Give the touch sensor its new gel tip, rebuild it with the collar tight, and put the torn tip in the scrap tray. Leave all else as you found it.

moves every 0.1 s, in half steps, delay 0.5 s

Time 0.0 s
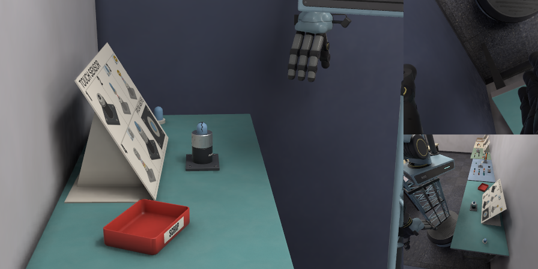C518 R579606735499600500448499415152t500408676i530590678m500590678r470590678e606423734

hold
R483490501t500503500i500497500m500497500r500497500
R457476502t500507500i500493500m500493500r500493500
R427464493500502500500t500510500i500490500m500490500r500490500
R406456481500506500500t500510499i500490499m500490499r500490499
R402456467500524500500t500509499i500490499m500490499r500490499
R408462456500548500500t500508500i500490500m500490500r500490500
R418470449500564500500t500507500i500489500m500489500r500489500
R431476450500570500500t500507500i500489500m500489500r500489500
R444482453500572500500t500507500i500489500m500489500r500489500
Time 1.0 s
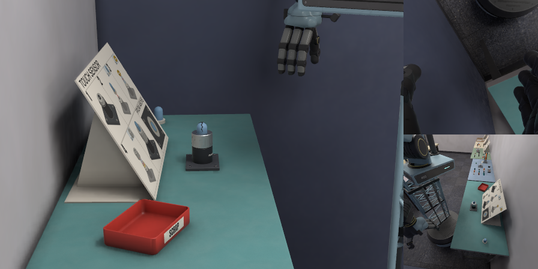C518 R566599734499600500446500416138t500418676i530579678m500579678r470579678e593416729

R450486452500574500500t500507499i500489500m500489500r500489500
R451488450500574500500t500508499i500488500m500488500r500488500
R451488445498574501500t500509500i500489500m500489500r500489500
R454490446500574500500t500510500i500495500m500495500r500495500
R458492446500572500500t500510500i500497500m500497500r500497500
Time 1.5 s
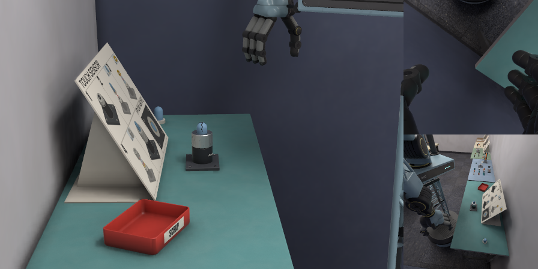C518 R547592723500600501414500449114t500427676i530565678m500565678r470565678e578410720

R458494444500572500500t500510500
R459494442501572502500t500502500i500497500m500497500r500497500
R462494440501572502500i500499500m500499500r500499500
R461494437498574501500t500502500
R459496433498580501500i500499500m500499500r500499500
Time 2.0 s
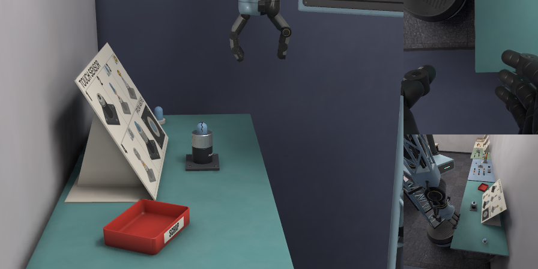C518 R534589709500600500402500520087t500440676i530551678m500551678r470551678e555405703

R460498430500584500500t500512500i500494500m500494500r500494500
R457500423500588500500t500502500i500501500m500501500r500501500
R456502417500592500500t500501500i500501500m500501500r500501500
R458504416500594500500t500498500i500503500m500503500r500503500
R460506415500598500500
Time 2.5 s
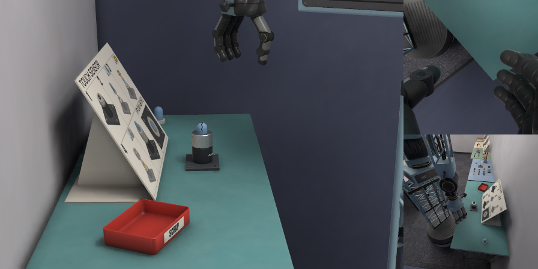C518 R524587695500600500431500572082t500444676i530549678m500549678r470549678e543403690

R460506411500600500500
R460510406499602503500
R461514403499602503500
R462518401500600500500
R463522398500590500500
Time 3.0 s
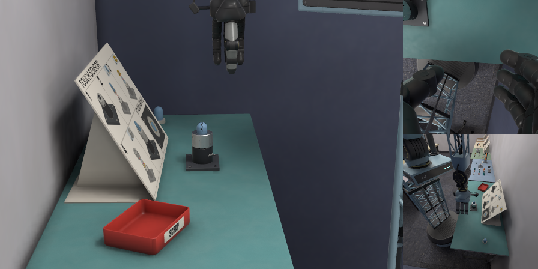C518 R513588675501600500505500600077t500448676i530549678m500549678r470549678e529403670

R468528398500566500500
R475530410498538501500
R482530429498516501500
R489524450
R495514474
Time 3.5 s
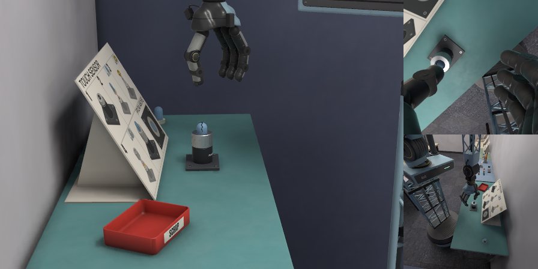C518 R503591651500600500582499557077t500448676i530549678m500549678r470549678e519406648

hold
hold
hold
hold
R494520505500518500500t500502500i500498500m500498500r500498500
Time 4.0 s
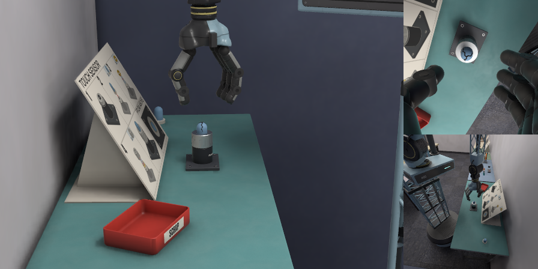C518 R497599631501600500594499534077t500448676i530549678m500549678r470549678e510413630

R487544510500538500500t500505500i500495500m500495500r500495500
R487566510500546500500
R491572504500542500500t500505500i500495500m500495500r500495500
R498570501500526500500t500505500i500495500m500495500r500495500
R500564500501510502500t500501500i500499500m500499500r500499500
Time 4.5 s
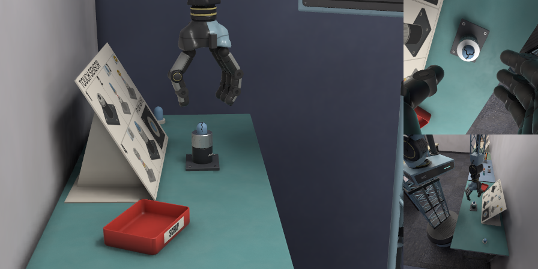C518 R497600632500600500595500531077t500448676i530549678m500549678r470549678e509414632

R501552502t500507499i500496500m500496500r500496500
R501538502t500501500i500499500m500499500r500499500
R500518500t500504500i500498500m500498500r500498500
R500506500t500501500
Rt500501500
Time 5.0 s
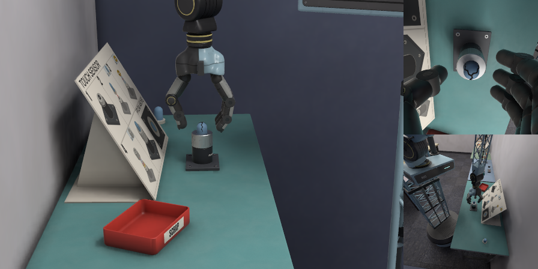C518 R495617633500600500600500503065t500455676i530542678m500542678r470542678e496431641

hold
Rt500502500i500498500m500498500r500498500
R502500499t500505500i500495500m500495500r500495500
R504500498500498500500t500509500i500492500m500492500r500492500
Rt500511500i500489500m500489500r500489500
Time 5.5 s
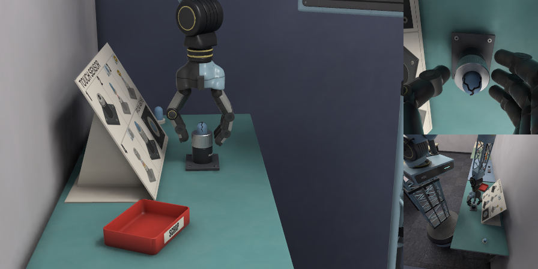C518 R495622633500600500600500503060t500458676i530541678m500541678r470541678e493437645

R501500502500496500500t500512500i500488500m500488500r500488500
Rt500504498i500499499m500499499r500499499
Rt500513495i500498498m500494497r500498498
R502500499500498500500t500522492i500495497m500488496r500495497
R502500499500490500500t500525491i500492497m500486496r500492497
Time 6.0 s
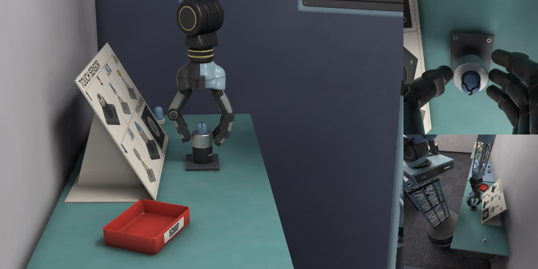C518 R496622633500600500600500504047t500464676i530534678m500534678r470534678e493437646

R504498500500452500500t500525492i500491498m500483496r500491498
R504498500500410500500m500481496
R507498501500386500500i500496500r500496500
R506498504500382500500m500479495
R506498504500382500500r500498500
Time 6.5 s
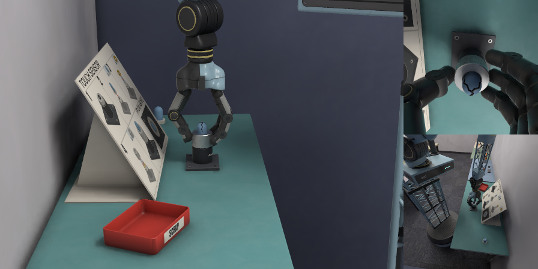C518 R495623633500600500600500506044t500467675i530526676m500535678r470526676e493437646

R504498505500382500500t500524492e502498464
R505498506500382500500
R503498507500382500500
R501500508500382500500
R501500508500382500500
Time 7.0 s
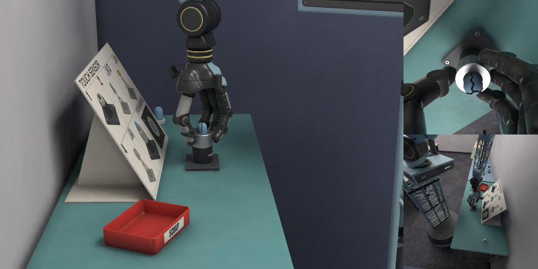C518 R495623632500600500555500584043t500469675i530519675m500535678r470519675e493436637

R499500507500382500500
R499500507500382500500
R497500508500382500500
R496500506500382500500e503504457
R494500505500382500500
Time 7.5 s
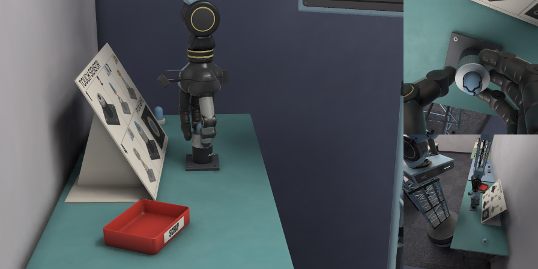C518 R496622632500600500455500589043t500468675i530519675m500535678r470519675e493436629

R494500505500382500500
R493500503500382500500
R492500501501382502500e511514421
R492500501501382502500e514522404
R491500500501384502500e518528398
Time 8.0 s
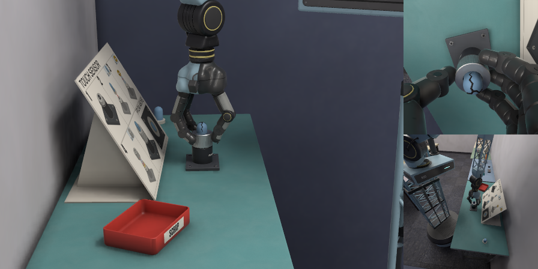C518 R497622632500600500401500517043t500469675i530519675m500535678r470519675e493437621

R493502499502388499500e519532401
R492502497503390501500
R494502496503392501500
R494502496501396502500
R496502495500398500500
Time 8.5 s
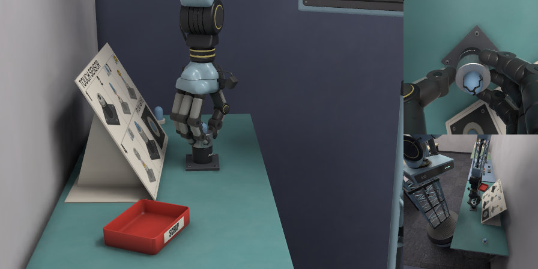C518 R497622633500600499444500417043t500469675i530519675m500536678r470519675e496442599

R496502495503400501500t500523492i500498499r500498499e526540425
R498502495503400501500
R498502495501402502500
R499502494501404502500e527544438
R500502496501406502500
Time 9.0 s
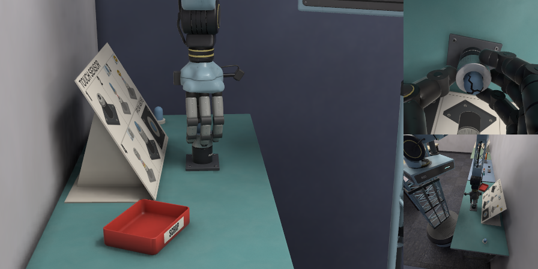C518 R496622634500600499533499406043t500469675i530519675m500536678r470519675e501450579

R500502496503406501500
R501502497503404501500e526546447
R501502497501404502500
R502504499501406502500e525552449
R503504501501430502500
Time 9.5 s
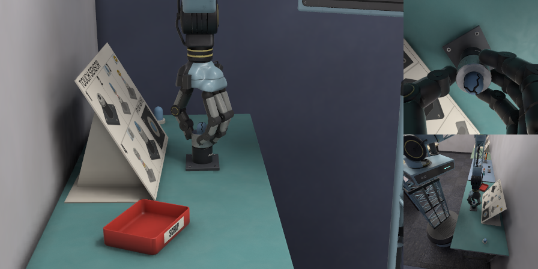C518 R496622633500600500593500463043t500470675i530519675m500536678r470519675e506460564

R503502501501464502500
hold
hold
Rt500520493m500481496
Rt500510497i500499499m500490498r500499499
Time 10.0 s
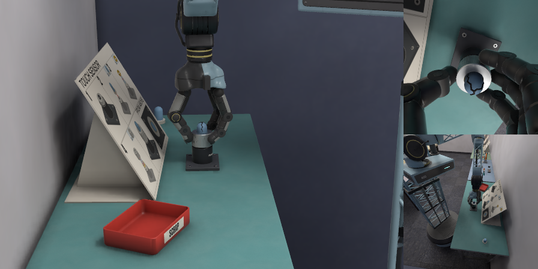C518 R496622633501600500592499539043t500470675i530519675m500536678r470519675e512470552

R502504504501502502500t500499500i500501500m500499500r500501500
Rm500501500
R501502502500504500500
R501502502t500500499i500502500m500501500r500502500
R501502502500508500500t500499500i500503500m500501500r500503500
R501502502500538500500t500495500i500507501m500505500r500508501
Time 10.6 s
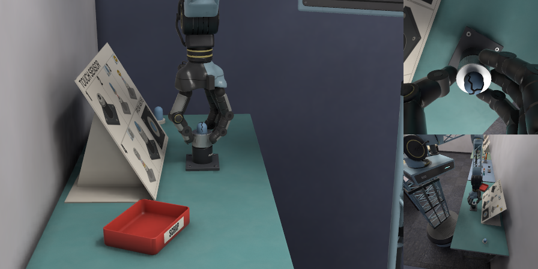C518 R496622633500600500591500542045t500469675i530520674m500537678r470519674e513471552

R501500502498572501500t500492501i500514503m500507500r500517503e483472530
R501498502498590501500t500491501i500514503m500505500
R502498499500594500500t500495500i500511502m500502500
R500498500500594500500m500499500r500504501e479458547
R498500501499592498500m500498500
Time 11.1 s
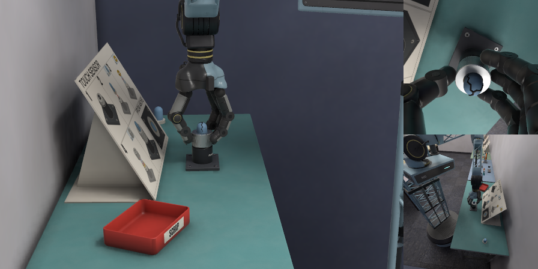C518 R496623633500600500595499531050t500466675i530523675m500539678r470523675e511469553

R500500500497592499500i500502500m500497500e478462549
R501498502500594500500m500497500
R503498501500596500500m500497500e481462555
R500498500500596500500m500497500
R501500502497598499500e477464567
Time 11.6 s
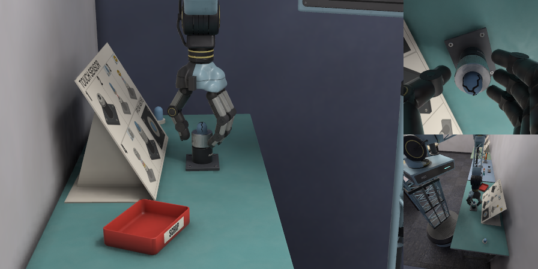C518 R496622633500600500591500459061t500459676i530537678m500544678r470538678e507461562

R501500502497600499500
R501500502499602498500e479464575
R500498500500604500500
R501498502500608500500
R501498502498612501500e479468599
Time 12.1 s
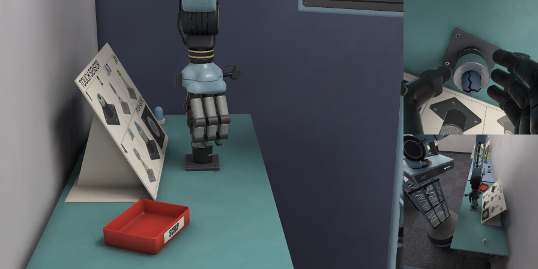C518 R496622633500600500521500402057t500459676i530538678m500539678r470538678e501449579

R501500502497616499500e481472600
R502500499497616499500
R502500499498616501500
R503498501498616501500
R503498501498616501500
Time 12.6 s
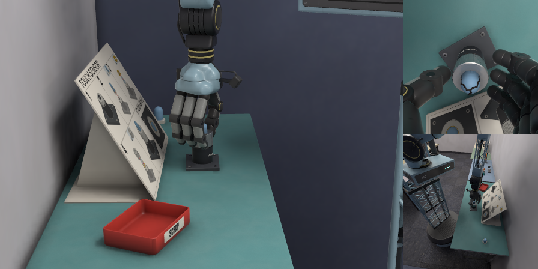C518 R496622633500600501440501420057t500459675i530538678m500539678r470538678e497442595

R500498500499614498500
R500500500499614498500
R500500500498614501500
R503500501498616501500
R502500499500616500500
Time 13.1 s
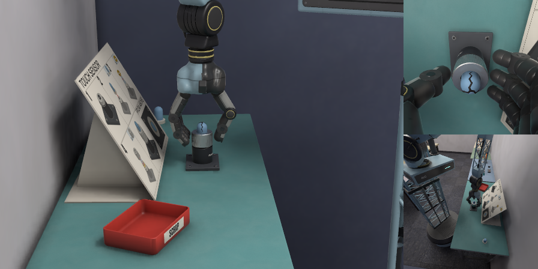C518 R496622633500600500403499522057t500459675i530538678m500539678r470538678e494437619

R500500500500614500500
R500500500500614500500
R500500500500616500500e498500525
R500500500500616500500
R502500499501614502500
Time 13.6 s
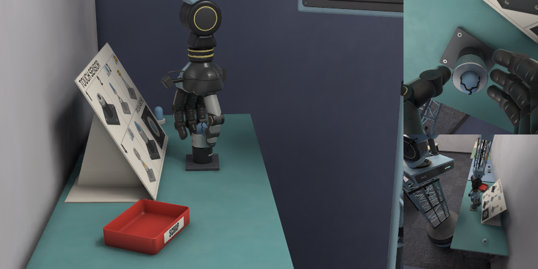C518 R496622633500600500470500595057t500459675i530538678m500539678r470538678e493436630

R500500500501614502500
R500500500500616500500
R500500500500616500500e500502539
R500500500500586500500e500502530
R501500502498540501500
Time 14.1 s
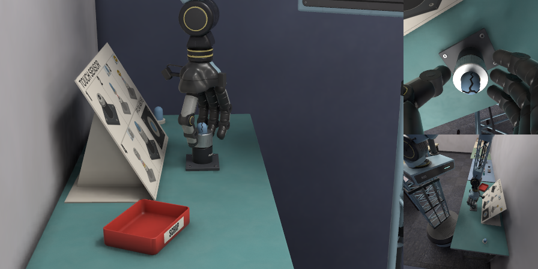C518 R496622633500600500567500574057t500459675i530538678m500539678r470538678e493436637

hold
hold
hold
R502496499t500503500i500497500m500496500r500496500
R504496498500498500500t500504500i500496500m500495500r500495500
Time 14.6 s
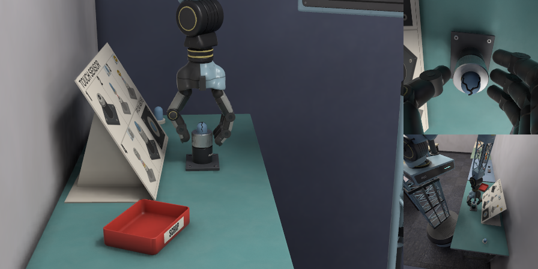C518 R496622633500600500600500502057t500459675i530538678m500539678r470538678e493437645

R502496499t500504500i500496500m500495500
R502498499500496500500t500504500i500496500m500495500r500495500
R500500500t500499500i500496500m500495500
R500500500500490500500t500499500i500496500
R500500500500452500500t500505499i500499500m500498499
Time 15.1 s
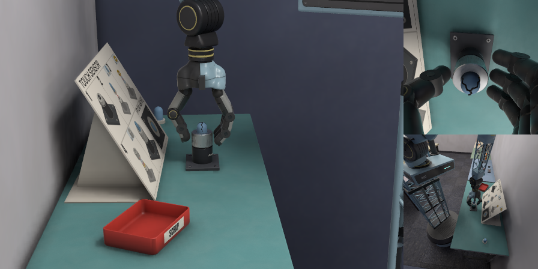C518 R496622633500600500600500503054t500460676i530537678m500537678r470536678e493437646

R500500500500410500500t500516497i500495499m500493498r500494499
R501500502500388500500t500525493i500491497m500488496r500490497
R501500502500384500500t500525492i500490497m500486496r500489497e499498454
R503500503500384500500t500523493i500492498m500483496r500491498
R503498503500380500500t500518495i500497500m500484497r500497500
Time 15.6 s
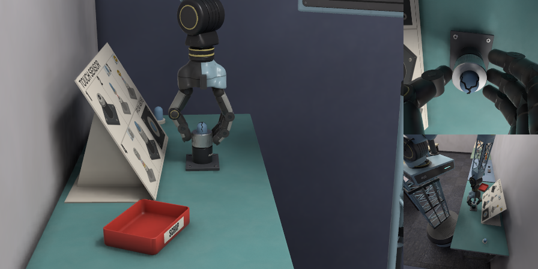C518 R496622633500600500598500517047t500462676i530531678m500532678r470531678e493436644

R504498505500380500500t500514497i500501502m500487498r500501501
R502500505501384502500t500510498i500504502m500488498r500504501
R502500504501384502500t500507498i500505501m500490498r500505501
R502500504500384500500t500505499i500505501m500492499r500506502
R500500504500384500500t500504499i500504501m500493499
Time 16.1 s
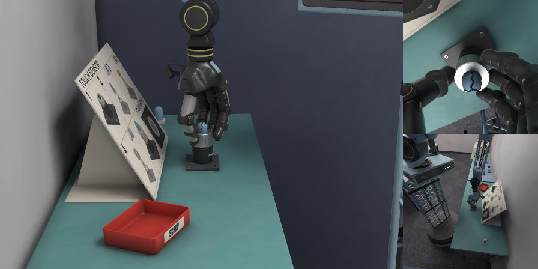C518 R496622632500600500536500593043t500468675i530521675m500534678r470519675e493436634

R499500503500384500500t500504499i500503501r500503501
R501500502500384500500t500506499m500492498
R501502502500384500500i500500499m500491498e503506453
R501502502500384500500t500507498r500499499
R500500500502384499500t500508498
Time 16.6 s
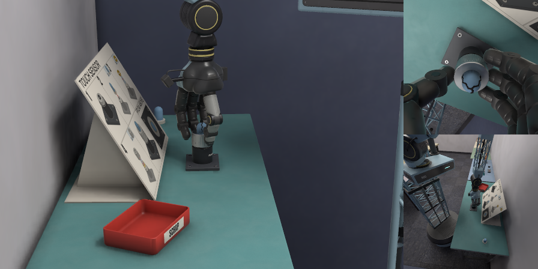C518 R496622633500600500446500584044t500466676i530527677m500534679r470525677e493436628

R500502500502384499500i500499500m500490498
R500502500501384502500t500509498r500499500
R500502500501386502500i500498500m500489498e514524399
R499502498502386499500i500499500e519530395
R497502499502388499500m500488498r500499500
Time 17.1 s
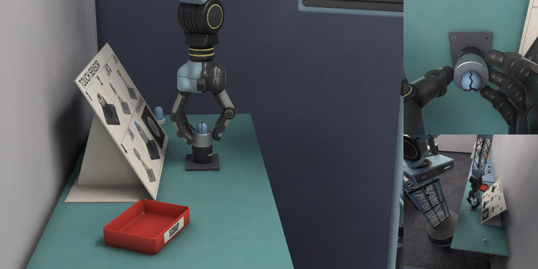C518 R496622633500600499400500496044t500466676i530528677m500533678r470526677e494436619

R499502498501392502500t500508498m500490498
R499502498501396502500t500507498r500501500
R499502498503398501500m500491498e522540418
R499502498503400501500t500506499i500501501
R499502498503402501500m500489498e524542426
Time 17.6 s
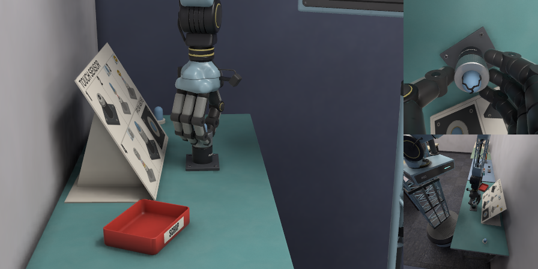C518 R496622633501600500462500408044t500466675i530526677m500534679r470525677e498443593

R499502498501404502500t500507499
R500502500501406502500
R500504500501408502500e522544442
R500504500503408501500m500491498
R500504500503408501500
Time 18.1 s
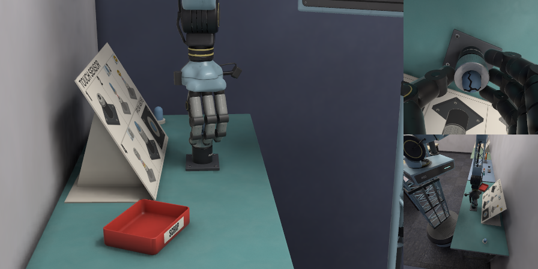C518 R496621633500600500550500413044t500466675i530527677m500534678r470525677e503452573

R500504500501408502500e524546450
R498504501500406500500t500506499
R498504501501406502500
R498504501501430502500e518538466
R498504501501468502500m500491499
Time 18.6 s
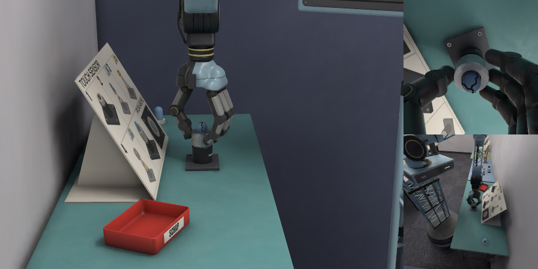C518 R496621633500600500598500479044t500466676i530527678m500533678r470525677e509462560

R498504501
hold
Rt500505499
Rt500502499m500496499
Rt500499500m500499500
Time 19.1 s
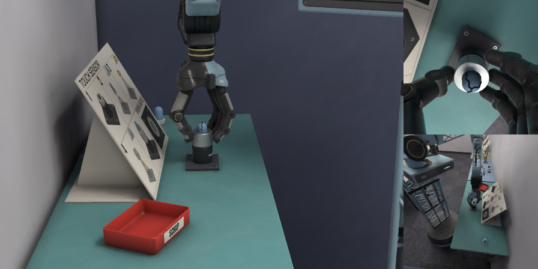C518 R496621633501600500590499543044t500466676i530527678m500534678r470525677e513471551

R498504501498504501500i500501500m500501500r500501500
R498502501498506501500t500499500
R498502501500528500500t500499500i500502500m500501500r500502500
R500500500500560500500t500498500i500503500m500501500r500503500e488474523
R500500500500584500500t500495500i500507500m500505500r500507500
R501500502500592500500t500495500i500509500m500506499r500510500
R500500500498592501500m500504499r500509501e478460543
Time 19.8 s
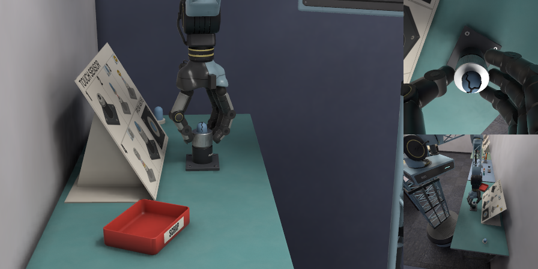C518 R496622633501600500590500543047t500465676i530528678m500535679r470526677e513471551

R500498500498592501500m500500499
R500498500500594500500m500498500r500503501e481462546
R500498500499596498500
R501500502499596498500e478464554
R501500502500596500500
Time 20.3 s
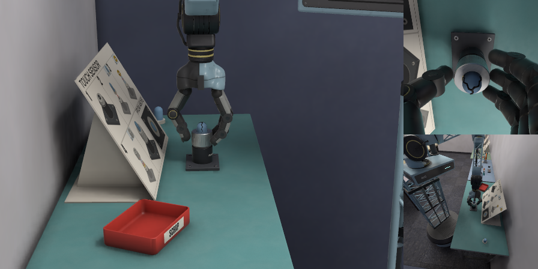C518 R496622633500600500600500492055t500461676i530534678m500539678r470532677e509464558

R501500502500596500500m500499500e480464559
R500498500498598501500
R501498502497602499500e478462573
R503498501497604499500
R500500500499606498500
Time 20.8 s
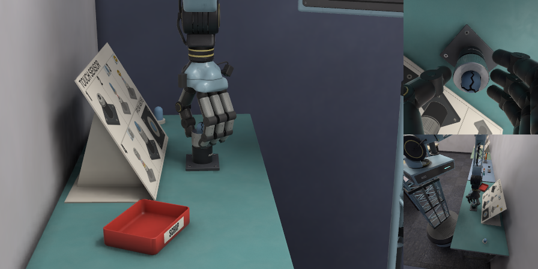C518 R496622633500600500553500415056t500460676i530538678m500539678r470538678e503452573

R501500502500608500500
R501498502498608501500e484470591
R503498501498608501500e485476588
R500498500497610499500
R501500502497610499500
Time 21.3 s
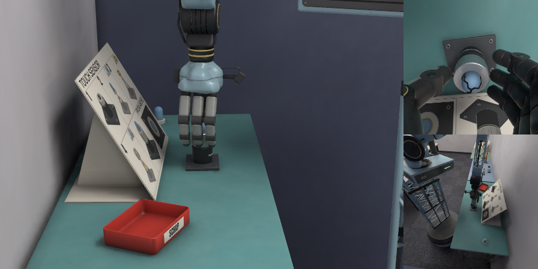C518 R496622633500600500466500406056t500460676i530538678m500539678r470538678e498443592

R501500502498608501500e493490562
R504500498500608500500
R501500497500608500500
R501500502498608501500
R501500502498608501500
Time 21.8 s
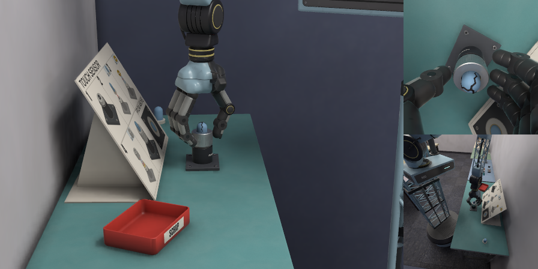C518 R496622633500600501406500467056t500460676i530538678m500539678r470538678e495438610

R502498499498608501500
R501500497500608500500
R500500500500608500500e499500527
R500500500500608500500
R500498500498608501500
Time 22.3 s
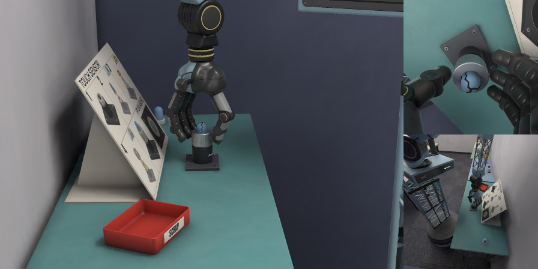C518 R496622633500600501420499560056t500460676i530538678m500539678r470538678e494436623

R501500502498608501500e498500529
R501500502500608500500
R500500500500610500500
R499500498500610500500
R500500500500608500500
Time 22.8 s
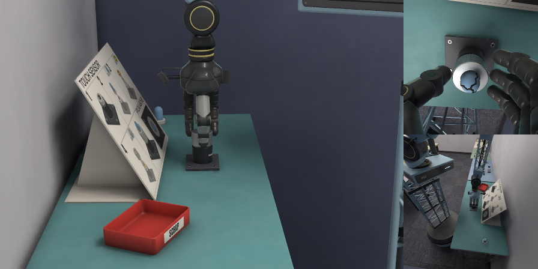C518 R496622633500600501505499600056t500460676i530538678m500539678r470538678e493436631

R500500500500604500500
R502500499500570500500
hold
hold
hold
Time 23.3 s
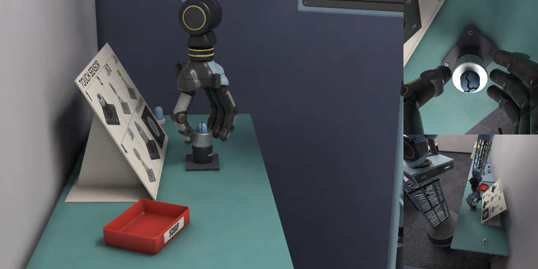C518 R496622633500600500591500542056t500460676i530538678m500539678r470538678e493436640

R500498500t500503500i500497500m500497500r500497500
R501496502500498500500t500505500i500496500m500495500r500495500
R501496502500496500500r500495500
Rt500501500i500496500m500495500r500495500
R500500500t500499500i500496500m500495500r500496500
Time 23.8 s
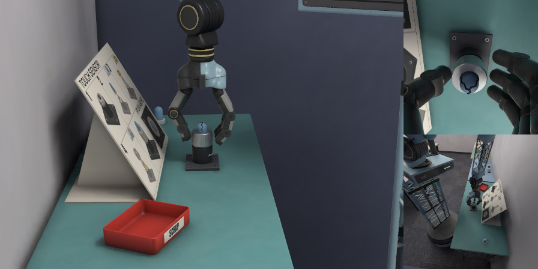C518 R496622633500600500600500502056t500460676i530538678m500539678r470538678e493436643

R502500499500490500500t500501500i500500501m500501500r500499500
R502500499500454500500t500508499i500498500m500498500r500498500
R500500500500414500500t500518495i500494498m500493498r500493498
R500500500500392500500t500527492i500488497m500487497r500488497
R503500501500386500500
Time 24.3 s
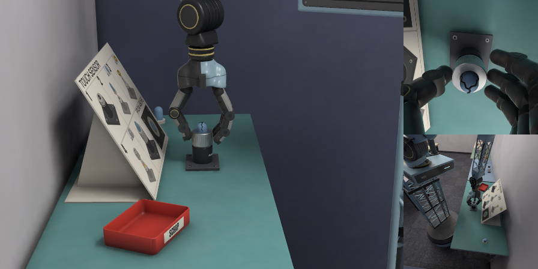C518 R496621633500600500600500504048t500462676i530534678m500533678r470532678e493436643

R505498502500386500500t500523493i500493498m500485496r500493498
R508498503500386500500t500518495i500498500m500487497r500498500
R506498504500386500500t500514497i500502501m500489498r500502501
R506498504499388498500t500511498i500504502m500490499r500504502e502500471
R504500505499388498500t500509498i500505501m500492499r500505501
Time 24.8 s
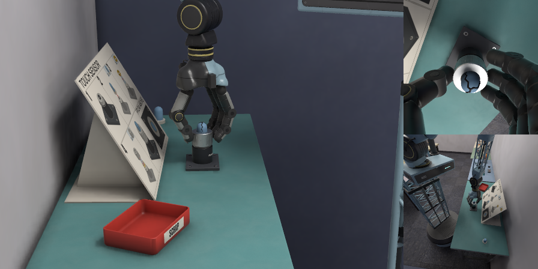C518 R496622633500600500585500552044t500466675i530527676m500533678r470525677e493436639

R504500505500384500500t500507498i500504501m500492499r500504501
R504500505500384500500t500505499i500504501m500494499r500504501
R504500505500386500500t500504499i500503501
R502500504500386500500t500505499m500492499
R502500504502388499500t500506499
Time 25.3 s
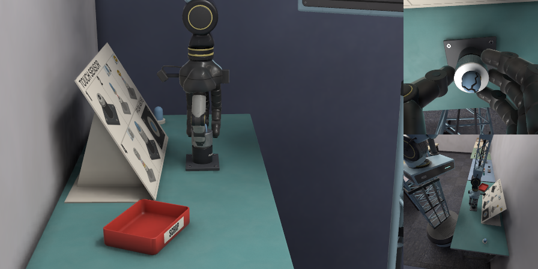C518 R496621632500600500494500600044t500466676i530524676m500534678r470522676e494435630

R502500504502388499500
R502500504502388499500t500507498i500499499m500492498e504508446
R500502504500386500500t500508498m500491498r500499500e505512434
R499502503500386500500i500499500
R499502503502388499500
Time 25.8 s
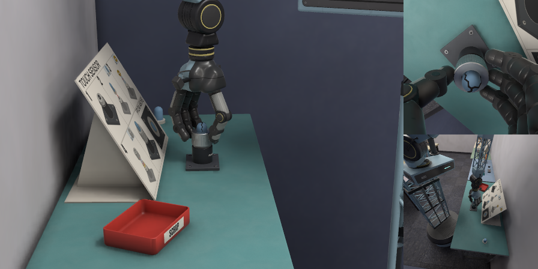C518 R496621633500600500411500546045t500465676i530528678m500534678r470526677e494436621

R498502501502388499500e516526403
R498502501502388499500
R498502501501390502500t500506499m500492499
R498502501501394502500
R499502498503396501500
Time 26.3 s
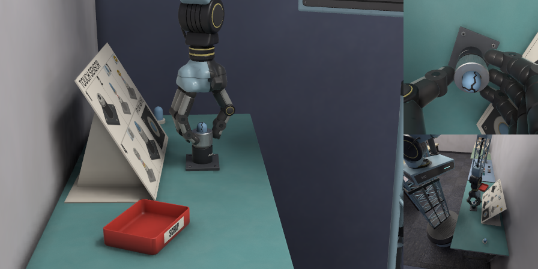C518 R496621633500600499414500450045t500466676i530528677m500534678r470526677e496439605

R499502498503398501500t500505499e523540420
R499502498503400501500r500501500
R497502499503402501500t500505499i500501500
R497502499500404500500e522544437
R500504500500406500500m500492498
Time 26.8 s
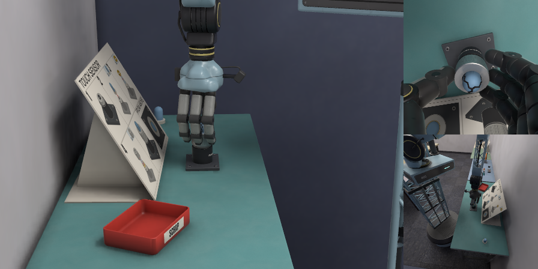C518 R496621633500600499492499400045t500466676i530527677m500534679r470525677e500447583

R500504500501406502500t500506499
R499502498501404502500i500499500r500499500
R499502498503404501500t500507499m500491499e525546447
R500504500503406501500
R500502500501412502500m500492499
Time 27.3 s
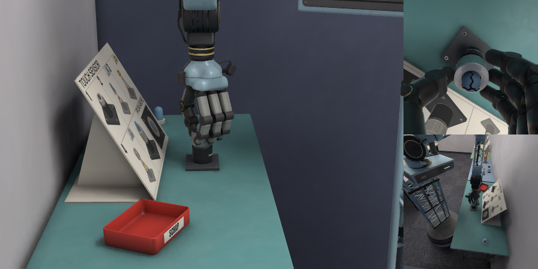C518 R496621633501600499571499430045t500466676i530528677m500534679r470526677e506457567

R497502499501432502500t500506499m500493499e518536468
R497500499501452502500t500505499i500501500r500501500
R497494499500464500500t500504499
R497492499498472501500m500493498
R498494501498484501500t500503499i500501500r500501500
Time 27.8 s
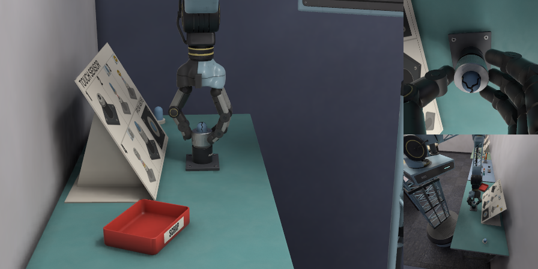C518 R496621633501600500600499506045t500466676i530527677m500534678r470526677e511466555

hold
Rt500504499m500491498
Rt500506499i500499500r500499500
Rt500508498i500498500m500490498r500498500
R500492500
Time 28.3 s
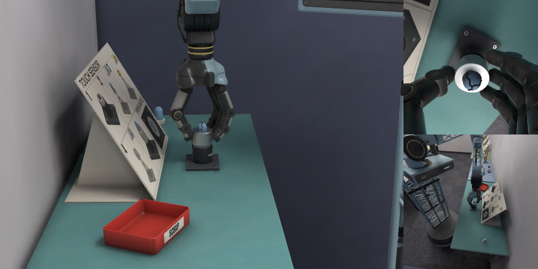C518 R496620633501600500591500541045t500466676i530528677m500535679r470526677e513469551

R501470502m500491498e513478494
R503448501t500506499m500492499
R503436501t500505499i500501500r500501500
R493436510500502500500t500504499m500492499
R470450535500510500500m500492498e491460528
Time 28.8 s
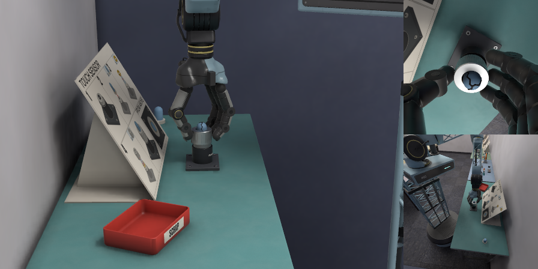C518 R496620633500600500590500543045t500466676i530528677m500534678r470526677e514469551

R453470562500518500500t500503499i500501500m500493498r500501500e461488546
R460498586500524500500m500492498e437516561
R481520594500526500500t500504499m500491498e429534567
R510542592500526500500t500507499i500499500m500491498r500499500e429554562
R527560575500526500500t500508499m500490498
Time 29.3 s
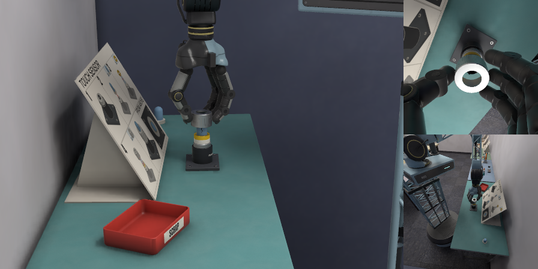C518 R495606634500600500591500542045t500466676i530528677m500535679r470526677e517456554

R534580553500526500500
R528588533502524499500t500507499m500492499
R519584518503518501500t500505499e471580519
R510572507501512502500t500503499i500501500m500493498r500501500e482570508
R504556500t500502499i500502500m500493498r500502500
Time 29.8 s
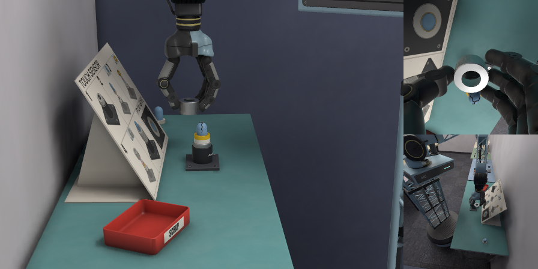C518 R491610656500600500598500522045t500466676i530528677m500534678r470526678e500466570

R500538500
R500518500
Rt500506499i500499500m500492498r500499500
Rt500509498i500498499m500491498r500498499
Rt500511497i500497499m500490498r500497499
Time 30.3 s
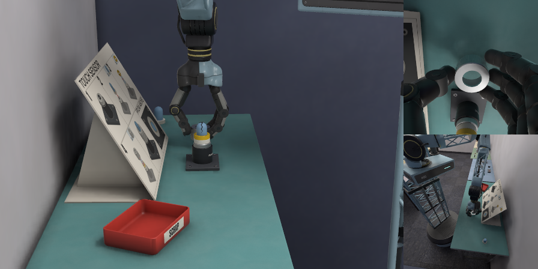C518 R496629662500600500600500506045t500466676i530527677m500535679r470525677e493481575

Rt500507499i500499500m500493499r500498500
Rt500501500i500501501m500498500r500501501
R500500500500498500500t500498501i500502501m500500499r500502501
Rt500498500i500502500m500500499r500503500
R500500500500500500500t500498500i500503500m500501500r500503500
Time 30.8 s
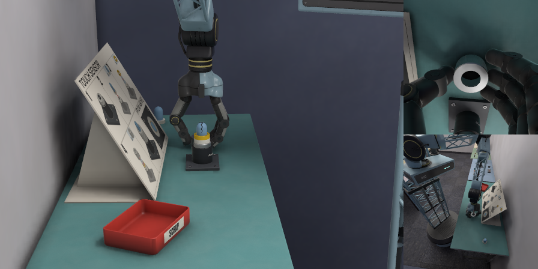C518 R496634662500600500600500505045t500465676i530528677m500533678r470526677e492486576

R500498500500502500500r500503500
R501490502t500496500i500505500m500504500r500505500
R501470502t500494500i500508500m500506500r500510500
R503446497t500495500i500508501m500505500r500510501
R503426481m500502500e526428480
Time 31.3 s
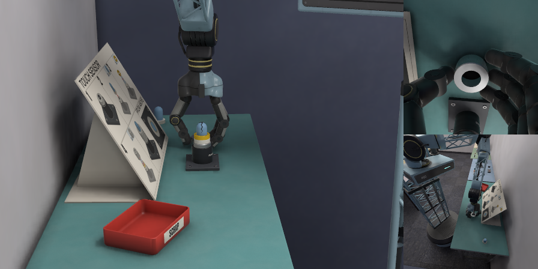C518 R496634662500600500600500506048t500464676i530529677m500535678r470527678e492486575

R502418464i500503500m500499500e540420467
R502426440m500499500r500501500e553416452
R502442422e562422444
R503460409e569436439
R504478406e566452442
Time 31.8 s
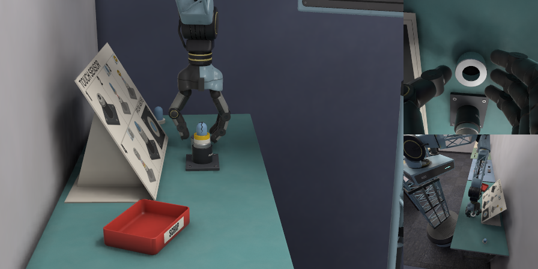C518 R496626661500600500600500505058t500459676i530537678m500541678r470537678e495476574

R503500418e551478453
R502520440e529504467
R500534470e507526482
R499534492e491530495
R501520502e490520502
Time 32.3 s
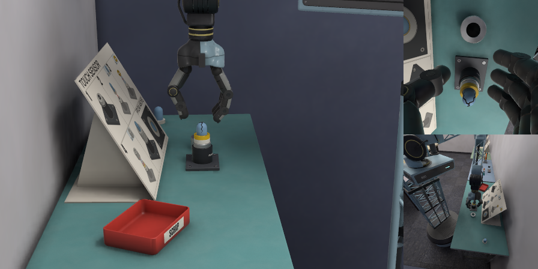C518 R496611643500600500600500505058t500458676i530539678m500540678r470539678e510458560

Re496506502
hold
hold
Rt500503500i500498501m500497500r500497500
R500500500500502500500t500507500i500495501m500494500r500493500
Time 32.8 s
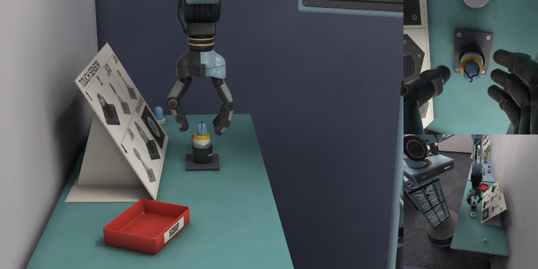C518 R496616633500600501600500505058t500458676i530539678m500540678r470539678e513461555

R500500500500500500500t500510500i500491500m500491500r500490500
R500500500500498500500t500512500i500489500m500489500r500489500
Rt500512500i500488500m500488500r500489500
Rt500512500i500488500m500488500r500488500
Rt500512500i500488500m500488500r500489500
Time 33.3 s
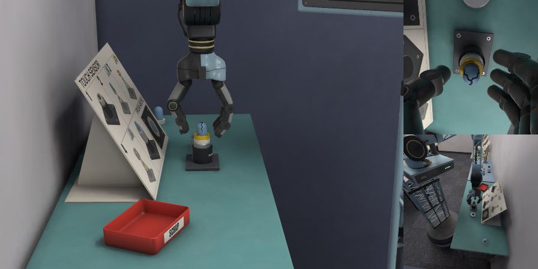C518 R496617633500600500600500505054t500460676i530538678m500538678r470537678e513462555

Rt500506500i500494500m500494500r500494500
Rt500502499m500498499r500499499
Rt500504498i500500499m500496498r500499499
Rt500506497i500499499m500495498
hold
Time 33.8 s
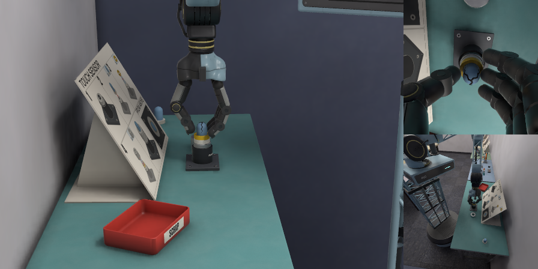C518 R496617633500600500600500506022t500476677i530521679m500522679r470520679e513462555

Ri500499499m500494498r500498499
R500496500
R506476495500502500500i500499500
R512456484500504500500t500504499r500499500
R524456452498506501500e551442477
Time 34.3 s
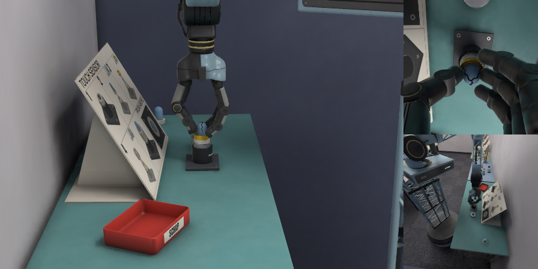C518 R496617633500600500600500506021t500478676i530518678m500523679r470517678e513462555

R531472423499508498500e568450461
R516496403499510498500e566468457
R488516400500512500500e550486465
R463544418500512500500e519518474
R452564436500512500500e493544484
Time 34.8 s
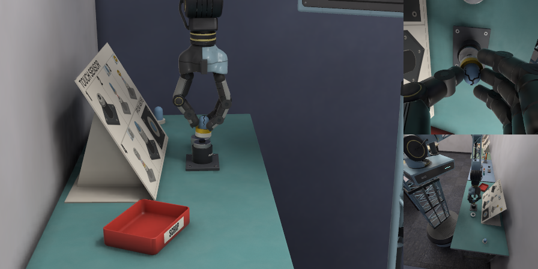C518 R498610629500600500600500503021t500479676i530517677m500523679r470515677e518454553

R459576463500510500500e475564489
R475574483498508501500e474568490
R489560496
R497544499
R500524500
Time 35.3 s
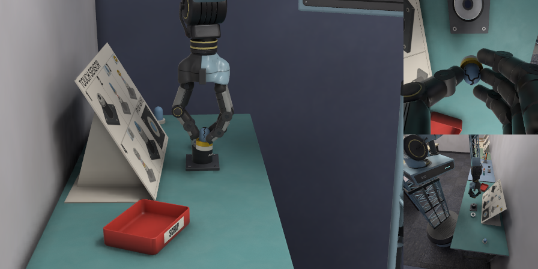C518 R495617607500600501600500493021t500479676i530517677m500523679r470515677e528454545

R501508502
hold
hold
R500500500t500503499m500495499
R500500500500502500500t500501500m500498500
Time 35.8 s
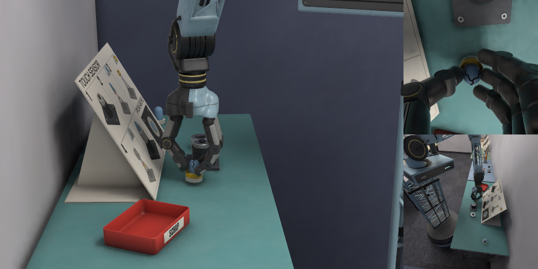C518 R491631604500600500599500489021t500479676i530517677m500523679r470515677e523467543

R500500500500500500500t500499500m500501500
R500500500500498500500i500501500r500501500
Rt500499500i500502500m500501500r500502500
Rt500499500m500501500
R501498502t500497500i500504500m500503500r500504500
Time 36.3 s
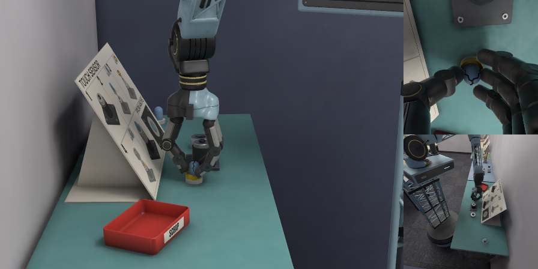C518 R491631604500600500599500489021t500478676i530517677m500523679r470515677e523467543

R501492502t500492499i500508500m500506499r500509500
R501468502t500490500i500511501m500508500r500513501
R501446506t500490500i500512501m500509500r500513501e514450507
R502442539500502500500m500505500r500509501e501454517
R504454577i500505500e475476533
R499472606500504500500e451496546
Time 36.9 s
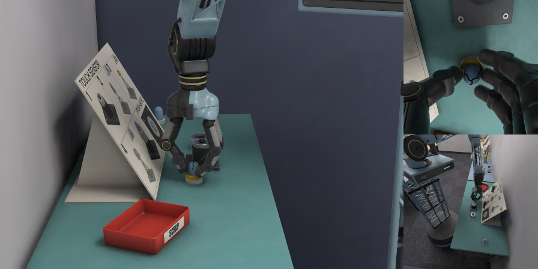C518 R491631604500600500599500490027t500475676i530520677m500525679r470518677e523467543

R494486614500504500500e437512555
R492494615500504500500r500501500e432522559
R488496615500506500500e432524563
R484496617e433524570
R480496616502504499500e435526575
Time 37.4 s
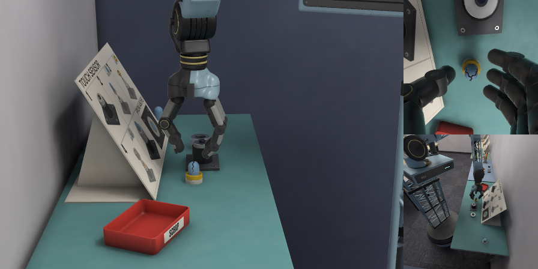C518 R492620612500600500599500489045t500465676i530532678m500534678r470532678e522459547

R479498615502506499500e438526578
R476498614e442526581
R474500613500504500500e445528582
R472498613501506502500e450526579
R469498612e454526584
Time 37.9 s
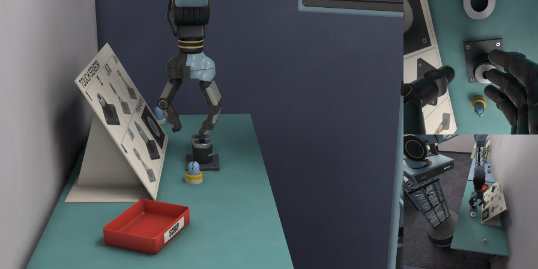C518 R489618644500600500599500485046t500465676i530533678m500534678r470533678e502465567

R467498611501504502500e458526587
R463500609500504500500e462526583
R461500609500506500500e466528585
R459502608501506502500
R456502607
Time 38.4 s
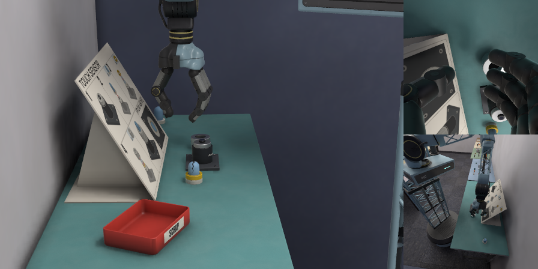C518 R483617673500600500598500480046t500465676i530533678m500534678r470533678e488471588

R455504601501504502500
R454508588e483534569
R462516567
R473520547
R485514524
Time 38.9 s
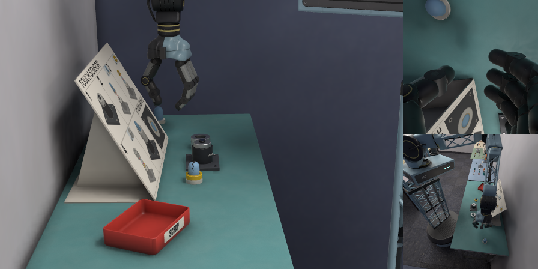C518 R475617698501600499597499477046t500465676i530533678m500534678r470533678e481477607

hold
hold
hold
hold
R508524503500502500500t500502500i500498500m500498500r500498500
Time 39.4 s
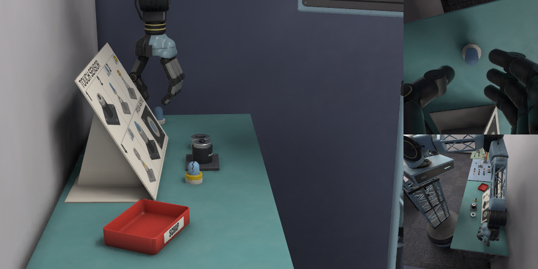C518 R465621720501600499597499475046t500465676i530533678m500534678r470533678e477486625

R514548502i500499500r500499500
R512560503t500505498i500497499m500497499r500497499
R505550502t500501500i500499500m500499500r500499500
R500528500t500503500i500498500m500498500r500498500
Rt500500501i500499500m500499500r500499500
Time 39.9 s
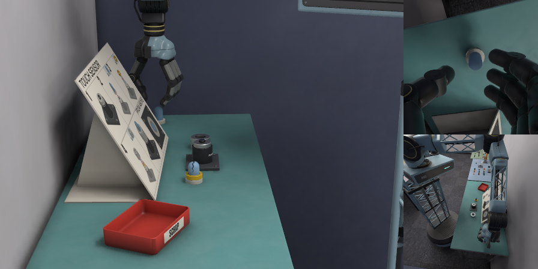C518 R464622720500600500597500475046t500465676i530533678m500534678r470533678e477486625

hold
hold
R500500500500502500500t500502500i500499500m500498500r500499500
Rt500506500i500495500m500495500r500495500
R500500500500500500500t500509500i500492500m500492500r500492500
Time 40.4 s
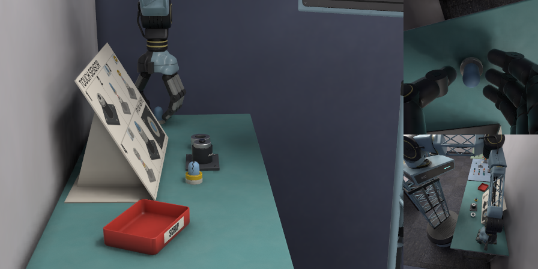C518 R466633720500600500597500474040t500468676i530531678m500531678r470531678e476493628

R502500499502498499500t500511500i500489500m500489500r500489500
Rt500507500i500489500m500489500r500489500
R500498500500500500500t500504499i500499500m500498500r500499500
Rt500504498i500501500m500499499r500501500
R500500500500498500500i500502499
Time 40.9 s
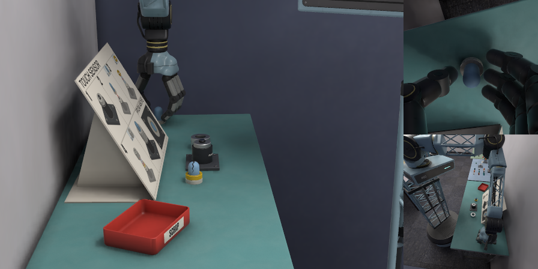C518 R466633720500600500596500473034t500471676i530528678m500528678r470528678e476493628

Rt500506498i500498499m500494498r500498499
R501496497500500500500t500505499
R503476492
R509452481e505466472
R518442452500498500500m500493498
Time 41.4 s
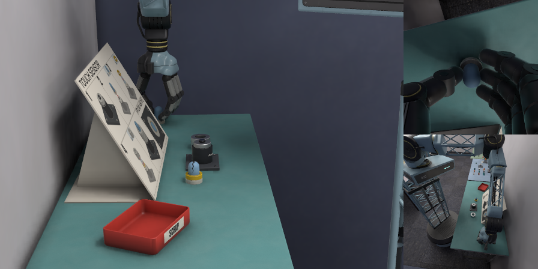C518 R466633720500600500597500474022t500478676i530520678m500523679r470521678e476493628

R526444427500496500500
R532454409500494500500
R535462403499494498500
R537472400499494498500e529458413
R536476400499494498500e532462411
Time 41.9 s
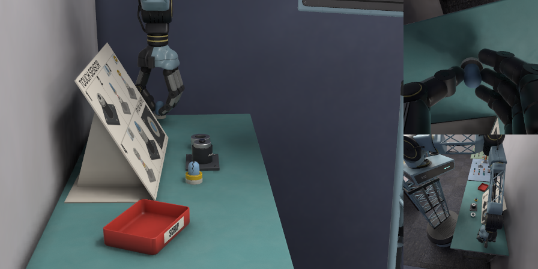C518 R467626717500600500597500474021t500479676i530518677m500523679r470519677e477489625

R538482400499494498500e535464416
R537482398499494498500e539462417
R537486398499492498500e543466419
R537488396499492498500e546466422
R537492398499494498500e549470423
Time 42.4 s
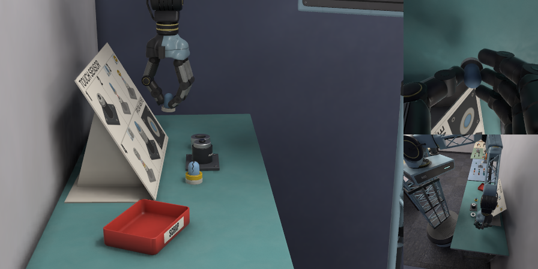C518 R476616691500600501598500480021t500479676i530518677m500523679r470519677e484473600

R538492400499494498500e553470422
R539494397497494499500e556472425
R537496398498494501500
R536502405500494500500
R531504414499496498500
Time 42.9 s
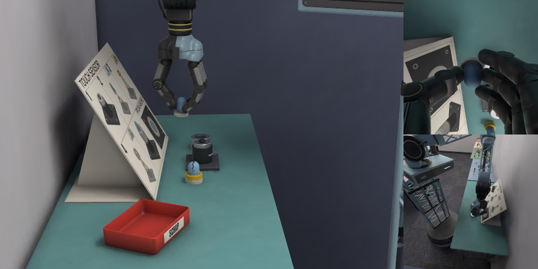C518 R484612667500600501599500486021t500479676i530518677m500523679r470519677e493466583

R524510432499498498500e540494453
R520514452
R510510474
R503504492
hold
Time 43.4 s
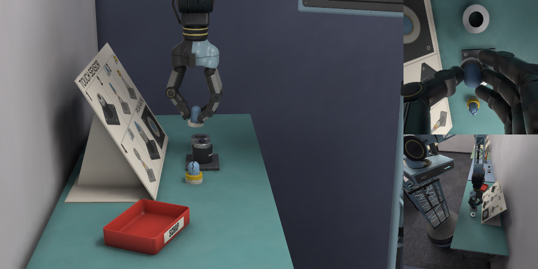C518 R494612640500600501600500491021t500479676i530518677m500523679r470519677e510458561

hold
R500512500
R499524503
R499526503
R498518501
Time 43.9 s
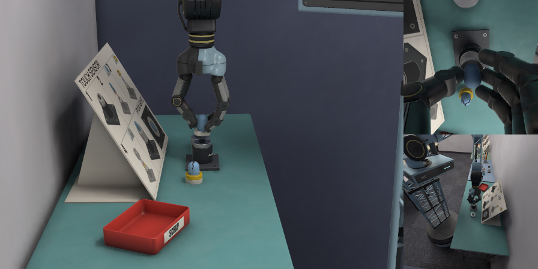C518 R496614633500600500600500491021t500479676i530518677m500523679r470519677e514458556

R503510501
R501504502
hold
hold
Rt500503499m500494498
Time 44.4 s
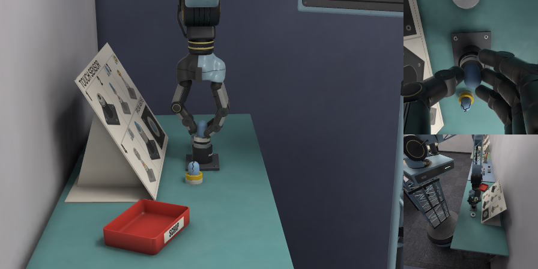C518 R496618633500600500600500491021t500479676i530518677m500523679r470519677e511463556

Rt500501500m500498500
Rt500499500m500501500
R500500500500498500500i500501500r500501500
Rt500499500i500502500m500501500r500502500
R500500500500500500500t500499500m500501500
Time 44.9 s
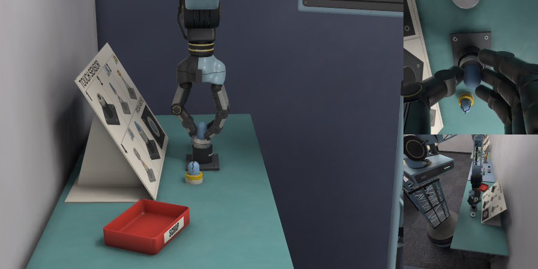C518 R496619633500600500600500491020t500479676i530518677m500523678r470519677e511463556

R503498501t500497500i500504500m500503500r500504500
R503492501t500492500i500507501m500506500r500507501
R500470500t500489500i500511501m500509500r500511501
R499446494t500488500i500513501m500511500r500513501e527448497
R497440469500496500500m500507499e545436484
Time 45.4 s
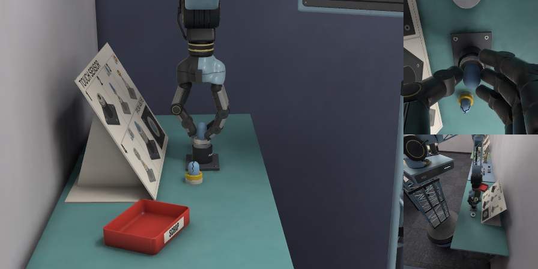C518 R496619633500600500600500492024t500477676i530520677m500524679r470520677e511463556

R492452438500490500500m500503500e559442471
R486484410500486500500e563466459
R485516397500484500500e556496453
R485542402500482500500e541524453
R487554418500484500500e525540458
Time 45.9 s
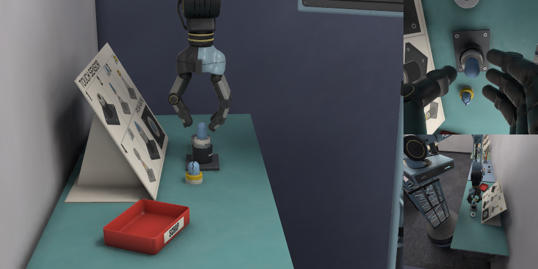C518 R496610631500600500600500492047t500465676i530533678m500535678r470533678e516454555

R492558447500488500500e507548471
R495552469e496544482
R500532489
hold
R501500502
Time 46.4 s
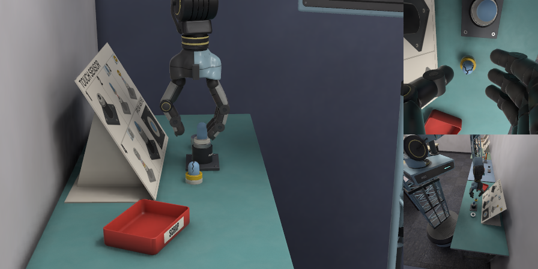C518 R492614608500600501600500506050t500463676i530535678m500536679r470535678e528454544

hold
R498502501
R498518501
R499538503
R499550503
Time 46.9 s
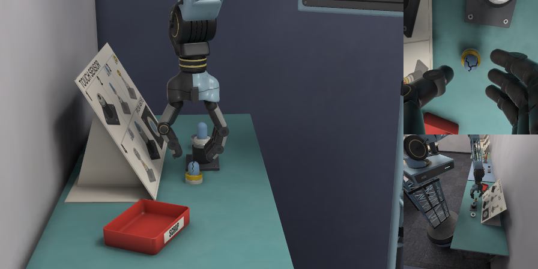C518 R491621604500600500600500508050t500463676i530535678m500536679r470535678e528460542

R498552501
R500542500e492546493
R502532499500498500500
R500516500
R500506500
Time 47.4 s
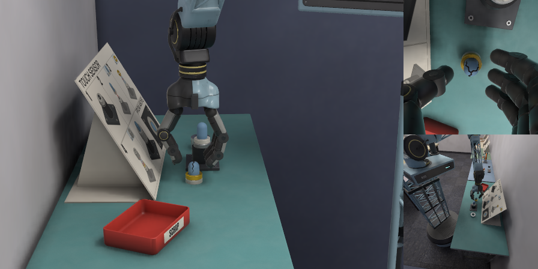C518 R491627604500600500600500508050t500463676i530535678m500536679r470535678e526464542

hold
hold
R500498500500502500500t500502500i500498500m500497500r500498500
Rt500506500i500494500m500494500r500495500
R501500502500500500500t500509500i500491500m500491500r500491500
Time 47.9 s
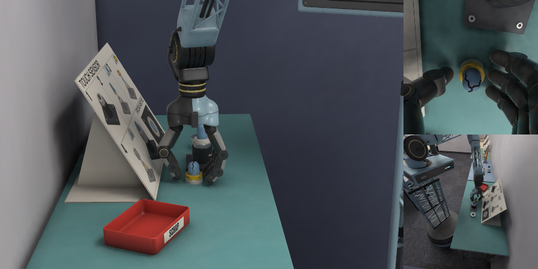C518 R491635604500600500600500509050t500463676i530535678m500536679r470535678e524473541

R501500502500498500500t500511500i500489500m500494500r500489500
Rt500506500i500495500m500494500r500495500
Rt500501500i500495500m500498500r500495500
Rt500502499i500500499m500496499r500500499
Rt500505498i500499499m500495498r500499499
hold
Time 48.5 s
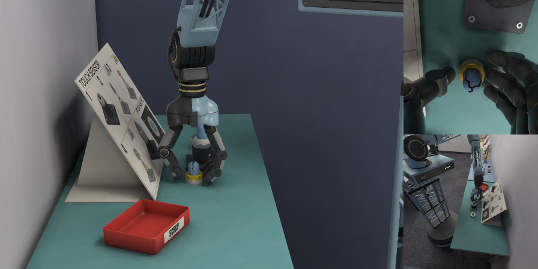C518 R491635604500600500600500509037t500469676i530529678m500529679r470529678e523473541

R500496500t500506499i500499500m500494499r500499500
R502476499t500505499m500494499
R502454499i500499500
R500438500m500493498
R500430504e520436506
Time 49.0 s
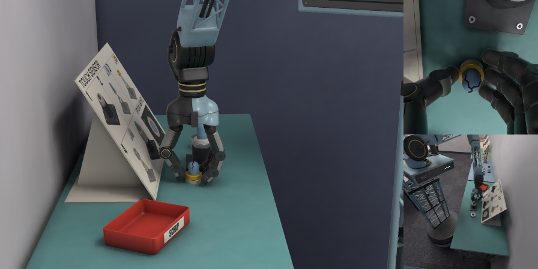C518 R491635605500600500600500509033t500472676i530524677m500528679r470524677e523473541

R504420523500494500500e520434511
R508416542500488500500e512434521
R512426571500484500500e492448532
R514446590500484500500e473470538
R516470594500486500500e458494538
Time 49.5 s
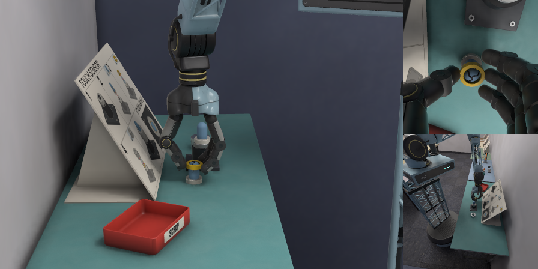C518 R491625604500600500600500509033t500473676i530523677m500529679r470523677e527462542

R516490589502486499500e453512536
R512508571502490499500e454528529
R508518551502494499500e462534519
R504514524
R501506508
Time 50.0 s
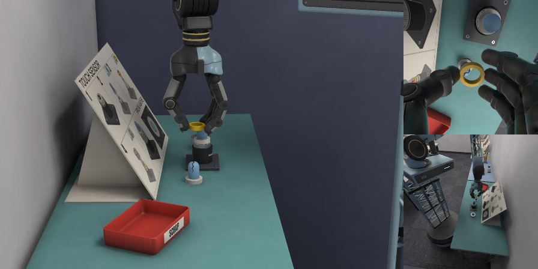C518 R494607620499600500598501520032t500473676i530523677m500529679r470523677e524451550

hold
hold
R500518500
R499534503
R499544503
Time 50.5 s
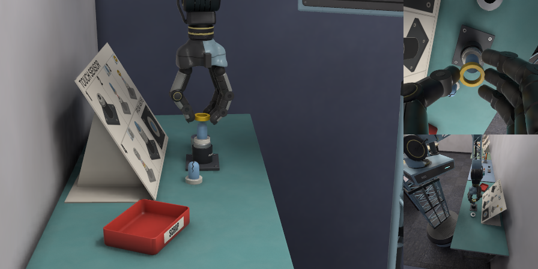C518 R496609633500600500596500527032t500473676i530523677m500529679r470523677e516456554

R498540501
R500534500
R502528499
R500518500
hold
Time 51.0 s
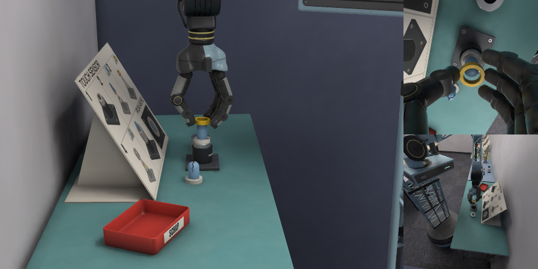C518 R496614633500600500596500526032t500473676i530523677m500529679r470523677e514462554

hold
Rt500503499m500495499
R500500500500502500500t500501500m500498500
R500500500500500500500t500499500m500501500e503504497
R500500500500498500500i500501500r500501500e504506494
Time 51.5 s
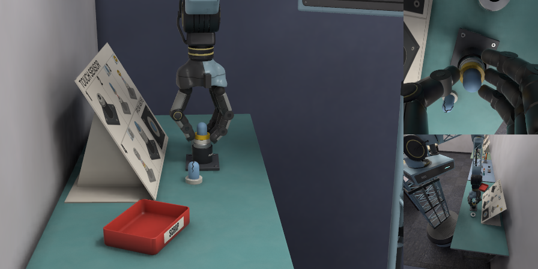C518 R496621633500600500596500526032t500473676i530523677m500529679r470523677e511467554

Rt500499500i500502500m500501500r500502500
Rt500499500m500501500
R501498502t500497500i500504500m500503500r500504500
R501492502t500493499i500508500m500506499r500507500
R501474502t500490499i500511500m500508499r500511500
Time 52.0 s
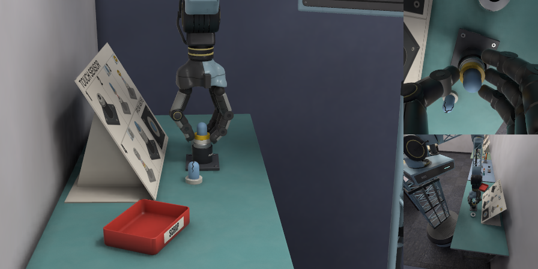C518 R496621633500600500596500527035t500472676i530523677m500530679r470523677e512468553

R501452502t500488500i500513501m500510500r500512501
R501434513500502500500t500490500i500511500m500508500r500511500e516438512
R501430528500506500500i500507500m500504500r500507500e509440520
R499458557500510500500m500501500e479474540
R496494585499516498500e445512558
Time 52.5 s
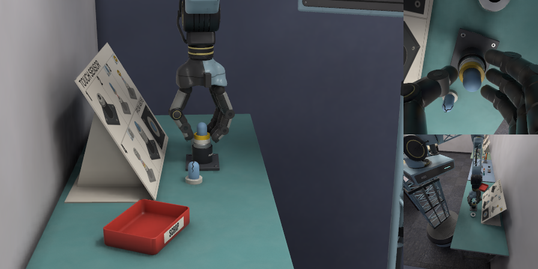C518 R496619633500600500596500527046t500466676i530531678m500535678r470531678e512466554

R496528598499518498500e425546567
R495542592500518500500e426558566
R500556574500516500500e436568557
R499560555500516500500e449568547
R498558534501512502500
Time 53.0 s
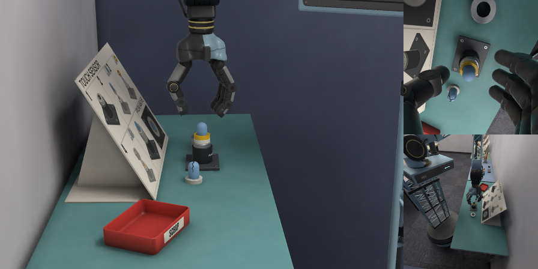C518 R496607644500600500598500520062t500457676i530541678m500542678r470541678e510457561

R499546518501506502500
R501526506
R501510502
hold
hold
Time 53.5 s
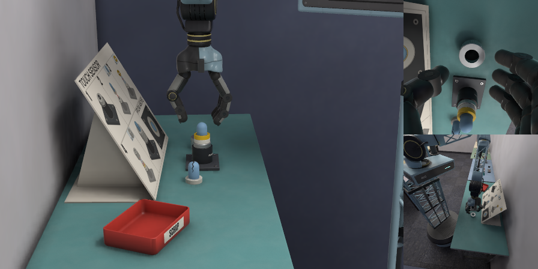C518 R495619660501600500600499507062t500457676i530541678m500542678r470542678e496470574

R502522499t500501500i500499500m500498499r500499500
R502544499t500503500
R502552499t500501500m500499500
R499540498
R500522500
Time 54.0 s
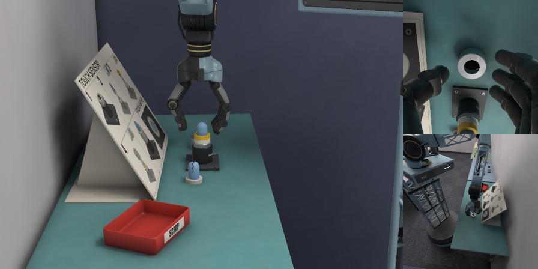C518 R495624662500600500600500505062t500457676i530541678m500542678r470542678e493476576

hold
R500500500
hold
Rt500501500i500499500m500498500r500499500
R500500500500502500500t500505500i500495500m500495500r500495500
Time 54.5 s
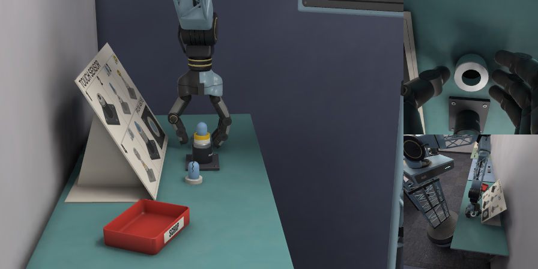C518 R496634662500600500600500505060t500458676i530541678m500541678r470541678e491484577

Rt500508500i500492500m500492500r500492500
R500500500500500500500t500505500i500490500m500495500r500490500
R500500500500496500500t500505500i500495500m500495500r500495500
R500500500500498500500t500501500i500501500m500499500r500501500
Rt500504499i500501500m500498499r500501500
Rt500508498i500498499m500495499r500498499
Rt500511497i500495499m500494498r500495499
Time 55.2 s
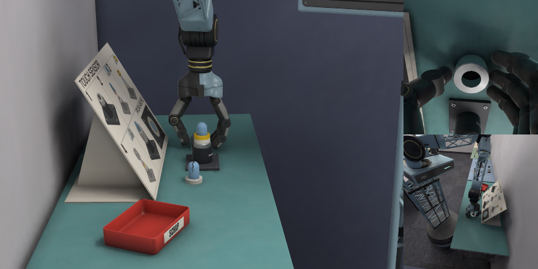C518 R496634661500600500600500505048t500463676i530534678m500535678r470534678e491484577

Rm500493499
R500494500t500510498i500496499m500491498r500496499
R501470497500496500500i500497500m500489499r500497500e510478487
R501440493500490500500i500497500m500488498r500497500e519454483
R502412479500482500500m500487497e534426467
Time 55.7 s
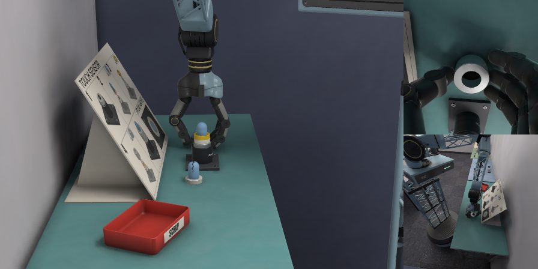C518 R496634661500600500600500506045t500466675i530532677m500535678r470532677e491484577

R503402463500474500500i500498500m500486497r500498500e548412456
R504404441500470500500t500507499m500488498e565408440
R505418423500468500500t500506499m500489498
R504440411499468498500t500505499i500501500m500490498r500501500
R505462408501472497500t500504499
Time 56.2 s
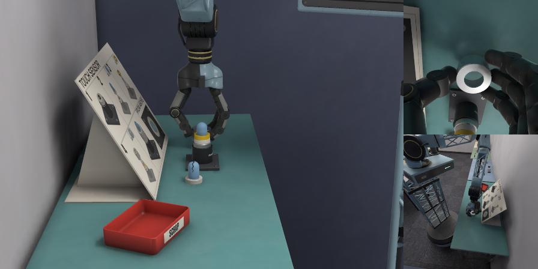C518 R496626660500600500599500510044t500469675i530527677m500537679r470527677e493480575

R502490422499480498500t500503500i500502501m500491499r500502501e558476448
R501508443500488500500t500502500i500502501r500502501
R500514471
Rm500492498
Rt500503499i500502500m500493498r500502500
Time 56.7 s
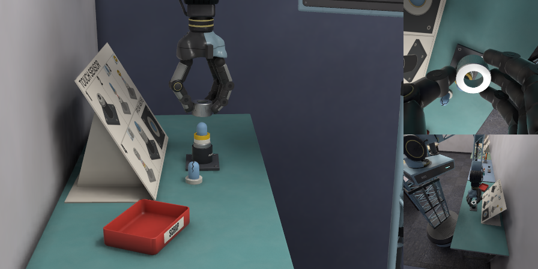C518 R496605641500600500592500538045t500468675i530526677m500536679r470526677e513455558

Rt500502499m500494498
R500502500m500494499
R499520498t500504499m500493499
R497540499t500508498i500498499m500491498r500498499
R498552501t500510498i500497499m500490498r500497499
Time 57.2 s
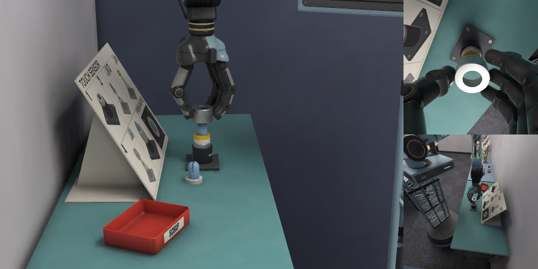C518 R496606633500600500590500543045t500467676i530528678m500535679r470528678e518456552

R500552500
R500544500r500498500e487548495
R500536500t500507498m500491498
R503522503t500506499m500491498r500500501
R503508503500508500500t500504499i500501500m500492498r500501500
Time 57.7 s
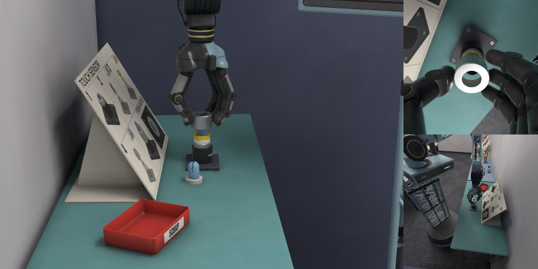C518 R496612633500600500590500543045t500466676i530528677m500534679r470528677e517459552

R503500503500540500500t500504499r500502500
R503500503500574500500t500504499i500502501m500493499e482470532
R501500502498592501500t500505499m500493499
R503500501498594501500t500507498i500500501m500492498r500499500e478460543
R503500501499594498500t500509498i500498500e477460547
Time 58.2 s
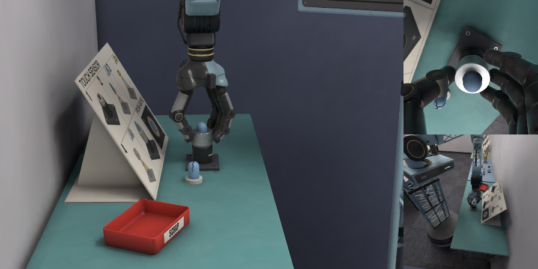C518 R496621633500600500590500543044t500467676i530527677m500535679r470526677e513470552

R503500501499594498500m500492498
R501500502499594498500e479460551
R503498501498596501500t500508498
R503498501500596500500e481464555
R503498501499596498500t500506499i500501500m500492499r500501500
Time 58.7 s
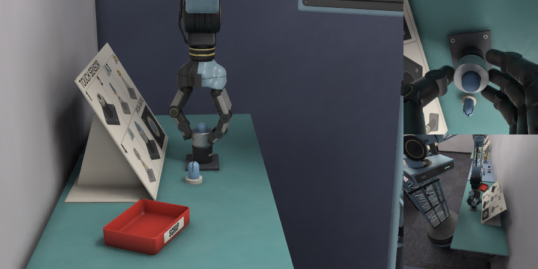C518 R496621633500600500595500468045t500466676i530528678m500534678r470527677e508460562

R503498501497596499500e479464566
R502498499497598499500
R502498499499600498500e482466572
R500498500499602498500m500493499
R503498501500606500500t500505499
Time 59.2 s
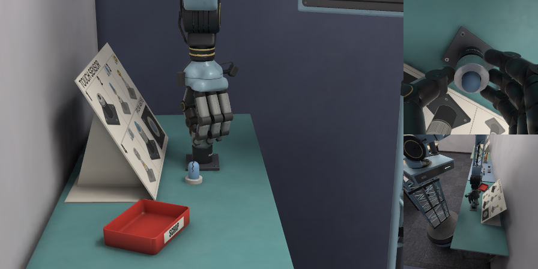C518 R496621633500600501538501408045t500466676i530527678m500534678r470527677e502450576

R503498501498610501500i500501500
R503498501498612501500m500493499
R501498502498614501500t500504499r500501500
R501498502499614498500m500493498
R501498502499612498500
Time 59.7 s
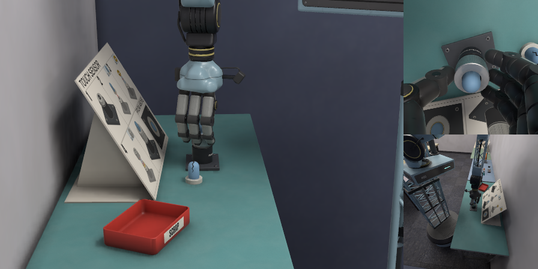C518 R496621633500600500460500408045t500466676i530527678m500534679r470528677e499443590

R501498502498612501500
R503498501498612501500e496496545
R503498501500614500500t500505498m500492498r500499500
R501498502500614500500
R501498502500612500500t500506498i500499499
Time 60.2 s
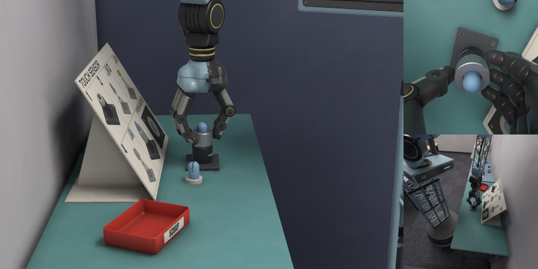C518 R496621633500600501400500496045t500466676i530528678m500535679r470529677e495436617

R501498502498612501500t500508498m500491498r500499500
R502498504498612501500t500509498i500498499r500498500
R502498504500612500500t500510498m500491498
R502498504500614500500
R501498502500614500500
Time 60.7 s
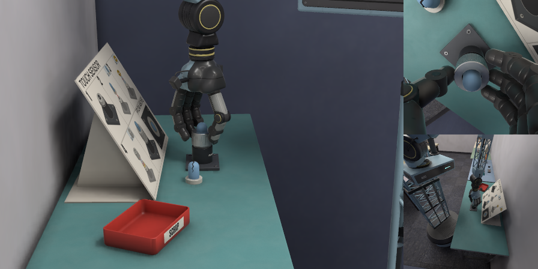C518 R496621633500600501444500583045t500466676i530528678m500534678r470528677e494435626

R502498504500612500500t500509498m500492499
R502498504500612500500i500500501m500493499r500501500e500500529
R502498504500614500500t500509498
R504498505500614500500t500508498i500501500
R504498505500612500500i500501500m500494498r500501500
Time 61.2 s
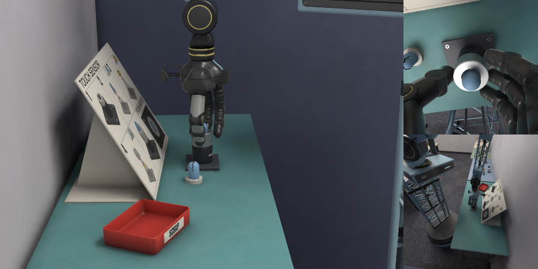C518 R496621632500600500541500591044t500466676i530527677m500533678r470526677e494435635

R504498505500608500500t500507498m500495499r500501500e501504541
R504500505500572500500t500508498
R504500505500530500500t500510498
Rt500511498i500499500m500495499r500499500
Rt500512497m500494499
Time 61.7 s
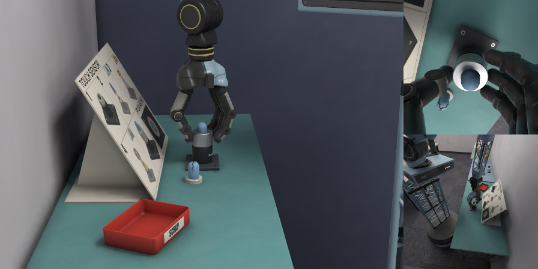C518 R496621632500600500599500514045t500464676i530527677m500532678r470527677e493436644

Rt500509498m500495499
R503500503t500503499m500498499
R502502504502496499500t500499500i500501500m500501500r500501500
Ri500502500r500502500
R502502504502490499500t500499500m500501500
R501502502500456500500t500499500i500502500m500501500r500503500
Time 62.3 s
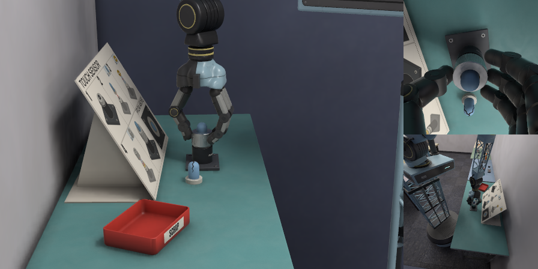C518 R496621633500600499598500481044t500464676i530527677m500532678r470527677e494436647

R501500502500414500500t500497500i500504500m500503500r500504500
R502500499501390502500t500494500i500509501m500505500r500509501
R502500499501386502500
R501500502500388500500t500497500i500506501
R499500503500388500500t500501500i500503500r500503500
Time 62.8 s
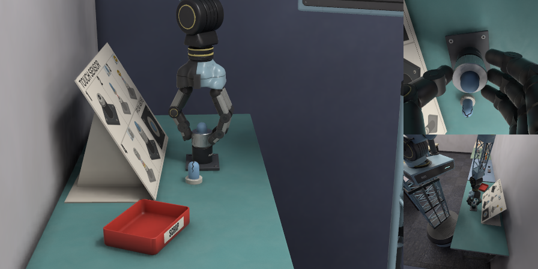C518 R496622633501600500600499493048t500462676i530528677m500534678r470529677e493436645

R500500500500388500500i500502500
R500500500500388500500
R500498500500388500500
R500498500500388500500
R500500500500388500500
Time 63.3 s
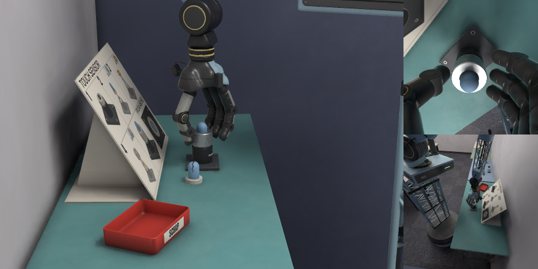C518 R496622633500600500560500580058t500458676i530537678m500539678r470537678e493436637

R498500501500388500500e503502462
R500500500500388500500
R501500502500384500500
R501500502502384499500
R498500501500388500500t500500499
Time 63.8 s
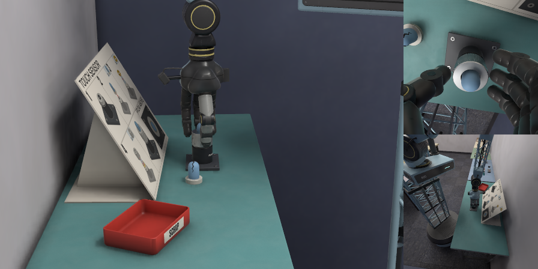C518 R496622633500600500463500593056t500459677i530538678m500539678r470538678e493436630

R499500498500388500500
R500500500501388502500
R500500500501388502500
R499500498502388499500e513518411
R498500501502390499500
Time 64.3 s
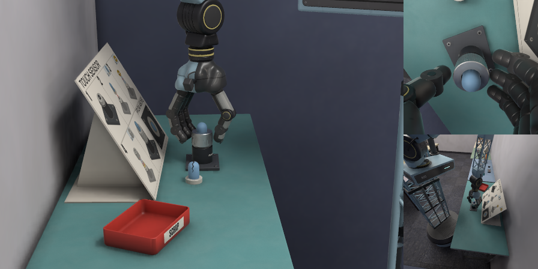C518 R496622633500600500404500527056t500459676i530538678m500539678r470538678e494436622

R500500500503390501500
R500500500501392502500
R499500498501394502500
R498500501502400499500
R500500500503402501500e523536424
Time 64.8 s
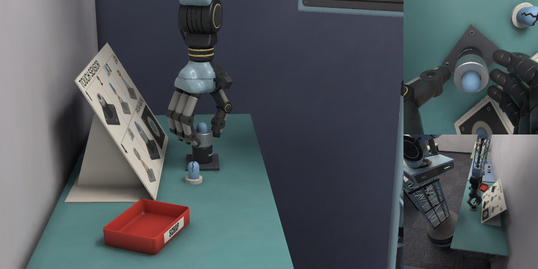C518 R496622633500600500426500433056t500459676i530538678m500539678r470538678e495439606

R500500500501402502500
R502500499501404502500e524542430
R500502500500406500500
R500502500502406499500
R498500501503406501500e524542441
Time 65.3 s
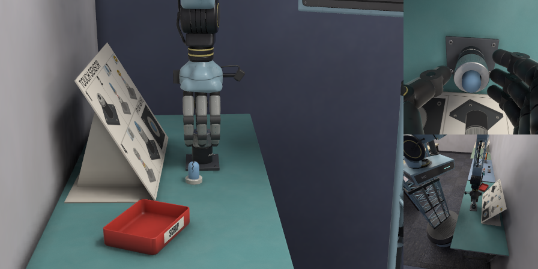C518 R496622633500600500520500402056t500459676i530538678m500539678r470538678e501448580

R500500500501406502500
R502500499501406502500
R500502500501406502500
R500500500501406502500e525546454
R499500498500408500500
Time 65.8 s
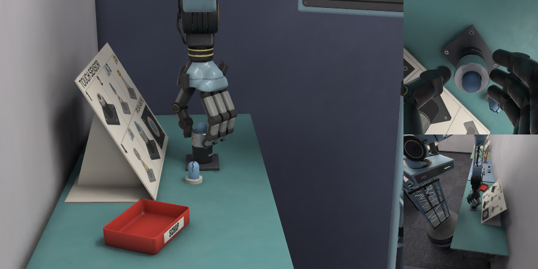C518 R496622633501600500587499451056t500459676i530538678m500539678r470538678e506458565

R500500500500436500500
hold
hold
R501500502500500500500
hold
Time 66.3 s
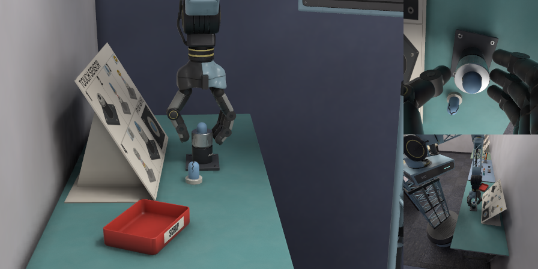C518 R496622633500600500595500532056t500459676i530538678m500539678r470538678e512469553

R500500500t500501500i500499500m500498500r500499500
R500500500500502500500t500504500i500495500m500495500r500495500
R502502499t500505500m500494500
R500502500500502500500i500495500m500494500r500495500
R500500500500504500500t500505500i500495500m500500499r500495500
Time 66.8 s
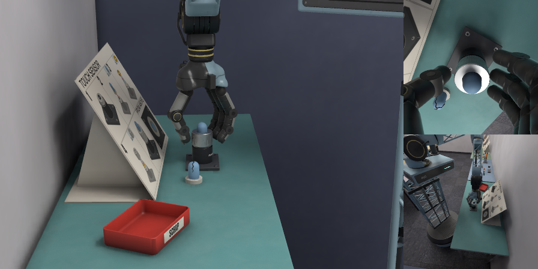C518 R496622633500600500590500543056t500459676i530538678m500539678r470538678e513471552

R500500500t500505500
R500500500500506500500t500501500i500499500m500497499r500499500
R500500500500532500500t500508498i500497499m500492499r500497499e495490509
R501500502500566500500t500515495i500493498m500488498r500493498
R501500502500588500500t500518494i500492497m500487497r500492497e480462538
R500498500500594500500t500518495i500492498m500486497r500493498
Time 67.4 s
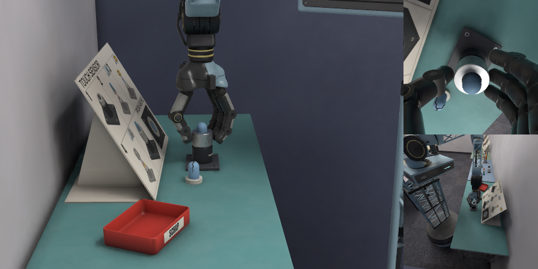C518 R496622633500600500591500541048t500464676i530532678m500536678r470532678e512470552

R502498499498596501500t500515496i500496499e478458545
R504498498498596501500t500512497i500499501m500486498r500499501
R504498498498594501500t500510497i500502501m500488498r500501501e480460548
R502498499499594498500t500509498i500503501m500489498r500503501e481462550
R501498497499594498500t500507499i500503501m500490499r500503501
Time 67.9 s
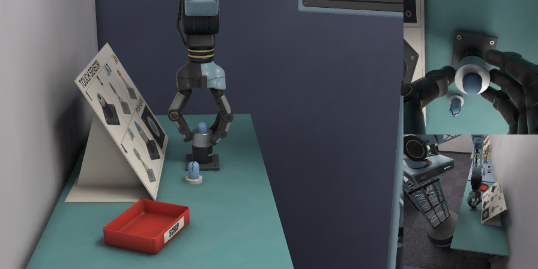C518 R496622633500600500600500503044t500468675i530525676m500536678r470525676e510466556

R501498497500594500500t500505499i500504501m500491499r500504501
R501498497498596501500t500505499m500492499e481462561
R499500498498598501500t500505499
R499500498498600501500r500502500
R499498498500602500500r500501500e481464579
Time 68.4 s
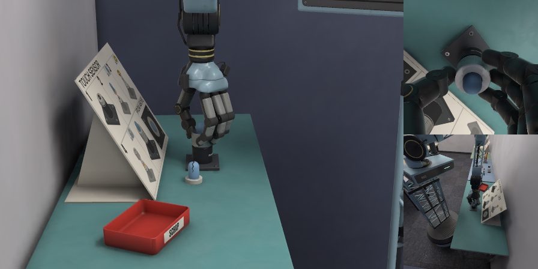C518 R496622633500600500562500422045t500467675i530524676m500536678r470524676e503454572

R500498500499606498500t500507498m500492498
R498498501498610501500r500499500e480468592
R498498501498612501500e483472593
R498498501498614501500t500508498i500499500
R498498501498614501500m500491498r500499500
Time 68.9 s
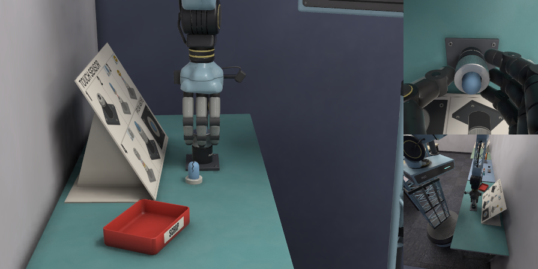C518 R496622633500600500489500401046t500466676i530527677m500535679r470527677e500446585

R499498503498614501500
R498498501500612500500
R498498501500612500500
R498498501498614501500
R499498503498614501500e497496547
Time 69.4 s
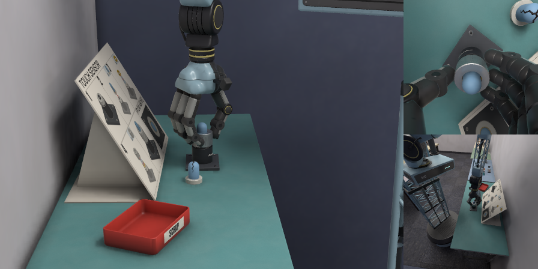C518 R496622633500600501411500454045t500466676i530527677m500535679r470527677e495439607

R499498503498614501500
R499498503500614500500t500508498m500493499
R499498503500614500500
R499498503500614500500t500507498
R502498504498614501500r500501500
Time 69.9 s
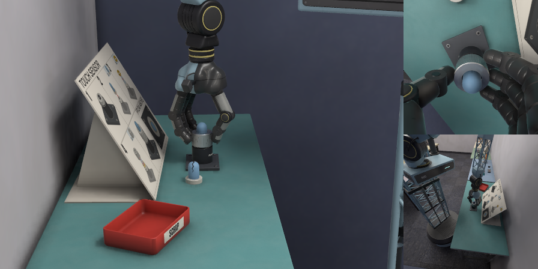C518 R496622633500600501414500550045t500466676i530526677m500534678r470526677e493436622

R502498504498612501500
R502498504500612500500e501500526
R502498504500614500500t500509498
R501498502500614500500t500510498r500499500
R502498504500614500500t500511498m500493498
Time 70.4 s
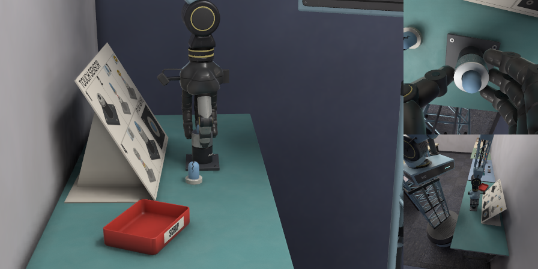C518 R496622632500600500507500600045t500466676i530526677m500534679r470526677e493436633

R502498504500614500500t500510498
R503498503500612500500t500509498e502502543
R504498505500580500500t500508498
R505498502500538500500t500507498i500501500m500494498r500501500
R505498502
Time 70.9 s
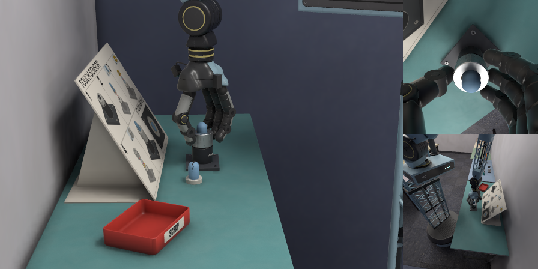C518 R496622633500600500588500547045t500465676i530526677m500533679r470527677e493436640

Rt500506498
Rm500495499
Rt500503500m500498500
R503500503500496500500t500501500m500501500
Rt500499500
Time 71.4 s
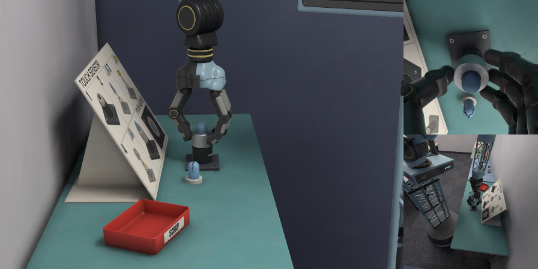C518 R495622633500600500598500482045t500465676i530526677m500534679r470526677e493437646

R503500503500494500500i500501500m500501500r500501500
R503500503500466500500t500499500i500502500m500501500r500502500
R501500502500424500500t500499500i500503500m500503500r500503500
R500500500500394500500t500495500i500507500m500506500r500507500
R502500499502386499500t500494500i500509501m500504500r500509501
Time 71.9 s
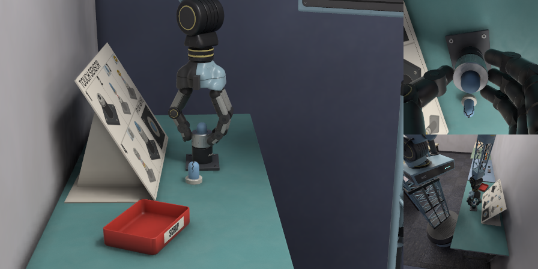C518 R496622633500600500598500482047t500464676i530527677m500534679r470527677e493437647

R502500499500386500500i500508501m500502500r500508501
R500500500500388500500t500499500
R499500503500388500500t500501500
R501500502501388502500
R500498500500388500500i500501500r500501500
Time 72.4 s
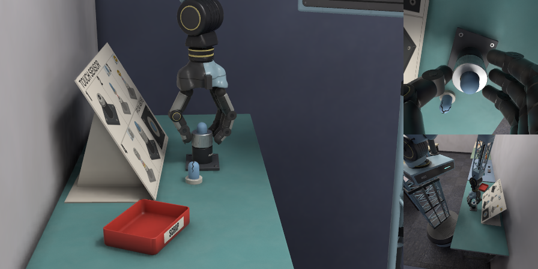C518 R496622633500600500588500547056t500459676i530533677m500539678r470533677e493436640

R500498500500388500500e502500464
R498500501500388500500
R500500500500388500500
R500500500500388500500
R501500502500388500500
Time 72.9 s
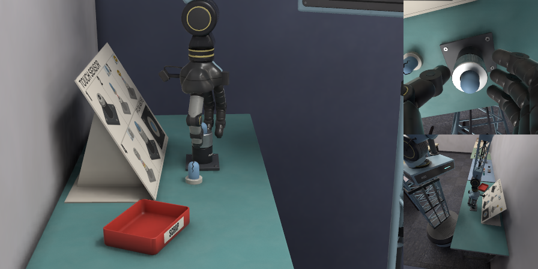C518 R496622633500600500517500599058t500458676i530538678m500539678r470538678e493436634

R500500500500388500500
R500500500500388500500e506504445
R500500500501388502500e507508433
R502500499503388501500
R500500500503388501500e508512424
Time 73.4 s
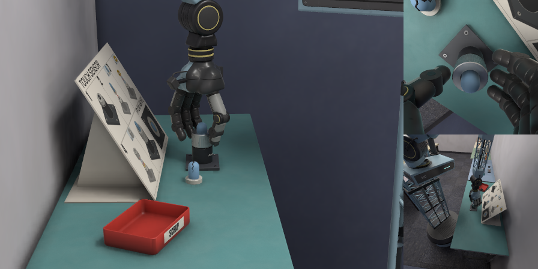C518 R496622633500600500425500566057t500458676i530538678m500539678r470538678e493436627

R498500501500388500500e511518416
R497500499500388500500
R499500498502388499500
R499500498503390501500
R500500500503394501500e523538404
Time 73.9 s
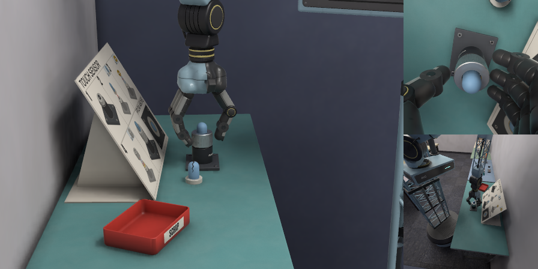C518 R496622633500600500407500462057t500458676i530538678m500539678r470538678e495438610

R500500500501398502500
R500500500501402502500
R500502500501404502500e523540428
R500502500502404499500
R500500500502404499500e523540435
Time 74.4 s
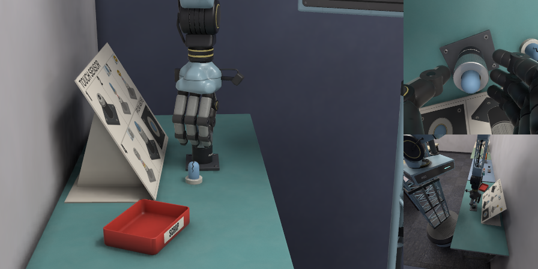C518 R496622633500600500472500404057t500458676i530538678m500539678r470538678e498444592

R498500501503406501500
R500500500501406502500
R500502500501406502500
R501500502501406502500e524544450
R500500500501406502500
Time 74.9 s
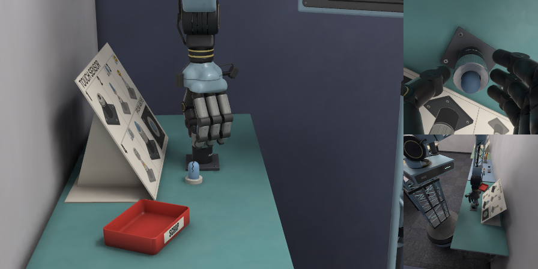C518 R496622633501600500563499423057t500458676i530538678m500539678r470538678e504455570

R502500499501406502500
R500502500500408500500e522544457
R500500500500430500500
R500500500501466502500
R500500500501492502500
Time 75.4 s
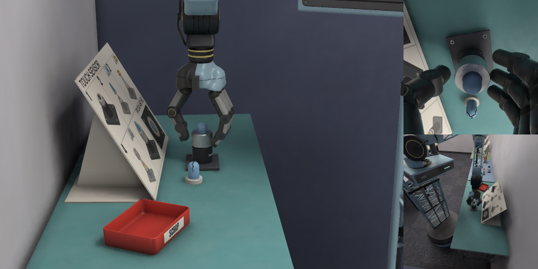C518 R496622633500600500599500487057t500458676i530538678m500539678r470538678e509463559

R501500502500500500500
hold
Rt500501500i500499500m500499500
R500500500500502500500t500505500i500496500m500495500r500496500
Rt500508500i500492500m500492500r500493500
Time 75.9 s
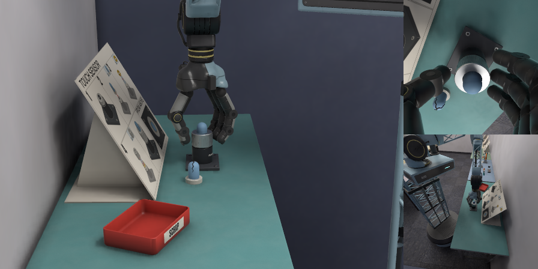C518 R496622633500600500590500543057t500458676i530538678m500539678r470538678e514473550

R499500503500502500500t500511500i500490500m500490500r500490500
R501500502500504500500t500512500i500490500m500499500r500489500
Rt500503499i500500499m500497499r500500499
R500500500500502500500t500511495i500498498m500492497r500498498
R501500502500502500500t500520492i500494497m500485496r500495497
R501500502500504500500t500523491i500491498m500484496r500492498
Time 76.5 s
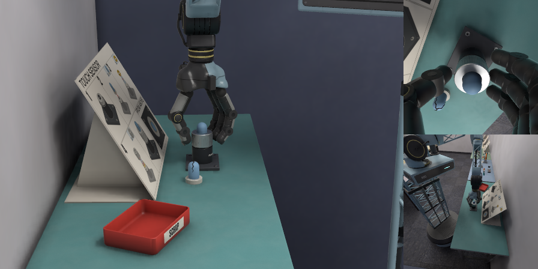C518 R496622633500600500590500543049t500463676i530533678m500535679r470534678e513472550

R503498501500526500500t500524491i500490498m500481495r500491498
R503498501500560500500m500479496r500493499e486470524
R503498503498584501500t500523492m500478495
R505496502498594501500t500524492m500477495e479458540
R504496500498596501500
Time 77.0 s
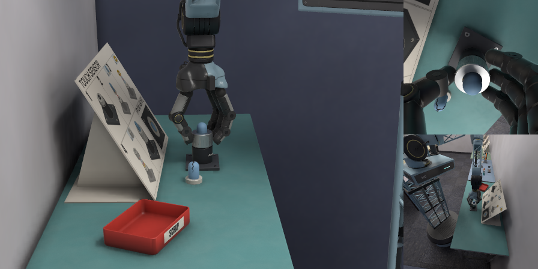C518 R496622633500600500591500540043t500469675i530525676m500535678r470526676e513472551

R504496500500594500500r500497499e482460543
R504498498500594500500
R504498498500594500500e482460548
R503496497498596501500
R503496497498598501500e482460554
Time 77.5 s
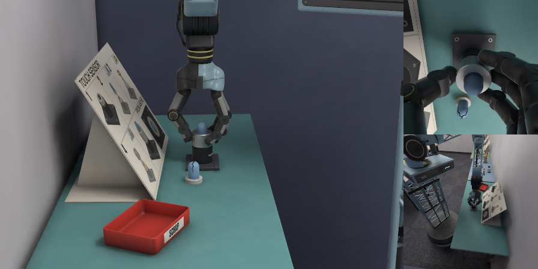C518 R496622633500600500598500481043t500470675i530518675m500536678r470520675e508463560

R503496497498598501500
R500496496500598500500e483460560
R500496496500600500500
R498496495500604500500e483460574
R498496495498606501500
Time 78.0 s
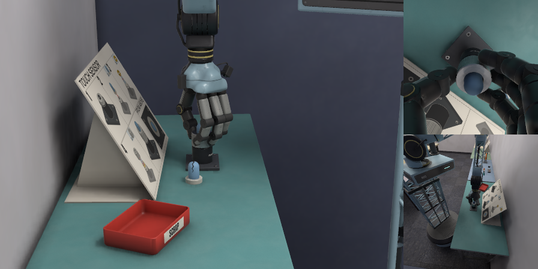C518 R496622634500600500552500415043t500470675i530518675m500536679r470520675e503453573

R497496497498610501500
R497496497498616501500e483464600
R495496498500618500500
R495496498500618500500
R494496501498618501500e491478587
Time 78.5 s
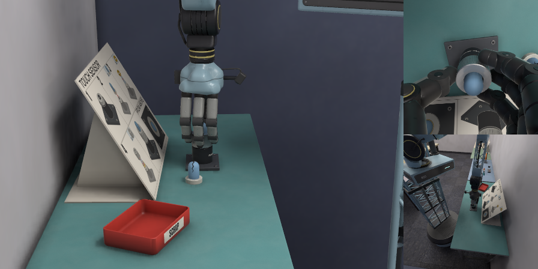C518 R497623634500600501475501403043t500470675i530518675m500536679r470519675e499446587

R495496502498618501500
R495496502500618500500
R495494504500618500500
R496494506498618501500
R496496506498618501500
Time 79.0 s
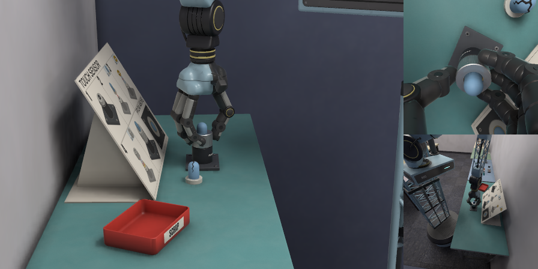C518 R497623633500600501402500479043t500470675i530518675m500536679r470519675e494438612

R497496508500620500500
R500494509500620500500
R501496508500618500500
R502496510500618500500e499496533
R504494509500618500500e501496532
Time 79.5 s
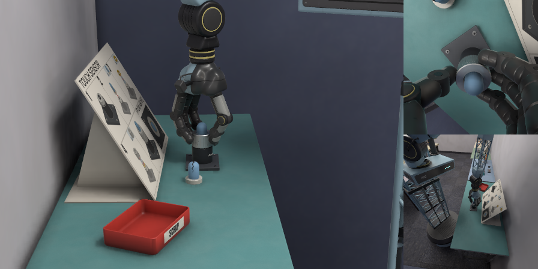C518 R496623632500600500432500574043t500470676i530518675m500536679r470519675e493437626

R506496508500612500500e501496532
R506496508499590498500e501496528
R507494506499566498500
R507494506500554500500t500524492r500499500
R509496505500550500500
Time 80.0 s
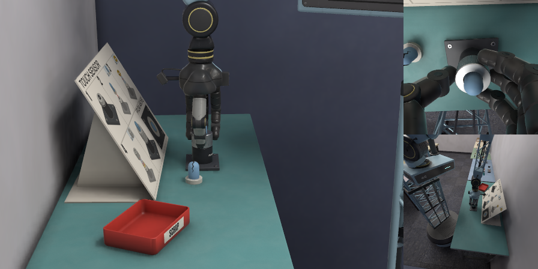C518 R495623632500600500529500596043t500469676i530518675m500535679r470518675e493437633

R509496505500550500500
R509494505499550498500t500523492i500501501m500479494
R509496505499552498500
R508496503500552500500
R508494503500554500500t500522492i500501500
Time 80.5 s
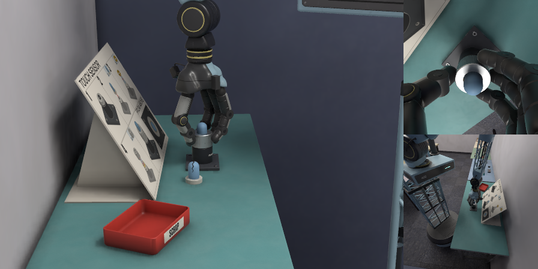C518 R495623632500600500580500560043t500469676i530517675m500535679r470519675e493437637

R508496503500554500500r500499499
R508496503500554500500
R509496505500550500500e503498521
R508496503499532498500
Rt500523492i500499500r500498500
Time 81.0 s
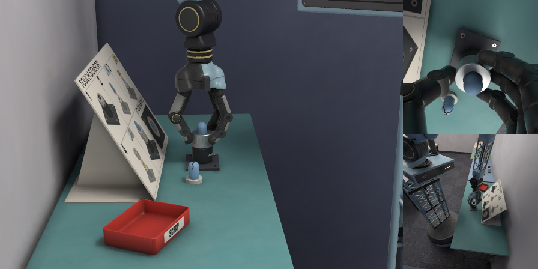C518 R495623633500600500598500518043t500469676i530518675m500535679r470519675e493437642

R509498500500506500500
hold
hold
R509498500499506498500t500517495m500485496r500499500
Rt500505499m500495499r500499500
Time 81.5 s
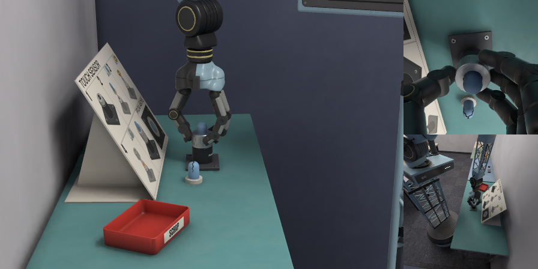C518 R495622633500600500599500485043t500469676i530518675m500535679r470519675e493437645

Rt500499500i500501500m500501500r500501500
R508498503500502500500
R507498501t500500499i500502500m500501500r500502500
Ri500502500m500502500r500502500
R504498500t500499499i500504500m500504500r500504500
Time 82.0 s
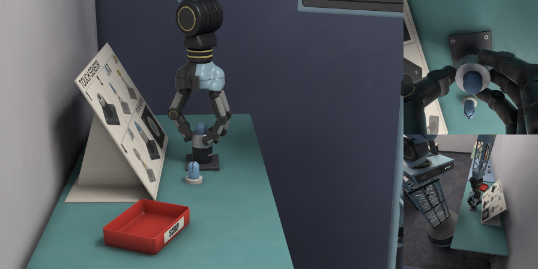C518 R495622633500600500599500484043t500469676i530518675m500535679r470518675e493437645

R503492501t500496499i500512501m500506499r500512501
R503472501t500492499i500517502m500507499r500517502
R501452497t500492499i500515502m500504499r500515502
R499432492t500496500i500510502m500501500r500510502
R498426481500498500500t500500501i500505501m500499500
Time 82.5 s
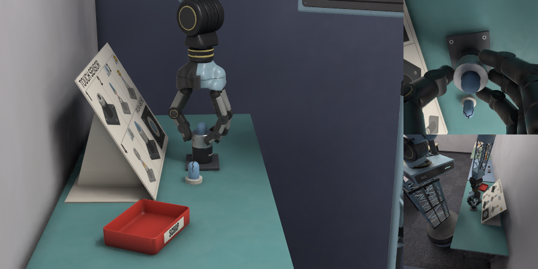C518 R496622633500600500598500483049t500464676i530519675m500536679r470519675e493437646

R492448449500490500500m500498500
R488484420500482500500t500502500m500497500
R485516404499478498500i500501500r500501500
R486534405499478498500
R489546422500478500500
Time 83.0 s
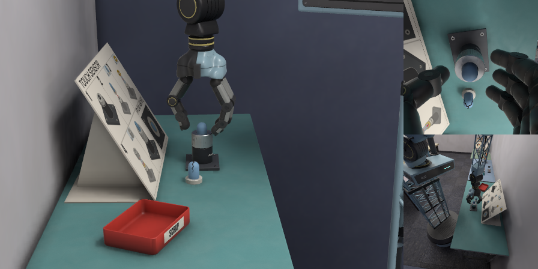C518 R496613633500600500598500482063t500456675i530537678m500543678r470537677e499428641

R492552438501480502500
R494552461500486500500
R495544480500492500500
R499526494
hold
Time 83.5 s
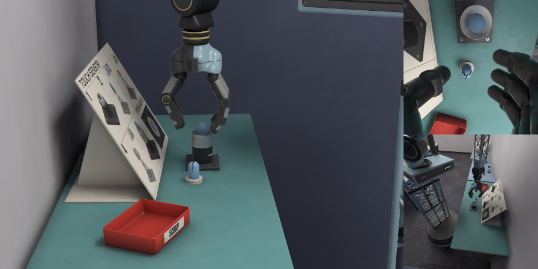C518 R493611612501600500600499498058t500458676i530539678m500540678r470539678e501427614

hold
R500498500
R498502501t500501500i500498500m500498500r500498500
R494520501t500505500i500495500m500495500r500495500
R491540500m500495500
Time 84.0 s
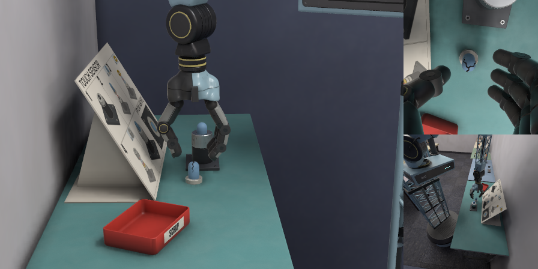C518 R491622604501600501600499508058t500459676i530539678m500540678r470539678e496436609

R493546499t500505500i500495500m500495500r500495500
R497536499t500505500i500496500m500495500r500496500
R500520500t500506499m500497499
Rt500501500i500499500m500499500r500499500
Rt500502500i500499500m500498500r500499500
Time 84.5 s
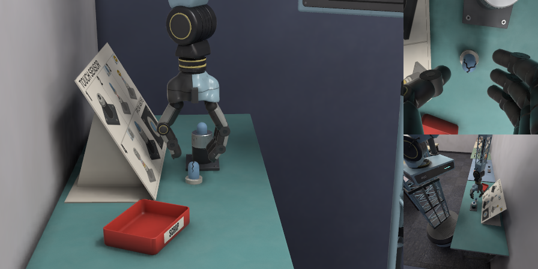C518 R491624604500600500600500507054t500460676i530536678m500537678r470537678e494440611

Rt500500501m500499500
Rt500501500i500499500r500499500
Rt500504500i500495500m500496500r500495500
R500500500500502500500t500508500i500492500m500493500r500492500
R500500500500500500500t500510500i500490500m500490500r500490500
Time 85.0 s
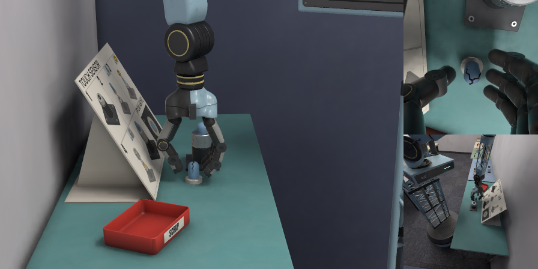C518 R490631604500600500600500507043t500466675i530532678m500532678r470532678e491445613

R501500502500498500500t500512500i500489500m500488500r500489500
Rt500501500i500499500m500499500r500499500
Rt500504498i500498499m500498499r500498499
Rt500504498
Ri500498499m500497499r500498499
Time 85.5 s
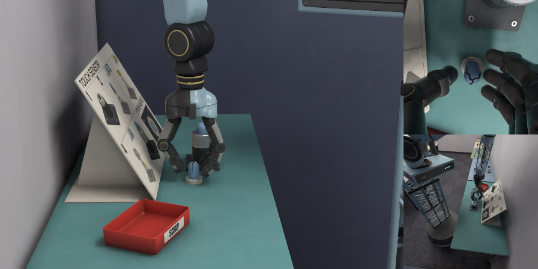C518 R490631604500600500600500507030t500472676i530525678m500526678r470525678e491445613

hold
R499494498i500499500r500499500
R495474485500498500500
R491454469500496500500m500496499
R484452446500490500500t500502500
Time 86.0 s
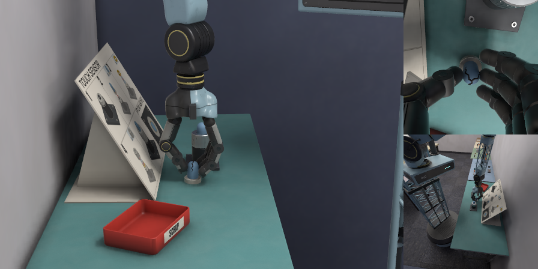C518 R490631604500600500600500508021t500478675i530520677m500522678r470520677e491445613

R478464431500484500500
R471474421500480500500
R471478416500478500500
R470480413501476502500t500503499
R466484405501476502500
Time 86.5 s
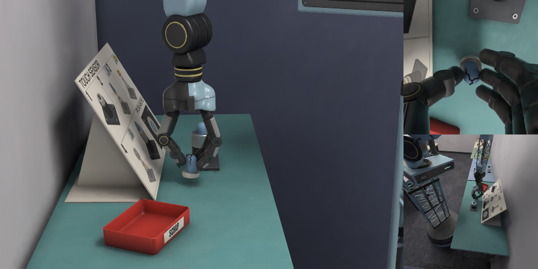C518 R488624599500600500599500511021t500478675i530519677m500522678r470519677e497438603

R463486394500474500500
R461488388500472500500
R460490386500472500500e544524428
R463496392498474501500e535528441
R465502397498476501500e528534446
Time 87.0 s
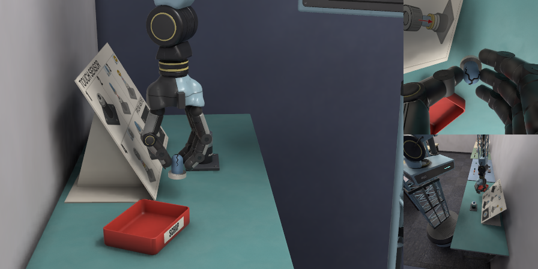C518 R480618577500600500595500530021t500478675i530519677m500522678r470519677e512436575

R471508415499482503500e520536456
R477514434499488503500e509534467
R486514465e502524484
R494508487e498512495
R499500498e497500503
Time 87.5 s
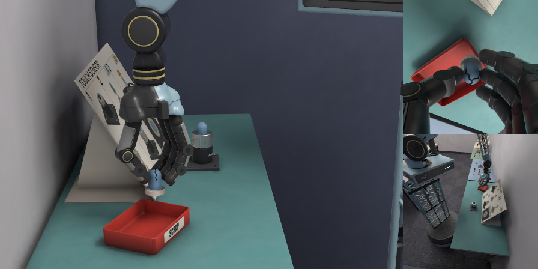C518 R470617549501600500585499552021t500478675i530519677m500522678r470519677e523443555

Re497498503
hold
hold
R497526503
R494550505
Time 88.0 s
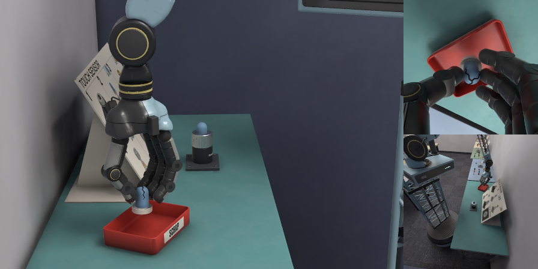C518 R466619540500600500583500556021t500478675i530519677m500522678r470519677e525449550

R495558504
R498544501
R503524501
R501508502
hold
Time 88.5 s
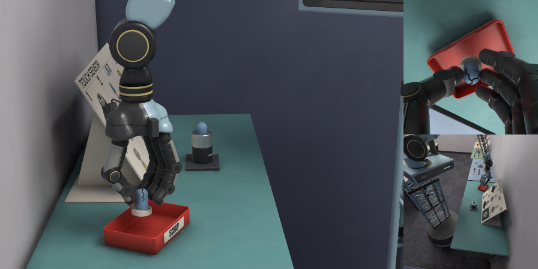C518 R466622540500600500583500556021t500478675i530519677m500522678r470519677e524450551

hold
Rt500502499m500497499
R500500500500502500500t500501500m500499500
R500500500500500500500t500499500m500501500
R500500500500498500500i500501500r500501500
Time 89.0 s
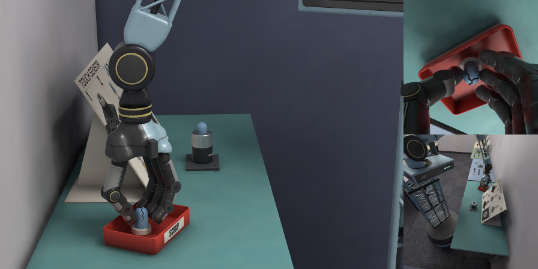C518 R466630540500600500583500556021t500478675i530519677m500522678r470519677e520457550

Rt500499500i500502500m500501500r500502500
Rt500499500m500501500
R501498502t500496500i500504500m500503500r500504500
R501492502t500492500i500508500m500507500r500507500
R500476500t500490500i500511501m500509500r500511501
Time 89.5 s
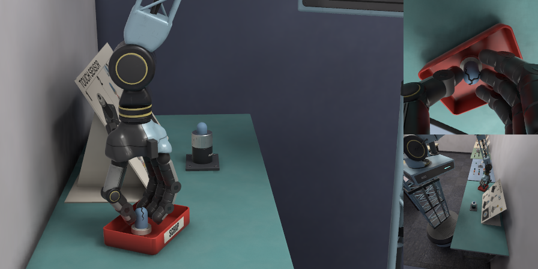C518 R466630540500600500583500556023t500477675i530519677m500523678r470519677e520457550

R500458500
R502436499t500495500i500506501
R503420501t500497500
R502416499
R501422502r500501500
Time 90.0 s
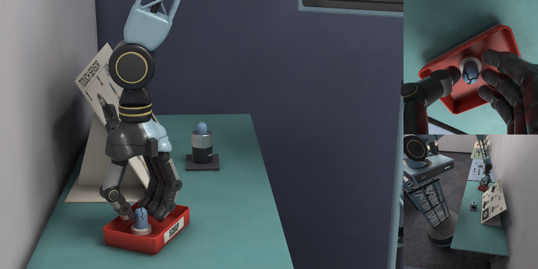C518 R465628541500600500582500557036t500470676i530527677m500529678r470527677e520456550

R500436500
R501448502
R502470499
hold
hold
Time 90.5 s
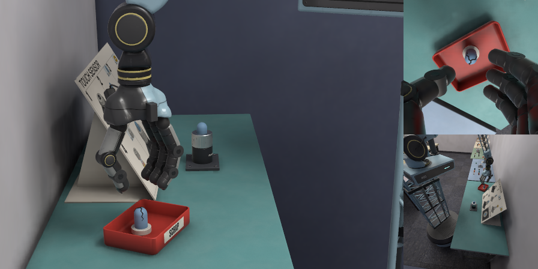C518 R466610540500600499582501557045t500465676i530533678m500533678r470532678e528441552

hold
hold
hold
hold
hold
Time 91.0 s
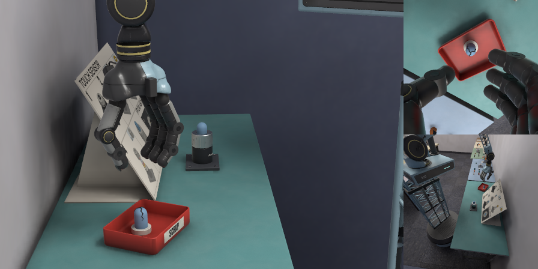C518 R466602540500600500582500557045t500465676i530533678m500533678r470533678e531437553

hold
hold
hold
hold
hold
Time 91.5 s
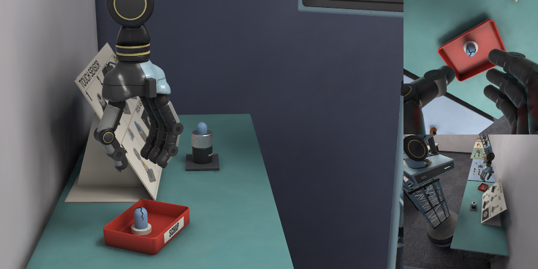C518 R465603540500600500582500557045t500465676i530533678m500533678r470533678e531437553

hold
hold
hold
hold
hold
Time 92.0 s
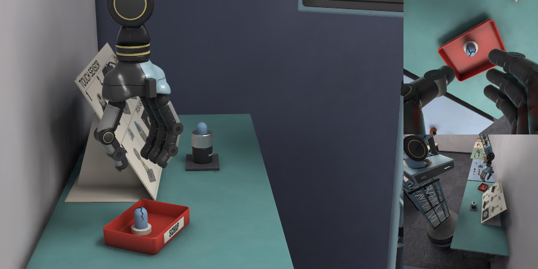C518 R465603540500600500582500557045t500465676i530533678m500533678r470533678e531437553

done
